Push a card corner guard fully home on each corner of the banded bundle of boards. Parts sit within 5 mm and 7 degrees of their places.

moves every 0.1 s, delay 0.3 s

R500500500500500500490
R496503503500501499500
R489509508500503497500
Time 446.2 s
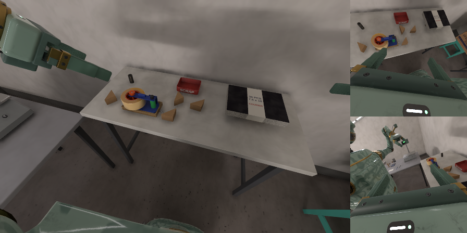C550 R577544293403507524525516595110e622584223 L456541319549573547572496431110e371541277

R480516515499505494500
R474521522499507491500
R469526526498508490500
R466528528498508490500 L500499499
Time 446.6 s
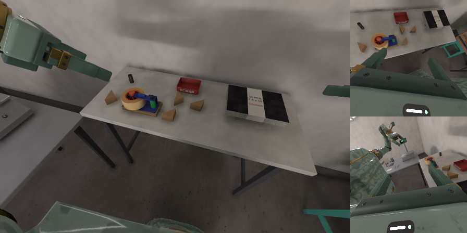C550 R574547295404510527528516595100e621584223 L456541319549573547572496431110e371541277

R465530529498509490500e492506517
R465530529497509490500e490507521
R465530529497509490500e489506524
R465529529497509490500e488504526
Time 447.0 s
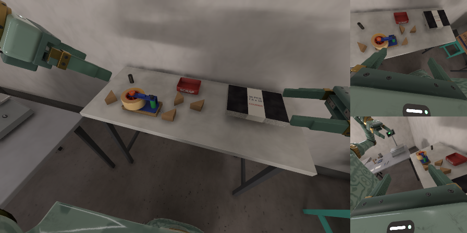C550 R560558306410524536540514591100e620586227 L456541319549573547572496431110e371541278

R465529529496509490500e485504529
R465530529496509490500e482504531
R465530529496509490500e478505532
R466530529495509490500
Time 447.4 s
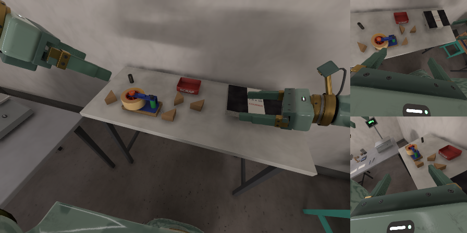C550 R545571319420539545552511584100e615588237 L456541319549573547572496431110e371541278

R465530529495509491500
R465530529495509491500
R466529528494509491500
R465529528493508491500e468494534
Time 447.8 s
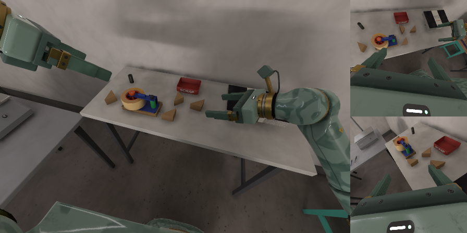C550 R530584331432553551564508577100e606590251 L456541319549573547572496431110e371541278

R465529528493508491500e472485536
R465530528494509491500e474478536
R466530527494509492500e472474536
R466531527493509492500e466472535
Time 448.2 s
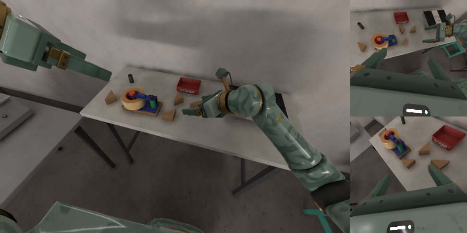C550 R514597343446566552573506568100e592590265 L456541319549573547572496431110e371541278

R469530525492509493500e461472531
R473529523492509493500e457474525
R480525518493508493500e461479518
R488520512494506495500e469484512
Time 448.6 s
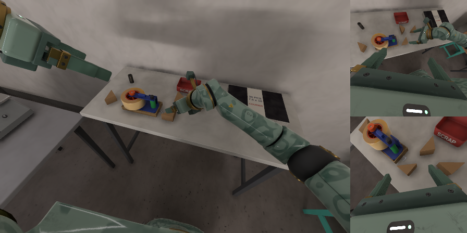C550 R499610354461576551581502558100e580579280 L456541319549573547572496431110e371541278

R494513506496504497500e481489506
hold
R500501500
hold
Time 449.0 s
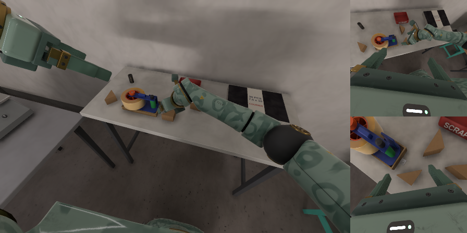C550 R492620361473584547587501550100e564571288 L456541319549573547572496431110e371541277

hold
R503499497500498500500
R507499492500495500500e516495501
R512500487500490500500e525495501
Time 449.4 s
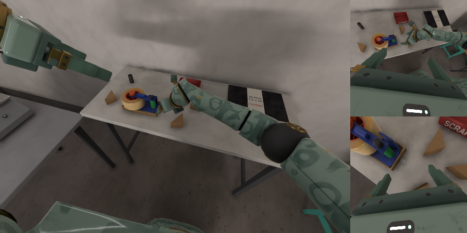C550 R492621361474584547587500549100e561570289 L456541319549573547572496431110e371541277

R516500483500486499500
R515501482500486499500
R512500486499488500500
R507500491499492500500
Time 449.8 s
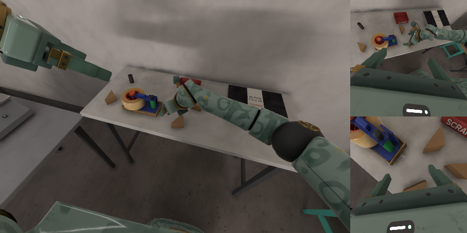C550 R495621358469584544581500558100e567568289 L456541319549573547572496431110e371541277

hold
R501500499
hold
hold
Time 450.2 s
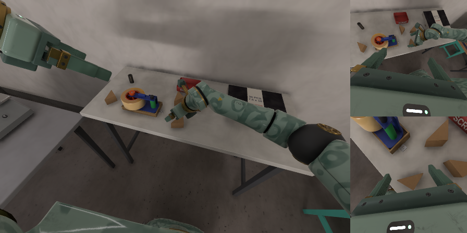C550 R499621352463585538572500569100e577568287 L456541319549573547572496431110e371541277

R503500496500497500500
R509500490500494500500
R509500490500494500500
R505499495
hold
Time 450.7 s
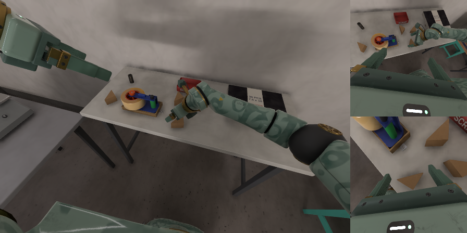C550 R500621352463585537571500571100e578568287 L456541319549573547572496431110e371541277

L499500500
R500500499
R499505500
R497514501
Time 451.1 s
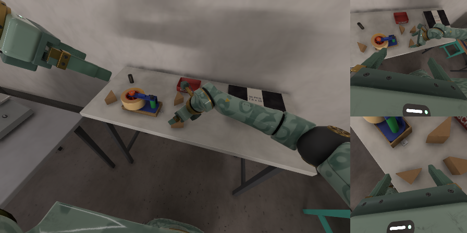C550 R503621350461585535567500574100e581568285 L456541319549573547572496431110e371541278

R495520502
R496522502
R498519501
R499513500
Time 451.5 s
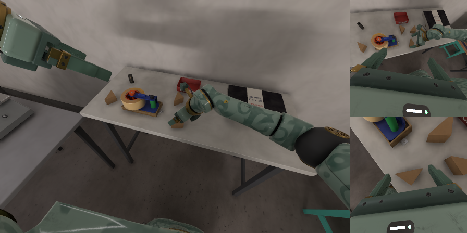C550 R502624350461585535567500574100e580570285 L456541319549573547572496431110e371541277

R500508500
R500504500
hold
hold
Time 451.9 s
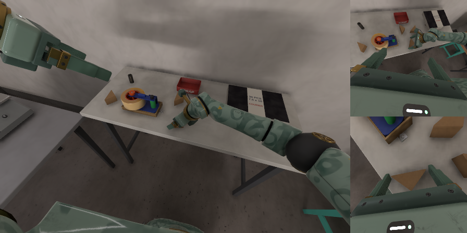C550 R501632350461585535567500574100e577574284 L456541319549573547572496431110e371541277

R501499499500500499478
R501500499
hold
R500500500500500500495
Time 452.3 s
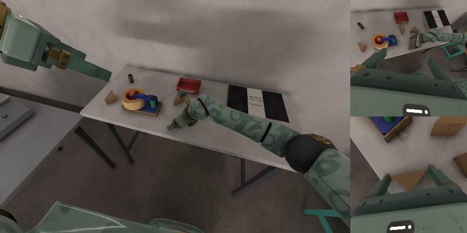C550 R501633350461585535567500574100e576574284 L456541319549573547572496431110e371541277

hold
hold
R500490500500501500500
R500479500499502499500
R502466499499502499500
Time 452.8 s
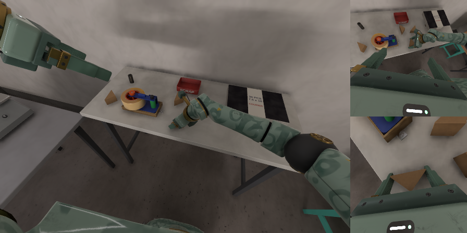C550 R501633350461585535567500574080e576574284 L456541319549573547572496431110e371541277

R505458498498503499500
R512453497498503498500
R520453496498504498500
R531459494498504499500
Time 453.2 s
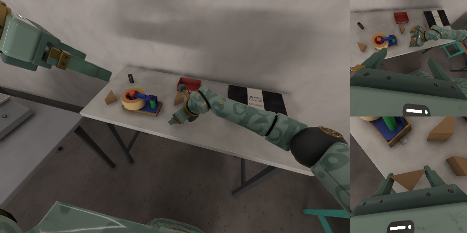C550 R502623350463586535569500572080e578570286 L456541319549573547572496431110e371541277

R540467493498503499500
R548478492498503498500
R552487492498504498500
R554495492498504498500
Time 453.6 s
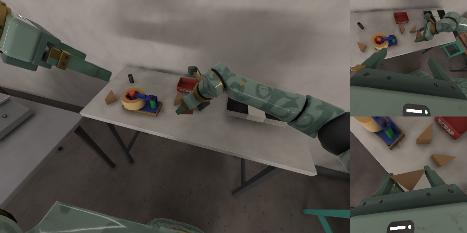C550 R512605349467588535573500568080e587558287 L456541319550573547572496431110e371541277

R555499492498504498500
R555500491498504499500
R554500491498504499500
R554500491498503498500
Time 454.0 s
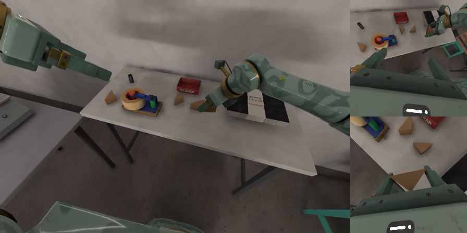C550 R534600346471589535577499564080e603553280 L456541319550573547572496431110e371541277

R554500491497503498500
R554500492498504499500
R554500492498504499500
R554500492498504498500
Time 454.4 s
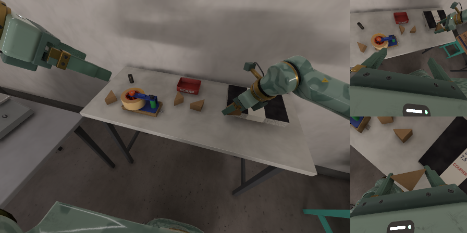C550 R557600342475591534580500560080e616551269 L456541319550573547572496431110e371541277

R553499492498504498500
R554500491498504498500
R554500491498504498500
R554502491498504499500
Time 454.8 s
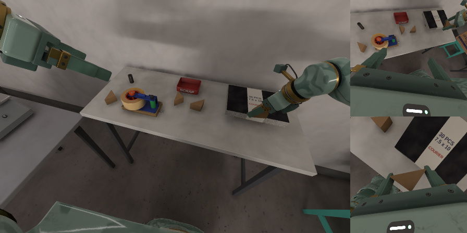C550 R580600339478592532583500555080e625549258 L456541319549573547572496431110e371541277

R553505492498504499500
R551512492498503499500
R546519493499503499500
R529529496
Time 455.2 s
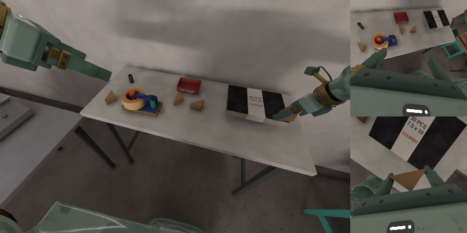C550 R603601335482593531586500550080e630547249 L456541319549573547572496431110e371541277

R512536500500501499500
R500533504
R497523505
R498511503
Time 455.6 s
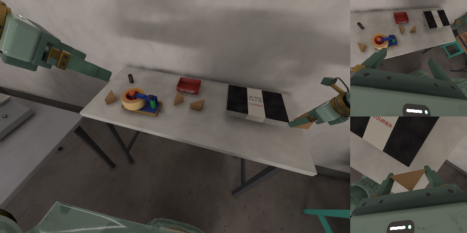C550 R619611333483594530588501548080e631549245 L456541319549573547572496431110e371541277

R499503501
hold
hold
hold
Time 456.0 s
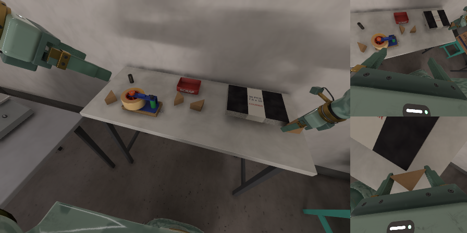C550 R619619335484594530588500548080e629553247 L456541319549573547572496431110e371541277

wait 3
R499499500500499500500
R497500501
R496501502500498500500
R497502502
R499502501
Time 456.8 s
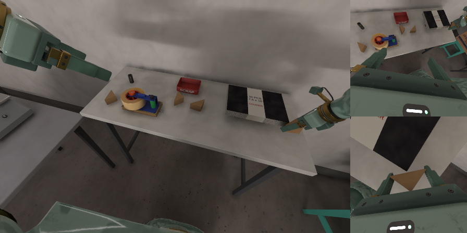C550 R618619335484594530588500548080e629553247 L456541319549573547572496431110e371541277

R500502500
R500502499
R500502499
R500502500
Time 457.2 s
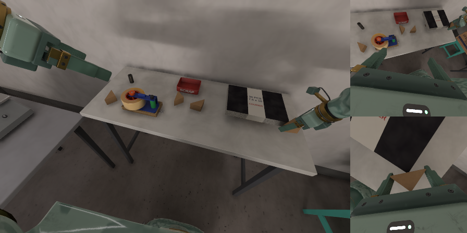C550 R617620336483594529587500550080e629554248 L456541319549573547572496431110e371541277

R500501500
R500501500
R500502499
hold
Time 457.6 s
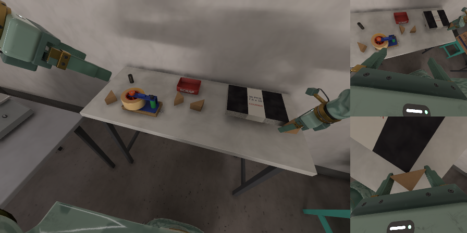C550 R617621336483594529587500550080e629554248 L456541319549573547572496431110e371541277

R500502500
R500502500
R500500500
hold
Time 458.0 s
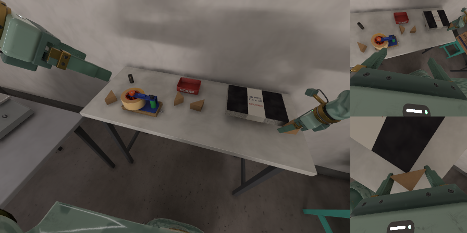C550 R617622336483594529587500550080e629555248 L456541319549573547572496431110e371541277

hold
hold
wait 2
R499500501505500503500
R498500503511500506500
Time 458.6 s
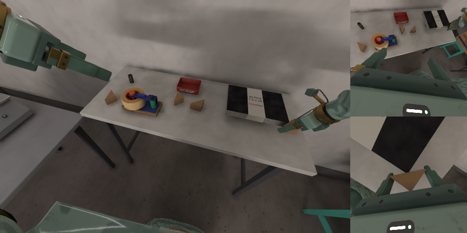C550 R617622336483594530587500550080e629555248 L456541319549573547572496431110e371541277

R499499503513500507500
R498499504511500506500
R496499507507500504500
R493499511
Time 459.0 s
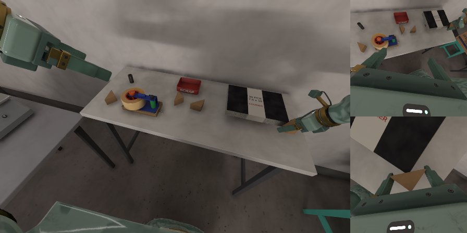C550 R617622337478590539587500550080e630556245 L456541319549573547572496431110e371541277

R493499512
R495499510
R496499505
R499499501
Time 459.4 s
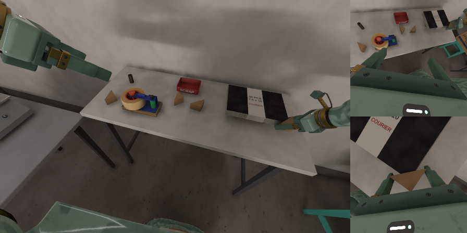C550 R615622340474585546587500550080e630558243 L456541319549573547572496431110e371541277

hold
hold
R500499500500500500510
hold
hold
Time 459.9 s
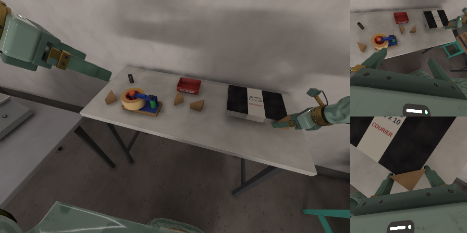C550 R613622342474585546587500550080e628559246 L456541319549573547572496431110e371541277

R500500499
R502500496
R505500490
R507499486
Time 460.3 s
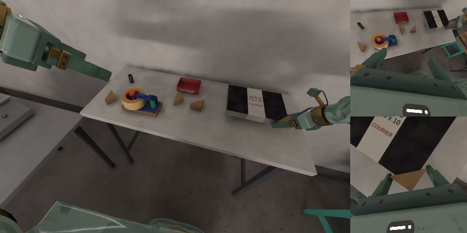C550 R614622342474585546587500550090e628559246 L456541319549573547572496431110e371541277

R508499486
R506500489500500500464
R503500493
R500500499
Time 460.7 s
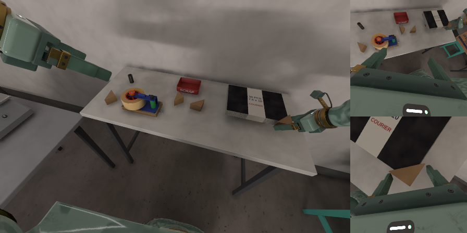C550 R615622339474585546587500550090e630558243 L456541319549573547572496431110e371541277

R497500505
R495500508
R496499508
R497499505
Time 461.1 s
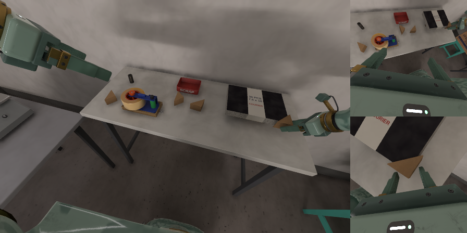C550 R617622336474585546587500550054e631558240 L456541319549573547572496431110e371541277

R498500503
hold
hold
hold
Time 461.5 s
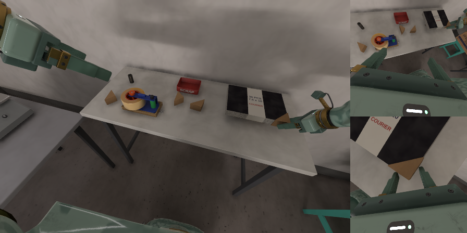C550 R615622339474585546587500550054e630558243 L456541319549573547572496431110e371541277

R500494499500500500540
R501487497500500500540
R502477496500500500537
R501470494500501500500
R499469489500504500500
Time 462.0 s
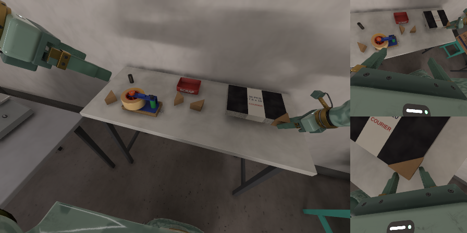C550 R615621339474585546587500550063e630558243 L456541319549573547572496431110e371541277

R496472482500507500500
R494475477500511501500
R494476475500515501500
R495478475500517500500
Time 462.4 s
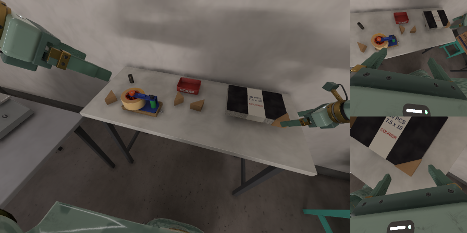C550 R616610337475585547588500547100e632553239 L456541319549573547572496431110e371541277

R496480477500517500500
R496483480500517501500
R497486482500517501500
R498490487500514501500
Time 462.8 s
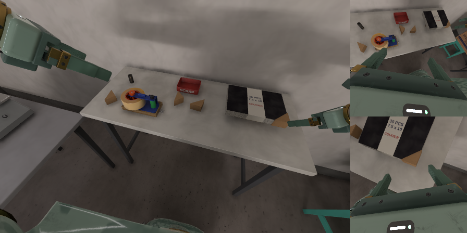C550 R614600327486585551596499528100e636547227 L456541319549573547572496431110e371541277

R499494491499510501500
R500497495499506500500
hold
hold
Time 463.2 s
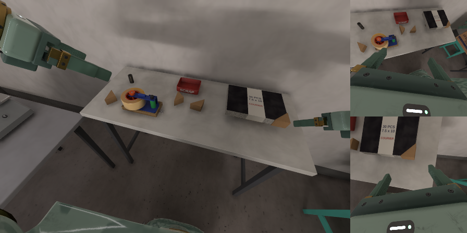C550 R612594319498584554600500504100e637543221 L456541319549573547572496431110e371541278

hold
B501499499
B504498495
B508496490
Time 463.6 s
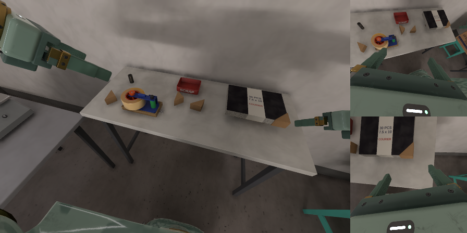C550 R613593318501585553600500499100e637543220 L456541319549573547572496431110e371541277

B512493485
B515491480
B519489476
B522487472
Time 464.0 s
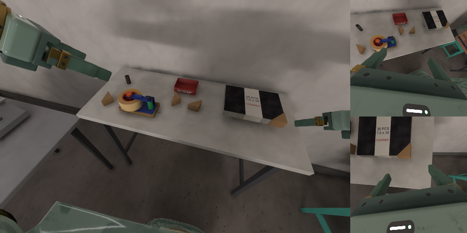C550 R613593318501585553600500499100e637543221 L456541319549573547572496431110e370541276

B525486468
B527484465
B528483464
B529482463
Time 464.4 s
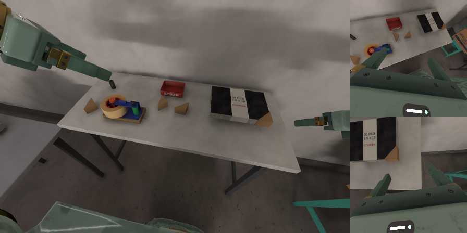C550 R613593318501585553600500499100e636543221 L456541319549573547572496431110e369541275

B529483462
B529483462
B529483463
B528484465
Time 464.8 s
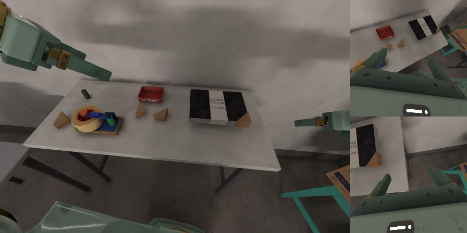C550 R612593318501585553600500499100e636543221 L456541319549573547572496431110e369541274

B525485468
B522487471
B520488474
B517490478
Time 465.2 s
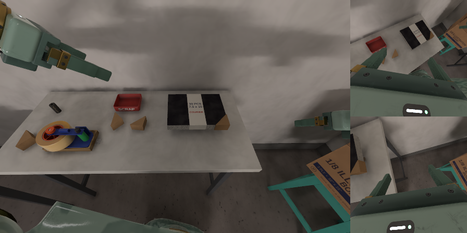C550 R612593318500585553600500499100e636543221 L456541319549573547572496431110e369541274

B513493484
B509495489
B505497494
hold
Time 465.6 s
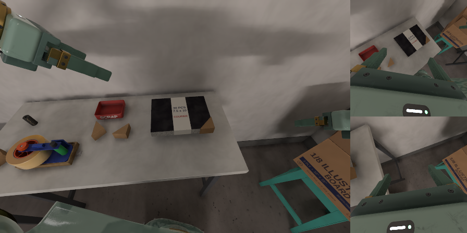C550 R612593318500585553600500499100e636543220 L456541319549573547572496431110e370541276

hold
hold
hold
hold
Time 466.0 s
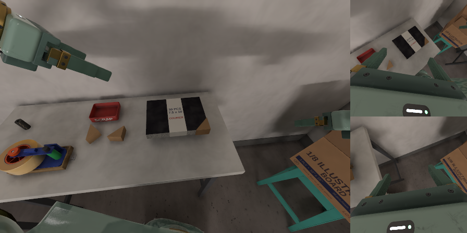C550 R612593318500585553600500499100e637543220 L456541319549573547572496431110e371541277

L498508504500497501490
L495518510499492501500
L492524521498488501500
L490526531498485502500
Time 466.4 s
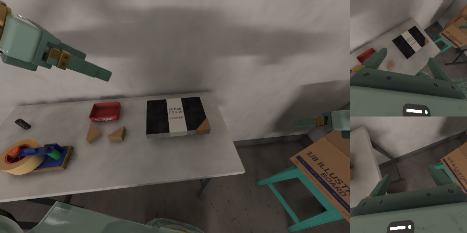C550 R612593318501585553600500499100e637543220 L456541319549573547572496431110e371541277

L489527539498483502500
L489526544498482502500
L488525546498482502500
L488523546498483502500
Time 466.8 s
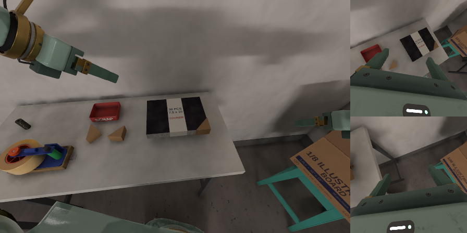C550 R612593318501585553600500499100e637543221 L453552330538576553584496446100e371544278

L488523546498483502500
L488524546498482502500
L488525545498482502500
L489528543498483501500
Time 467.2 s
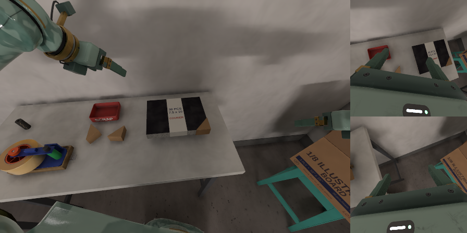C550 R612593318501585553600500499100e637543220 L448562349522579558595497469100e378551286

L489534536498483501500
L489539525498482501500
L491541502498482500500
L495541479497483500500e499516491
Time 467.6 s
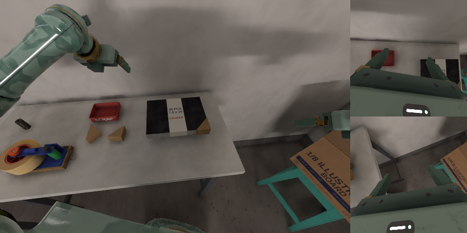C550 R612593318501585553600500499100e637543220 L443574368506581558600498494100e386558294

L497536464497483500500
L499531457498483500500
L500528454497483500500
L500527453497483500500
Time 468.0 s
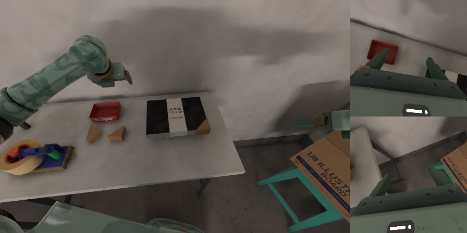C550 R613593318501585553600500499100e637543221 L440592366491584554598498519100e390565294

L500528453497482499500
L500529455496482499500
L499530460496483499500
L499530468497484499500
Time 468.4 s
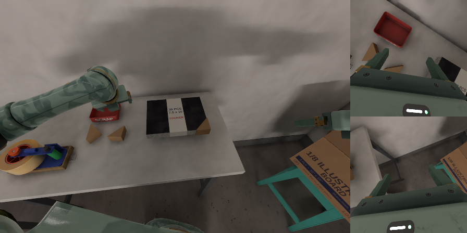C550 R612593318501585553600500499100e637543221 L440604347479586547590499543100e387568290

L498526479497486499500
L497521490497489499500
L498512496498493499500
L499504499
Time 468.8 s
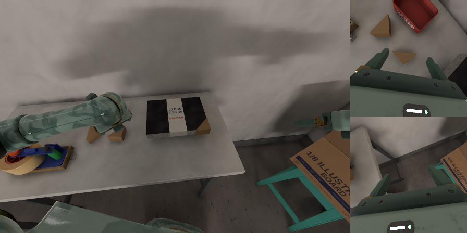C550 R612593318501585553600500499100e637543221 L439617332470588537577499564100e387572287

L500500500500500500500
hold
L499501500
L496507503
L493515507500501500500
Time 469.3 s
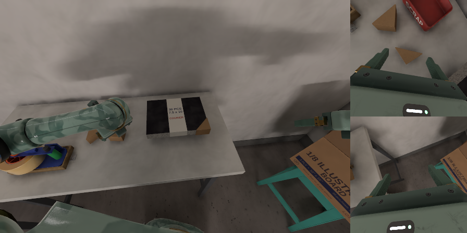C550 R612593318501585553600500499100e637543221 L439621330468589532571500570100e388574287

L493520507
L495520505
L497515503
L498510501
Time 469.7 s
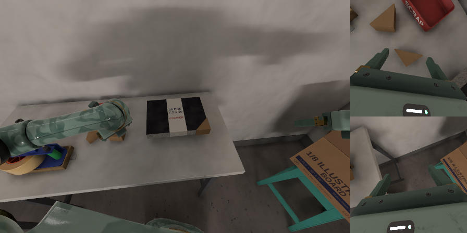C550 R612593318501585553600500499100e637543221 L437625332468589533571500570100e388575286

L499505500
L500503499
hold
hold
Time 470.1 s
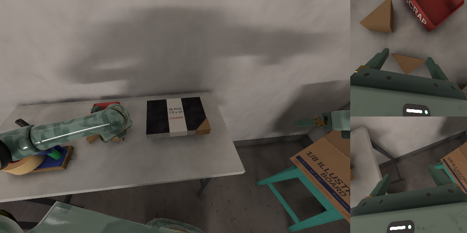C550 R612593318501585553600500499100e637543221 L436631333468589533572500570100e388577284

L500499500500500500478
L500500500
hold
L500500500500500500494
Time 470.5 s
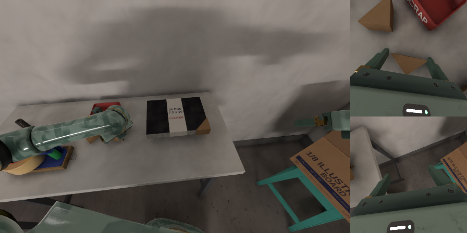C550 R613593318501585553600500499100e637543221 L436632333468589533572500570100e388577284

hold
hold
hold
hold
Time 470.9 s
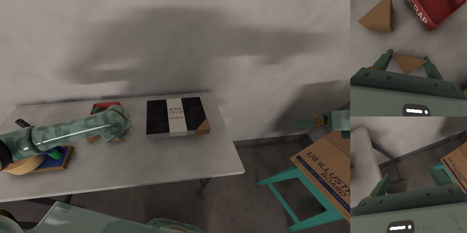C550 R613593318501585553600500499100e637543221 L436632333468589533572500570080e388577284

L503490500500503500500
L506478501500507500500
L509467505499513499500
L512462509497517498500
L515461511497522498500
L517463511497525498500
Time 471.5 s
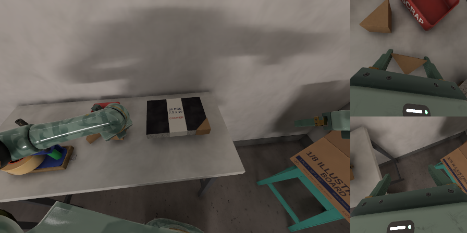C550 R612593318501585553600500499100e637543220 L437628333470589534575500566080e387575285

L519465508496527499500e499490507
L520467503496527499500e502492508
L523473497496527499500
L525479490496527499500
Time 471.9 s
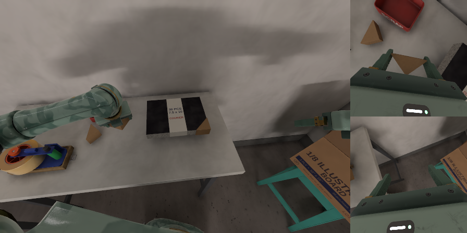C550 R612593318501585553600500499100e637543221 L443612338484591538592500540080e386569288

L526489484496527500500
L525498481496527501500
L523506479496527501500
L521512478495527501500
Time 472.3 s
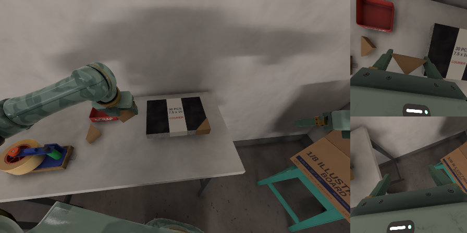C550 R612593318501585553600500499100e637543220 L453600337500593536600500500080e387566291

L517516479496524501500
L513519481497521501500
L510522483498516501500e504518491
L509523485498511501500e505519490
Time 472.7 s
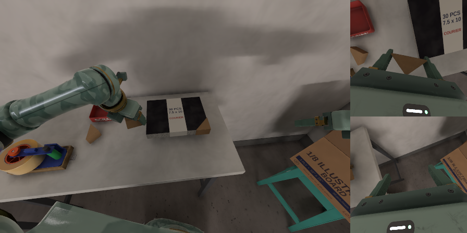C550 R612593318501585553600500499100e637543220 L463602328511595528592501461080e390569292

L508523490e506517492
L507521494500502500500
L506517498
L504511501
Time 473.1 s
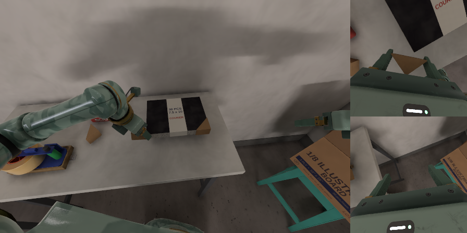C550 R612593318501585553600500499100e637543221 L468611321516596521579500439080e392576289

L502506501
hold
hold
hold
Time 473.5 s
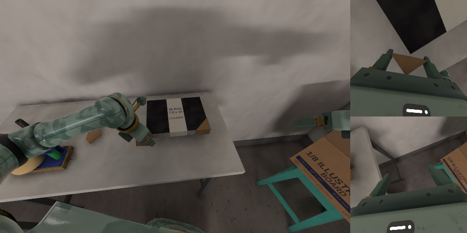C550 R612593318501585553600500499100e637543220 L470618320516597520578500438080e394581287

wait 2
L502500501
L503500502
L503501502
L501501501
L500502500
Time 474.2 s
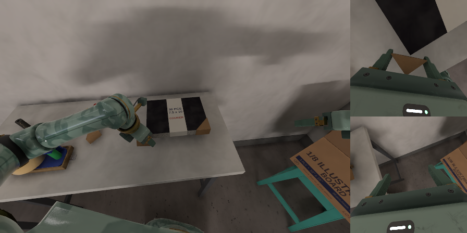C550 R613593318501585553600500499100e637543221 L471619320516596520578500438080e394581287

L500502500
L500502500
L500502500
L500502500
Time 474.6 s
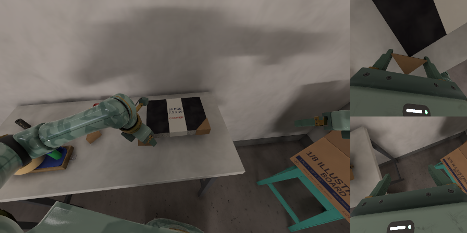C550 R612593318501585553600500499100e637543221 L471620321516596520578500438080e395582287

L500502499
L500500500
hold
hold
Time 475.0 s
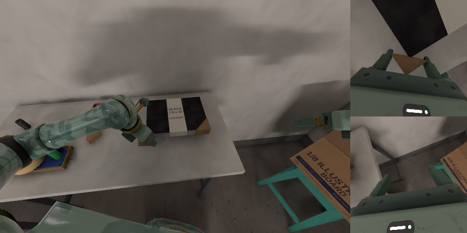C550 R612593318501585553600500499100e637543221 L472621321516596521578500438080e395582287

hold
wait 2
L501500500505500496500
L502500501510500492500
L502500502512500491500
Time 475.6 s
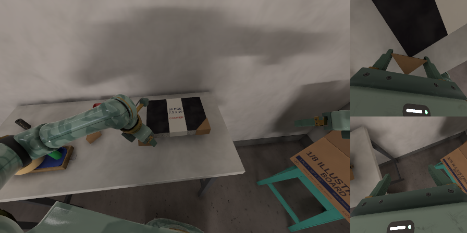C550 R612593318501585553600500499100e637543221 L472620321516596521578500438080e395582287

L502500504510500492500
L505499507506500495500
L508499510
L509500511
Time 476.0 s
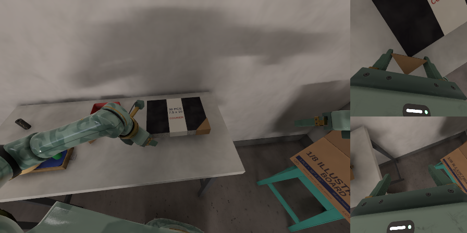C550 R613593318501585553600500499100e637543221 L473620322526591533578500438080e392584281

L507500508
L504499504
hold
hold
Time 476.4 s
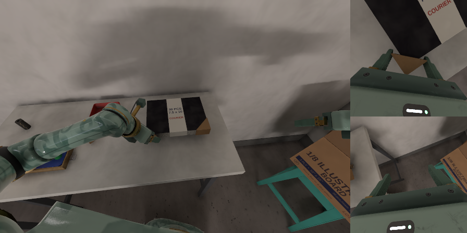C550 R612593318501585553600500499100e637543220 L475620326529589536578500438080e393585281

hold
hold
L500500500500500500510
hold
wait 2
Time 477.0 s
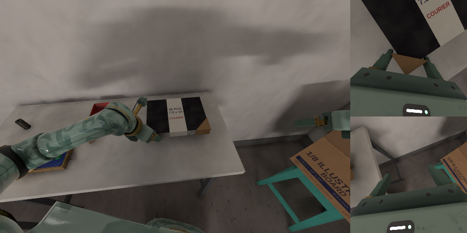C550 R612593318501585553600500499100e637543221 L476620327529589536578500438080e394586282

L499499499
L495499494
L491500489
L489500487
L490500488500500500464
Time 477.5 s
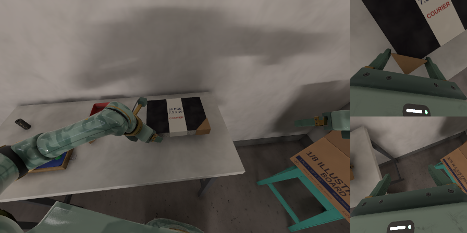C550 R612593318501585553600500499100e637543220 L476620326529589536578500438090e394586282

L494500492
hold
L502500502
L505500506
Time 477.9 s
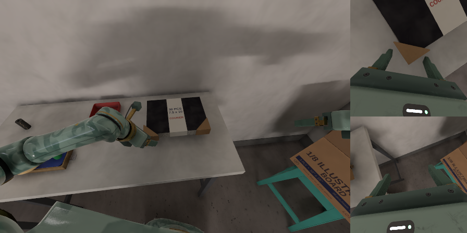C550 R612593318501585553600500499100e637543221 L472620321529589536578500438067e389583278

L506499507
L505499506
L503500504
L502500503
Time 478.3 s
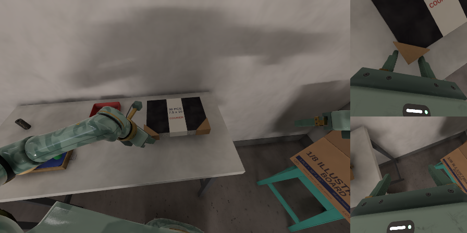C550 R613593318501585553600500499100e637543221 L473620323529589536578500438054e389584279

hold
hold
hold
L499493499501500500540
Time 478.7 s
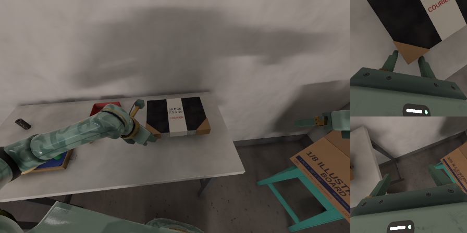C550 R613593318501585553600500499100e637543221 L474620324529589536578500438054e391584280

L497486497501500500540e498497501
L497478497500500500531
L495473497
L482476499500497500500
L466485502499493501500
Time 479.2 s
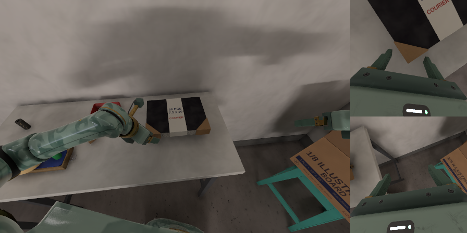C550 R612593318501585553600500499100e637543220 L474617324529589536578500438094e391584280

L454492509498489501500
L448496516498485501500
L447499523497481501500
L448500528497478502500
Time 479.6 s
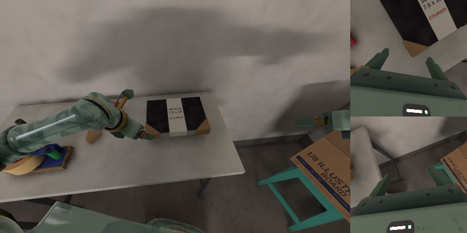C550 R612593318500585553600500499100e637543220 L466608323526589537581500442100e384576281

L450500531497476502500e491486494
L451500532497476501500e496492497
L451500532497476501500
L450500531497476501500
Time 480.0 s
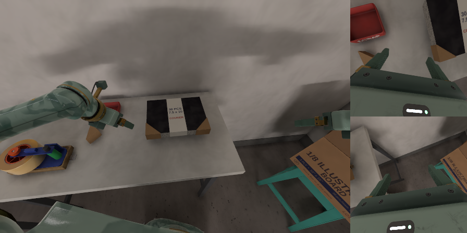C550 R613593318500585553600500499100e637543221 L444608333515591539594500465100e374563274

L449501528496476500500
L447501523496476500500
L445500516497476500500
L444500508497477500500
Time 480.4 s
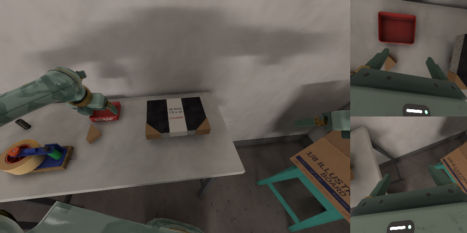C550 R613593318501585553600500499100e637543221 L423608346500593537600500500100e373560274

L444500497497477500500
L444500487497476499500
L446500477497476498500
L450500471497476498500
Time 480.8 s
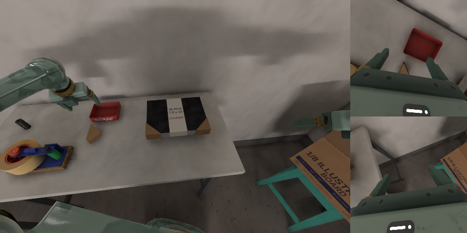C550 R612593318501585553600500499100e637543220 L399609354490595529594500535100e372556273

L453500466497477498500
L456500463498477498500
L458499460498476498500
L459499458497476497500
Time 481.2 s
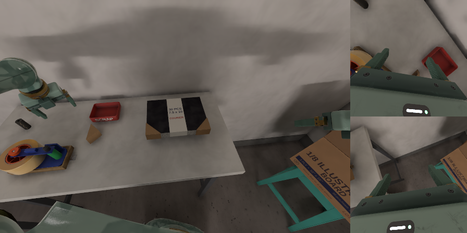C550 R613593318500585553600500499100e637543221 L377609345484597520576500565100e366543266

L459500458498477496500
L459500459498477496500
L460501459498476497500
L459502460499476497500
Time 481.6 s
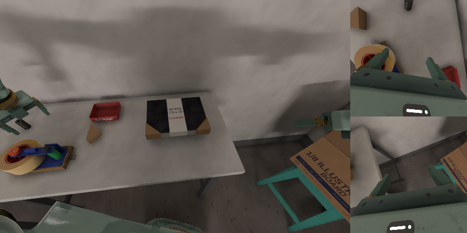C550 R613593318500585553600500499100e637543221 L358609329482598510548500588100e365522258

L457504462499477496500
L457508466499477496500
L461514472500479497500
L467519479500482498500
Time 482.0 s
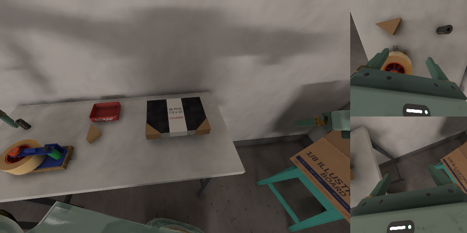C550 R612593318500585553600500499100e637543221 L341610311485599503515499599100e367514253

L478521488500487498500
L489520494500491499500
L496512498500495500500
hold
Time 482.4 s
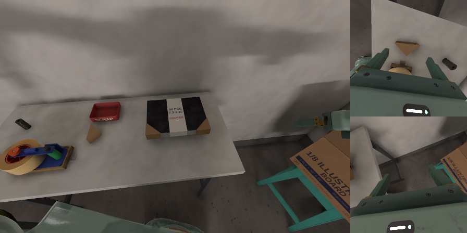C550 R613593318500585553600500499100e637543221 L324615299490599499484499599100e365519252

hold
L501500500
L500502500
L501509500
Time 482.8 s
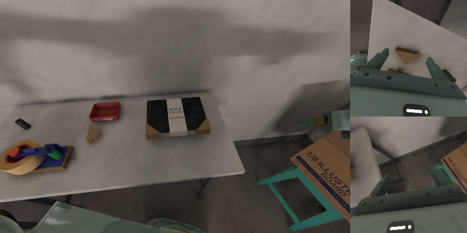C550 R613593318501585553600500499100e637543221 L321621298491600498475500597100e364524254

L502517500
L502522501
L501522501
L501517500
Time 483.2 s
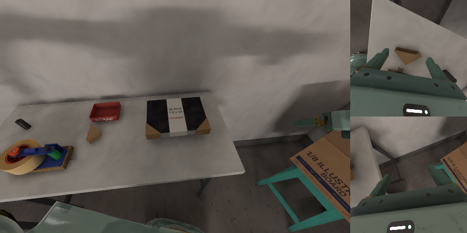C550 R613593318501585553600500499100e637543221 L321622298491600498475500597100e364525254

L501512500
L500506499
L500503499
L500501500
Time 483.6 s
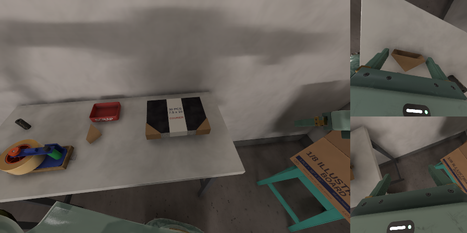C550 R613593318501585553600500499100e637543221 L322631298491600498475500597100e364531257

hold
hold
L500499500500500500478
hold
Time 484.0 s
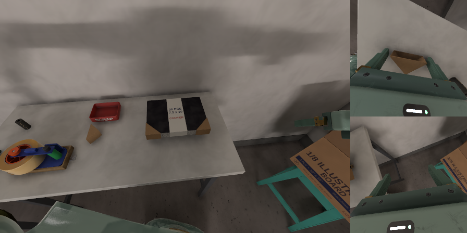C550 R613593318501585553600500499100e637543221 L322633298491600498475500597100e364532257

L500500500
hold
L500500499500500500495
hold
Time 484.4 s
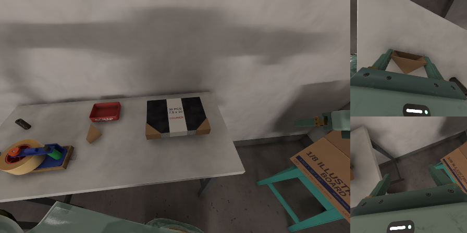C550 R613593318501585553600500499100e637543221 L322633298491600498475500597082e364532257

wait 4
Le499503497
Le498506494
hold
Le498505496
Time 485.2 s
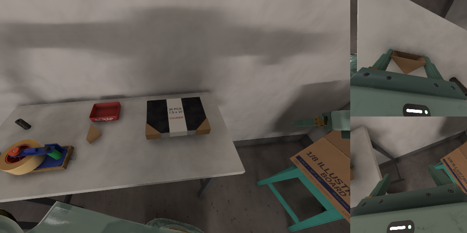C550 R613593318501585553600500499100e637543221 L322633298491600498475500597081e364532257

L500499499
L500491500500497500500
L500480499500493499500
L502466500500488499500
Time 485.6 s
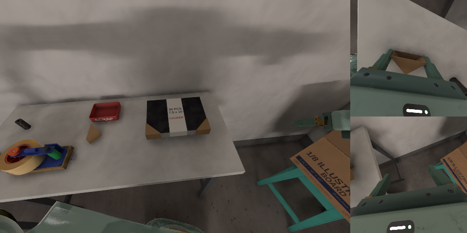C550 R613593318501585553600500499100e637543221 L322633298491600498475500597081e363534255

L505457501501485498500e499482484
L511453505501483498500e501481481
L519453509501482498500
L529458515500482498500
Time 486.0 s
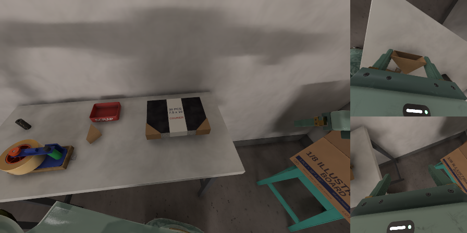C550 R613593318501585553600500499100e637543221 L322623298492600497463500593081e363530252

L538466519501483498500
L545479523501483498500
L549489525501483498500
L551496526501483498500
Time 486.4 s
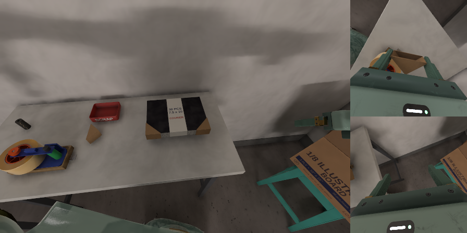C550 R613593318501585553600500499100e637543221 L332604303495600497440500580081e364521245

L551499526502483498500
L551500526502482498500
L550500526502482498500
L550500526502483499500
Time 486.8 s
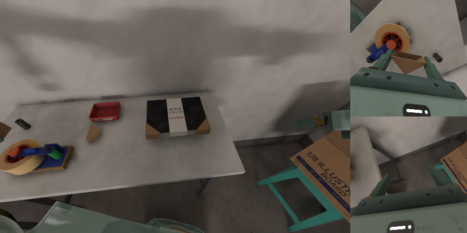C550 R612593318501585553600500499100e637543221 L352599313497600498422499563081e365518247

L550500526502483499500
L550501526502482499500
L550501526502482499500
L549500526502482499500
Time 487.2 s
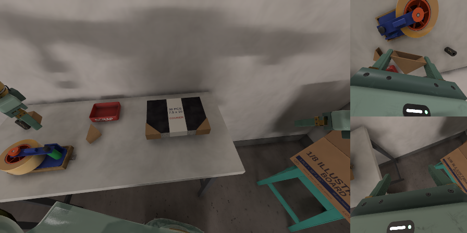C550 R612593318501585553600500499100e637543221 L374599325499600500409499541081e365523255

L549500526502482499500e515550534
L549500526502482499500e521542537
L550499526502483500500
L549500525502483500500
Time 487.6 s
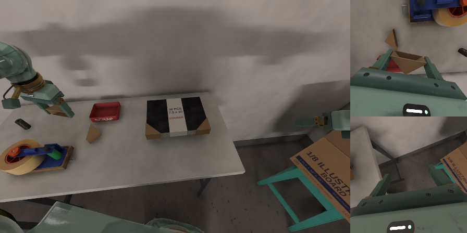C550 R613593318501585553600500499100e637543221 L395600336500600502401500516081e366541266

L549500526502482500500
L549500525502482500500
L549500525503482500500
L549500525503482500500
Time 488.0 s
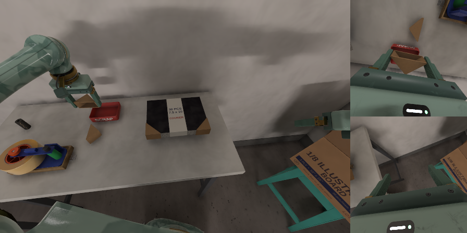C550 R612593318501585553600500499100e637543220 L416600347499600504400500490081e377557282

L549500525502483500500
L549501525502483501500
L549504525502483501500
L547510524502482500500e549506522
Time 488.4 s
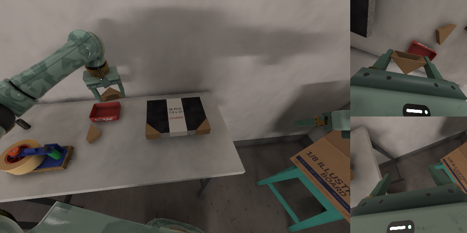C550 R612593318501585553600500499100e637543221 L437600358497600506406500465081e392561298

L542518522502482500500
L529530514503483501500
L514538505503483501500
L505535498502485500500
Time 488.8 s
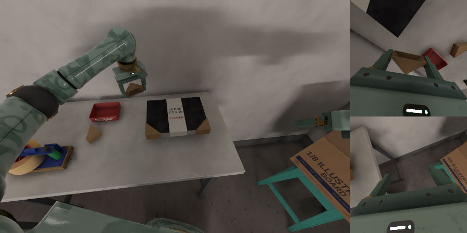C550 R612593318501585553600500499100e637543221 L457603369494600507419499442081e412561310

L502527496501488500500
L501515497501493500500
hold
hold
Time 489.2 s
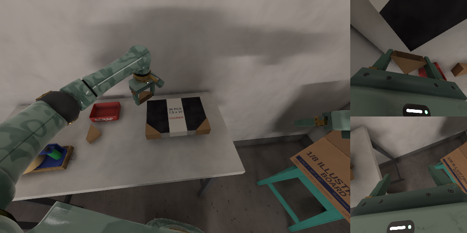C550 R612593318501585553600500499100e637543220 L464616371491599508434500425081e423567312

L499500499
hold
hold
L501500499
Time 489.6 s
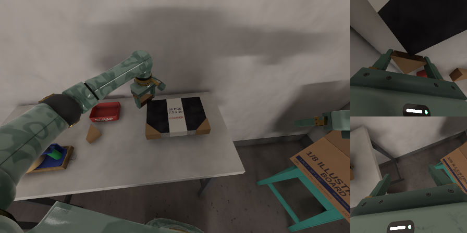C550 R612593318501585553600500499100e637543221 L464619371490599508437500422081e423569311

L502501497499499500500
L503501496
L502501496
L501502498500500499500
L500502499
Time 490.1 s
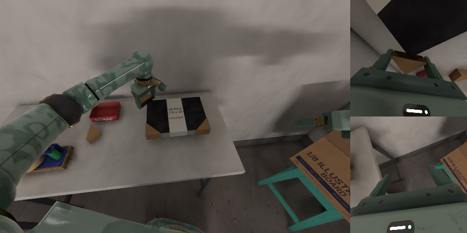C550 R613593318501585553600500499100e637543220 L465619370490599507438500422081e423569311

L500502500
L500502500
L500502499
L500502499
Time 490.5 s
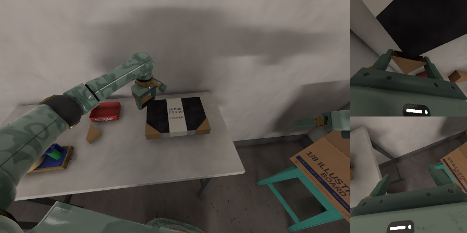C550 R613593318501585553600500499100e637543220 L465620369491599507438500422081e423569311

hold
L500500500
hold
hold
hold
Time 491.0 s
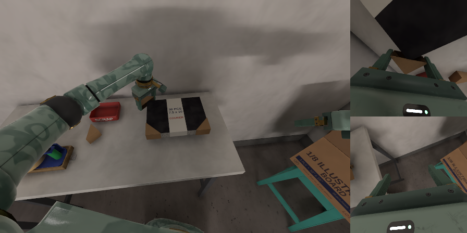C550 R612593318501585553600500499100e637543221 L465621370491599507438500422081e423570311

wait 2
L501500499496500495500
L502500498492500490500
L503500497491500489500
L504500496492500491500
L508499493495500494500
L512499490
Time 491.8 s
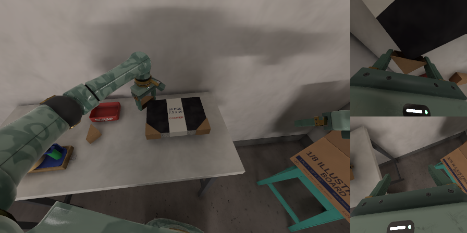C550 R612593318501585553600500499100e637543221 L466621369498600501438500422081e423569311

L512499490
L509499492
L505500495
hold
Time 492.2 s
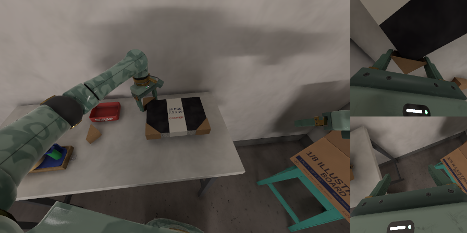C550 R612593318501585553600500499100e637543220 L469621366507600494438500422081e424570311

hold
L500499500
hold
hold
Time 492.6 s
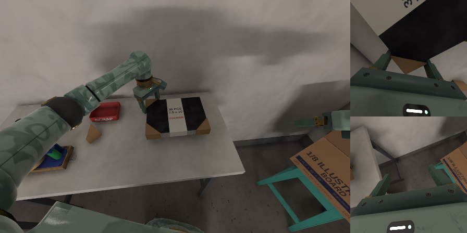C550 R612593318501585553600500499100e637543221 L472621364507600494438499422081e424570310

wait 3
L500499499500500500510
L500499499500500500509
hold
L499499500
L497499502
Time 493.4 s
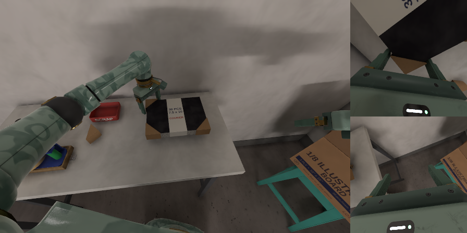C550 R612593318501585553600500499100e637543220 L472621364507600494438499422091e424570310

L492499506
L489499508
L488500508
L491500506500500500465
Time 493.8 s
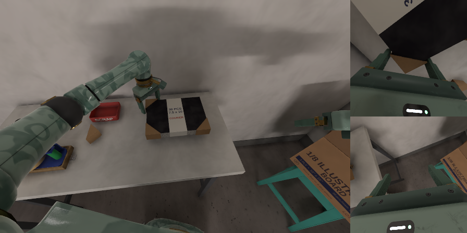C550 R612593318501585553600500499100e637543221 L471621365507600494438499422090e424570310

L495499503
L500499500
L503500497
L505500495
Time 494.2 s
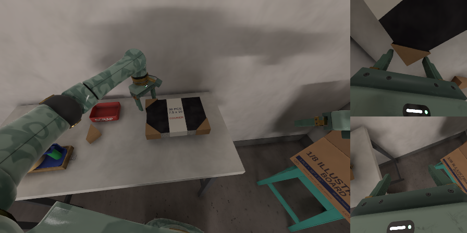C550 R612593318501585553600500499100e637543220 L467621368507600493438499422063e423569311

L505500495
L504500497
L502499498
L501499499
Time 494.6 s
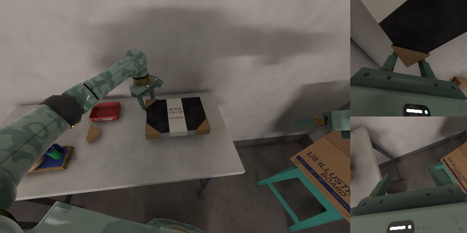C550 R612593318501585553600500499100e637543221 L468621367507600494438499422055e423569311

hold
hold
L498494501501500500540
L496486502501500500540
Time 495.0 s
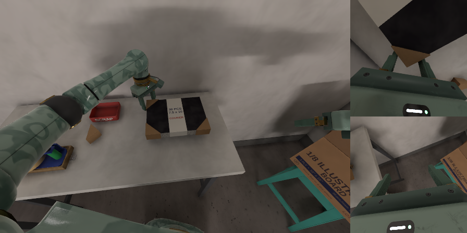C550 R612593318501585553600500499100e637543221 L469621366507600494438499422055e423570311

L496477502500500500540
L495473500499499500500
L486478493499497499500
L474488484498494497500
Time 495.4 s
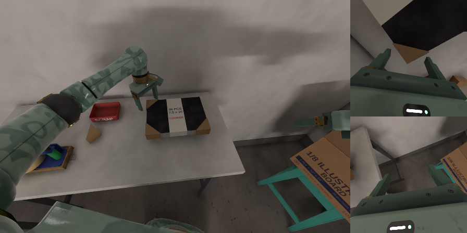C550 R612593318501585553600500499100e637543220 L468617367507600494438500422095e422568311

L463494477497489495500
L458496474496486493500
L457497474496485493500
L457498474496485493500
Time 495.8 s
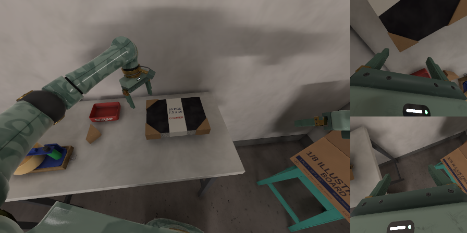C550 R612593318500585553600500499100e637543220 L460609363510599493443500418099e414565310

L456499473496484492500e455497464
L456500474496484492500
L456502474497485492500
L457504474498485492500
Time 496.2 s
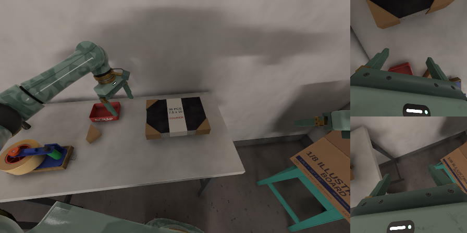C550 R612593318500585553600500499100e637543220 L442608352522597492462501407099e393564298

L458506475498485492500
L459508476498485491500
L464513479499485491500
L471517483500485492500
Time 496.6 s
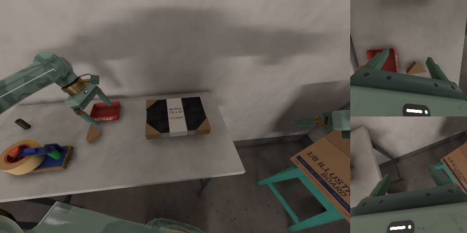C550 R612593318500585553600500499100e637543220 L424609341535593495485501401099e376559280

L482518490501487494500
L492517496501490495500
L498511499
hold
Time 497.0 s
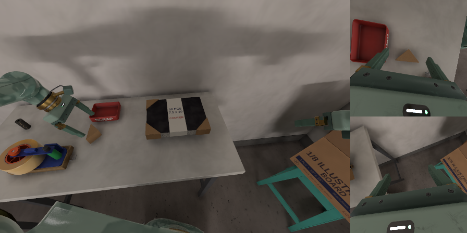C550 R613593318500585553600500499100e637543221 L410616333547588504507500400099e366545266

hold
hold
hold
L499508499
L497517498
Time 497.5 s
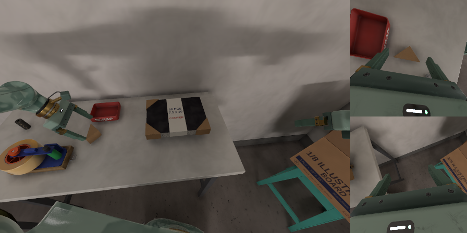C550 R612593318501585553600500499100e637543220 L409619332549587507513501401099e366542264

L496522498499499499500
L497521499
L499516500500500500500
L499511500
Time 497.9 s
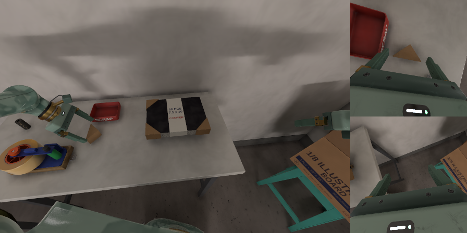C550 R612593318501585553600500499100e637543220 L408624332549587507513500401099e366544264

L499506500
L500503499
L500501499
hold
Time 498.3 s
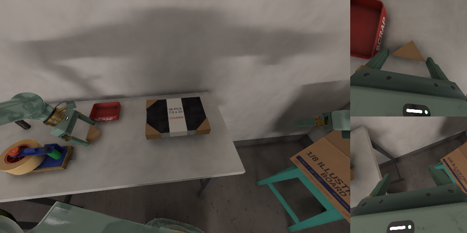C550 R612593318501585553600500499100e637543220 L407631332550586507514500401099e367549265

hold
L500500500500500500478
hold
hold
hold
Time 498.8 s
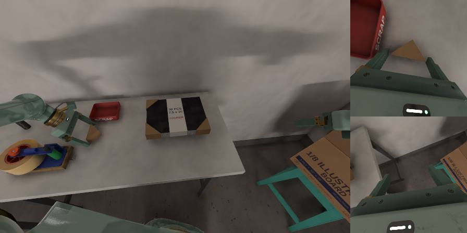C550 R612593318501585553600500499100e637543220 L407631332550586507514500401099e367550265

hold
L500500500500500500495
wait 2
L500491500
L500481499
L502469499500504500500
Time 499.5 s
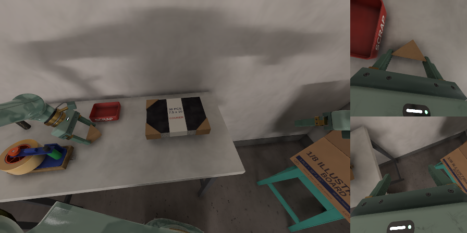C550 R612593318501585553600500499100e637543221 L407631332550586507514500401080e367550265

L506461500500508499500
L513460503500514499500
L519464504500520499500
L525471505500525499500
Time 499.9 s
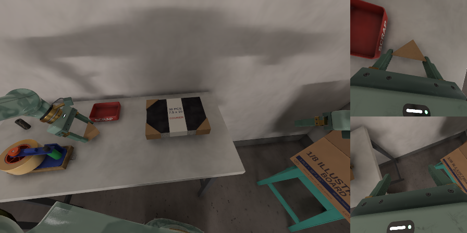C550 R613593318501585553600500499100e637543221 L408624332550587506512500401080e366545265

L529478506499529499500
L531485507499531499500
L531491508499531500500
L529495507499531500500
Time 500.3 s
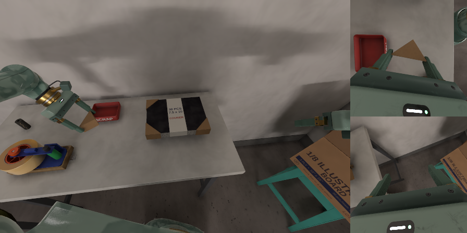C550 R612593318501585553600500499100e637543221 L415609333551586492484500401080e368549269

L527497506500531499500
L525498506500531499500
L524499506499531500500
L524500507499530500500e533489533
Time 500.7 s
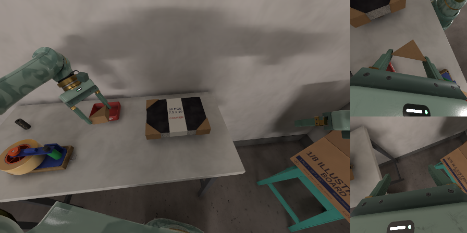C550 R612593318501585553600500499100e637543220 L428604337543585469442499418080e380561286

L523500507499530500500e532483530
L521499506499530500500e533481528
L521499507499531500500e536481526
L521499508499531500500e538481523
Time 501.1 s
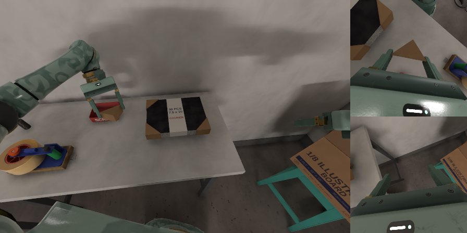C550 R612593318501585553600500499100e637543220 L439604340525584452412500453080e394560300

L521499508499530500500e539482520
L521499508499530500500e540483517
L521499509499531500500e541485513
L521499510500531500500e542487511
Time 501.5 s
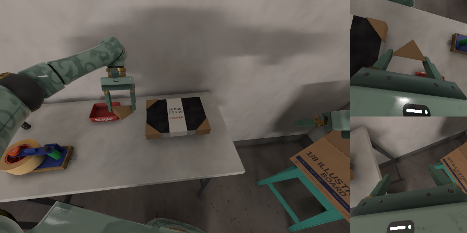C550 R612593318501585553600500499100e637543221 L448604343501583444400499497080e410552312

L521499510500530501500e541488507
L521499510499530501500e540490504
L521500511499531501500e538494502
L522500512500531501500e535497500
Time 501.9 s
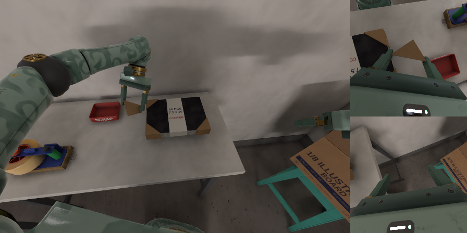C550 R612593318501585553600500499100e637543220 L457603347476582448409500541080e428545318

L522499512500531501500e531501498
L522499512499531501500e527503496
L523500512499531501500e524503496
L523499513500530501500
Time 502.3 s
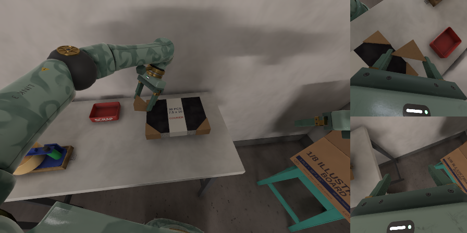C550 R612593318501585553600500499100e637543220 L466603352455581463436499577080e444543319

L524499513500530501500
L524500513500531501500
L525500513500531501500
L525499513501531501500
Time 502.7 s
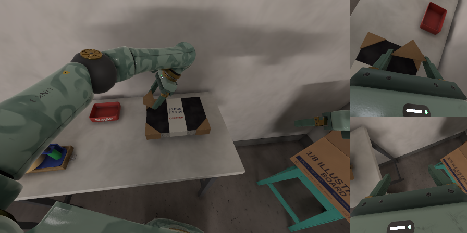C550 R612593318501585553600500499100e637543220 L476603358441580486477500597080e455544318

L525499513501531501500
L526500513500531501500
L527500513500530501500
L528500513501531501500
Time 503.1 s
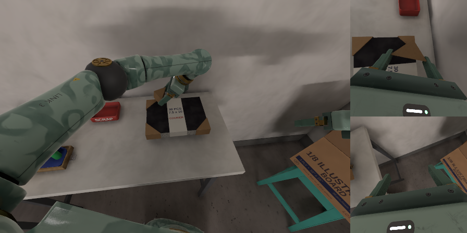C550 R612593318501585553600500499100e637543220 L487603364440579514522500598080e460548316

L528500513501531501500
L527500512501531500500
L528500512501531500500
L529501512501531500500
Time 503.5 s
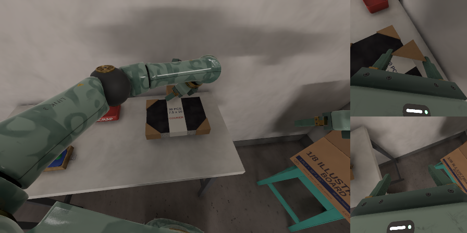C550 R612593318501585553600500499100e637543220 L499603369451578539563500578080e461552315

L529501511501531500500
L529502510501531500500
L529503510501531500500
L529505509501531499500
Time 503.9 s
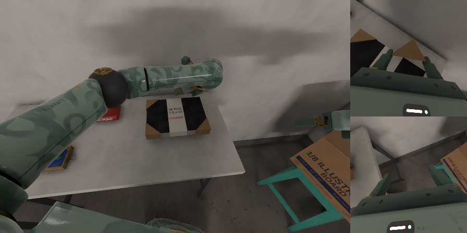C550 R612593318501585553600500499100e637543220 L511603375473577558591500542080e459553316

L527508508501531499500
L521514506501531499500
L515519503501531499500
L508522498501528499500
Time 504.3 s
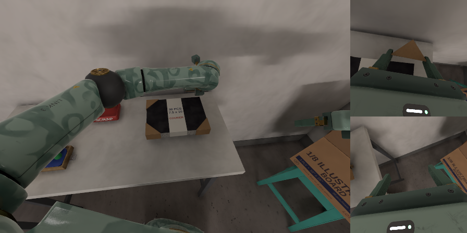C550 R612593318501585553600500499100e637543220 L524605379501576565600501497080e456554316

L502521496500524499500
L499517495500518499500
L497512496500512500500
L498506497500506500500
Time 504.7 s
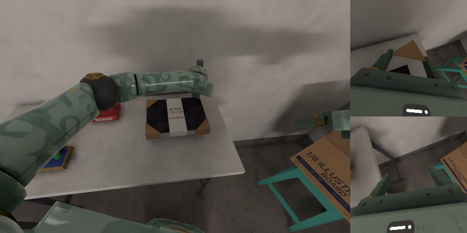C550 R612593318501585553600500499100e637543220 L532612380530574560589501455080e451557316

hold
hold
L499499500500500500500
hold
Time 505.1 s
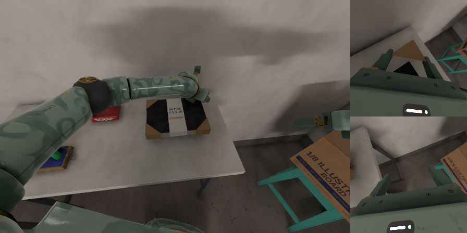C550 R612593318501585553600500499100e637543220 L531617379541574553579501438080e446560316

hold
L499501497500501500500
L498502495
L497502495499501500500
L498502496
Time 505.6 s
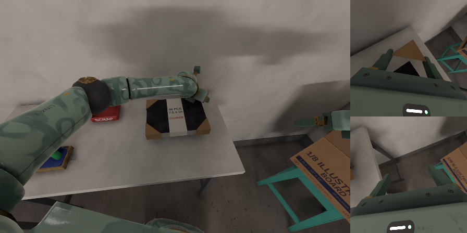C550 R612593318501585553600500499100e637543220 L531617379541574553579500438080e446560316

L499502498
L500502499
L500502500
L500502500
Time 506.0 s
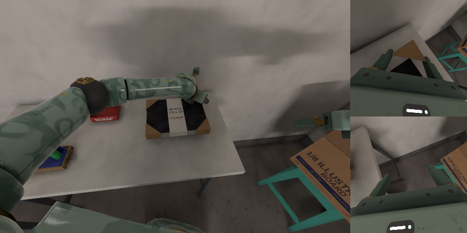C550 R612593318501585553600500499100e637543220 L530618377542575552578500437080e444560316

hold
L500501499
L500502499
L500499500
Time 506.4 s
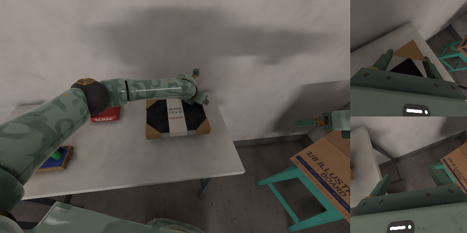C550 R612593318501585553600500499100e637543220 L530619377542575552578500437080e445561316

hold
hold
L499499499
hold
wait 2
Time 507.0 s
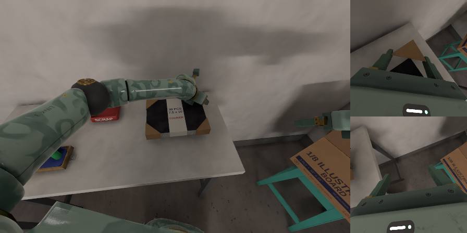C550 R612593318501585553600500499100e637543220 L530619377542575552578500437080e445561316

L499500499495500504500
L498501498491500508500
L498500496489501509500
L497500495490500508500
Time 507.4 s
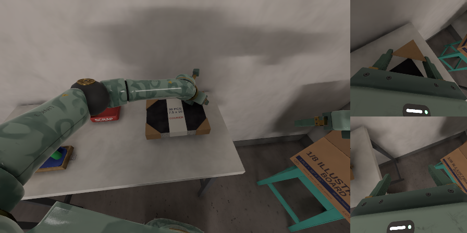C550 R612593318501585553600500499100e637543220 L530619377542575551578500437080e444561316

L496499494494500505500
L495499493
L495499494
L496499495
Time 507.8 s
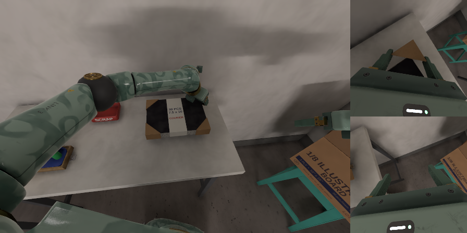C550 R612593318501585553600500499100e637543220 L529620375532586539577500437080e451557316

L497499497
hold
hold
hold
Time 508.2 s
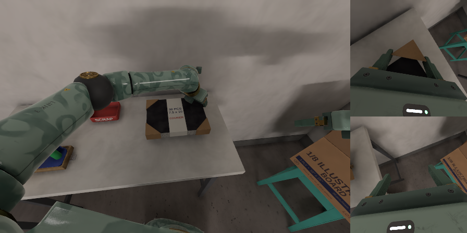C550 R612593318501585553600500499100e637543220 L527620373532587539577500437080e448557317

L500499500500500500510
hold
hold
hold
L503500503
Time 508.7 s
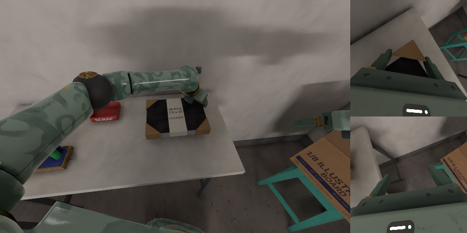C550 R612593318501585553600500499100e637543220 L527620373531587538577500437090e448556317

L509500510
L513499515
L513499516
L510499512500500500464
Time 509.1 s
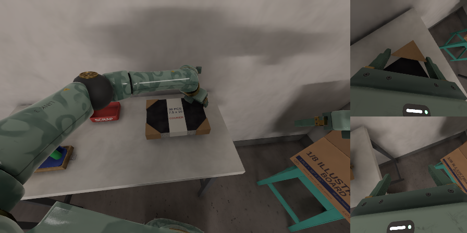C550 R613593318501585553600500499100e637543221 L528619374531587539577500437090e449556317

L505499506
L499500499
L494500493
L491500490
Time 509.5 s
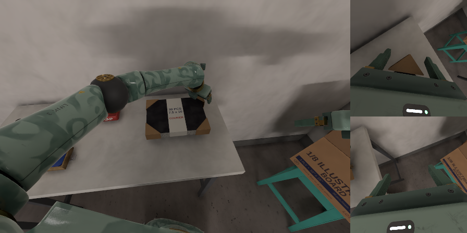C550 R612593318501585553600500499100e637543220 L533619380531587538577500436079e460557315

L491500490
L494500492
L496500495
L498500497
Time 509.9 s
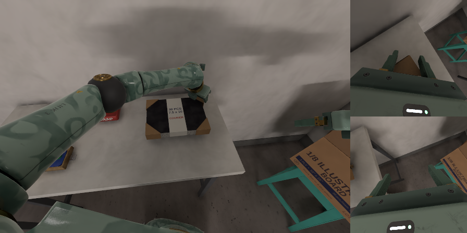C550 R612593318500585553600500499100e637543220 L531619378531587538577500437055e456557316

L498500498500500500500
hold
hold
L500494501500500500540
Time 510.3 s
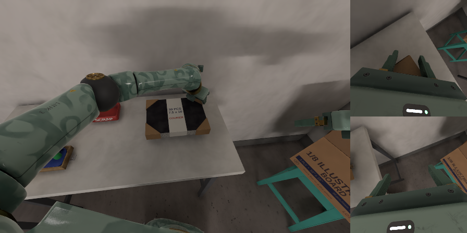C550 R612593318500585553600500499100e637543220 L529619376531587538577500437055e452557316

L501487502500500500540
L502476503500500500531
L502470501e497482504
L497467494e487479505
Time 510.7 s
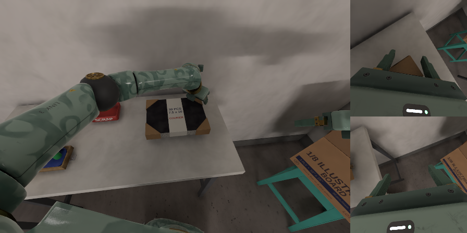C550 R612593318501585553600500499100e637543220 L530618376531587539578500437084e452557316

L491467487e478480505
L486464480e472479505
L484463476e469477503
L484464476
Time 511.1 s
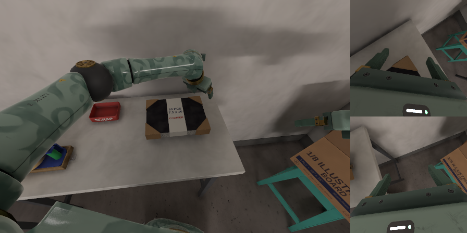C550 R612593318500585553600500499100e637543220 L529606375531587539578500437100e450550318

L485468477
L488476482
L491483487
L495491493
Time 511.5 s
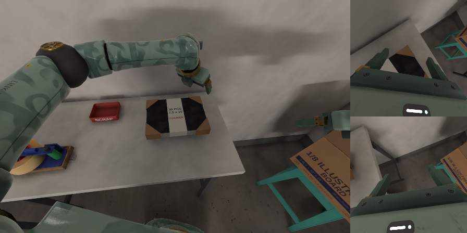C550 R613593318500585553600500499100e637543221 L523591365531587539578500437100e438541320

L499496497
hold
hold
hold
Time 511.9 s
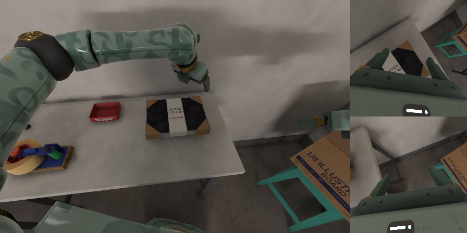C550 R612593318501585553600500499100e637543221 L519585361531587539578500437100e433536319

hold
hold
hold
hold
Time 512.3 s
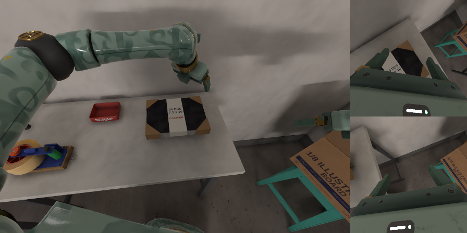C550 R612593318501585553600500499100e637543221 L520584361531587538578500437100e433536319

hold
hold
hold
hold
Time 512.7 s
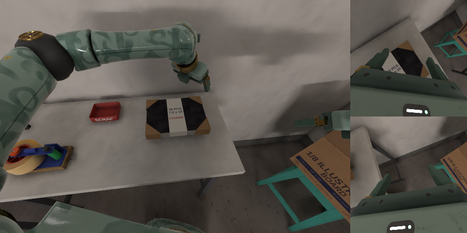C550 R612593318501585553600500499100e637543220 L520584361531587538578500437100e433536319

done
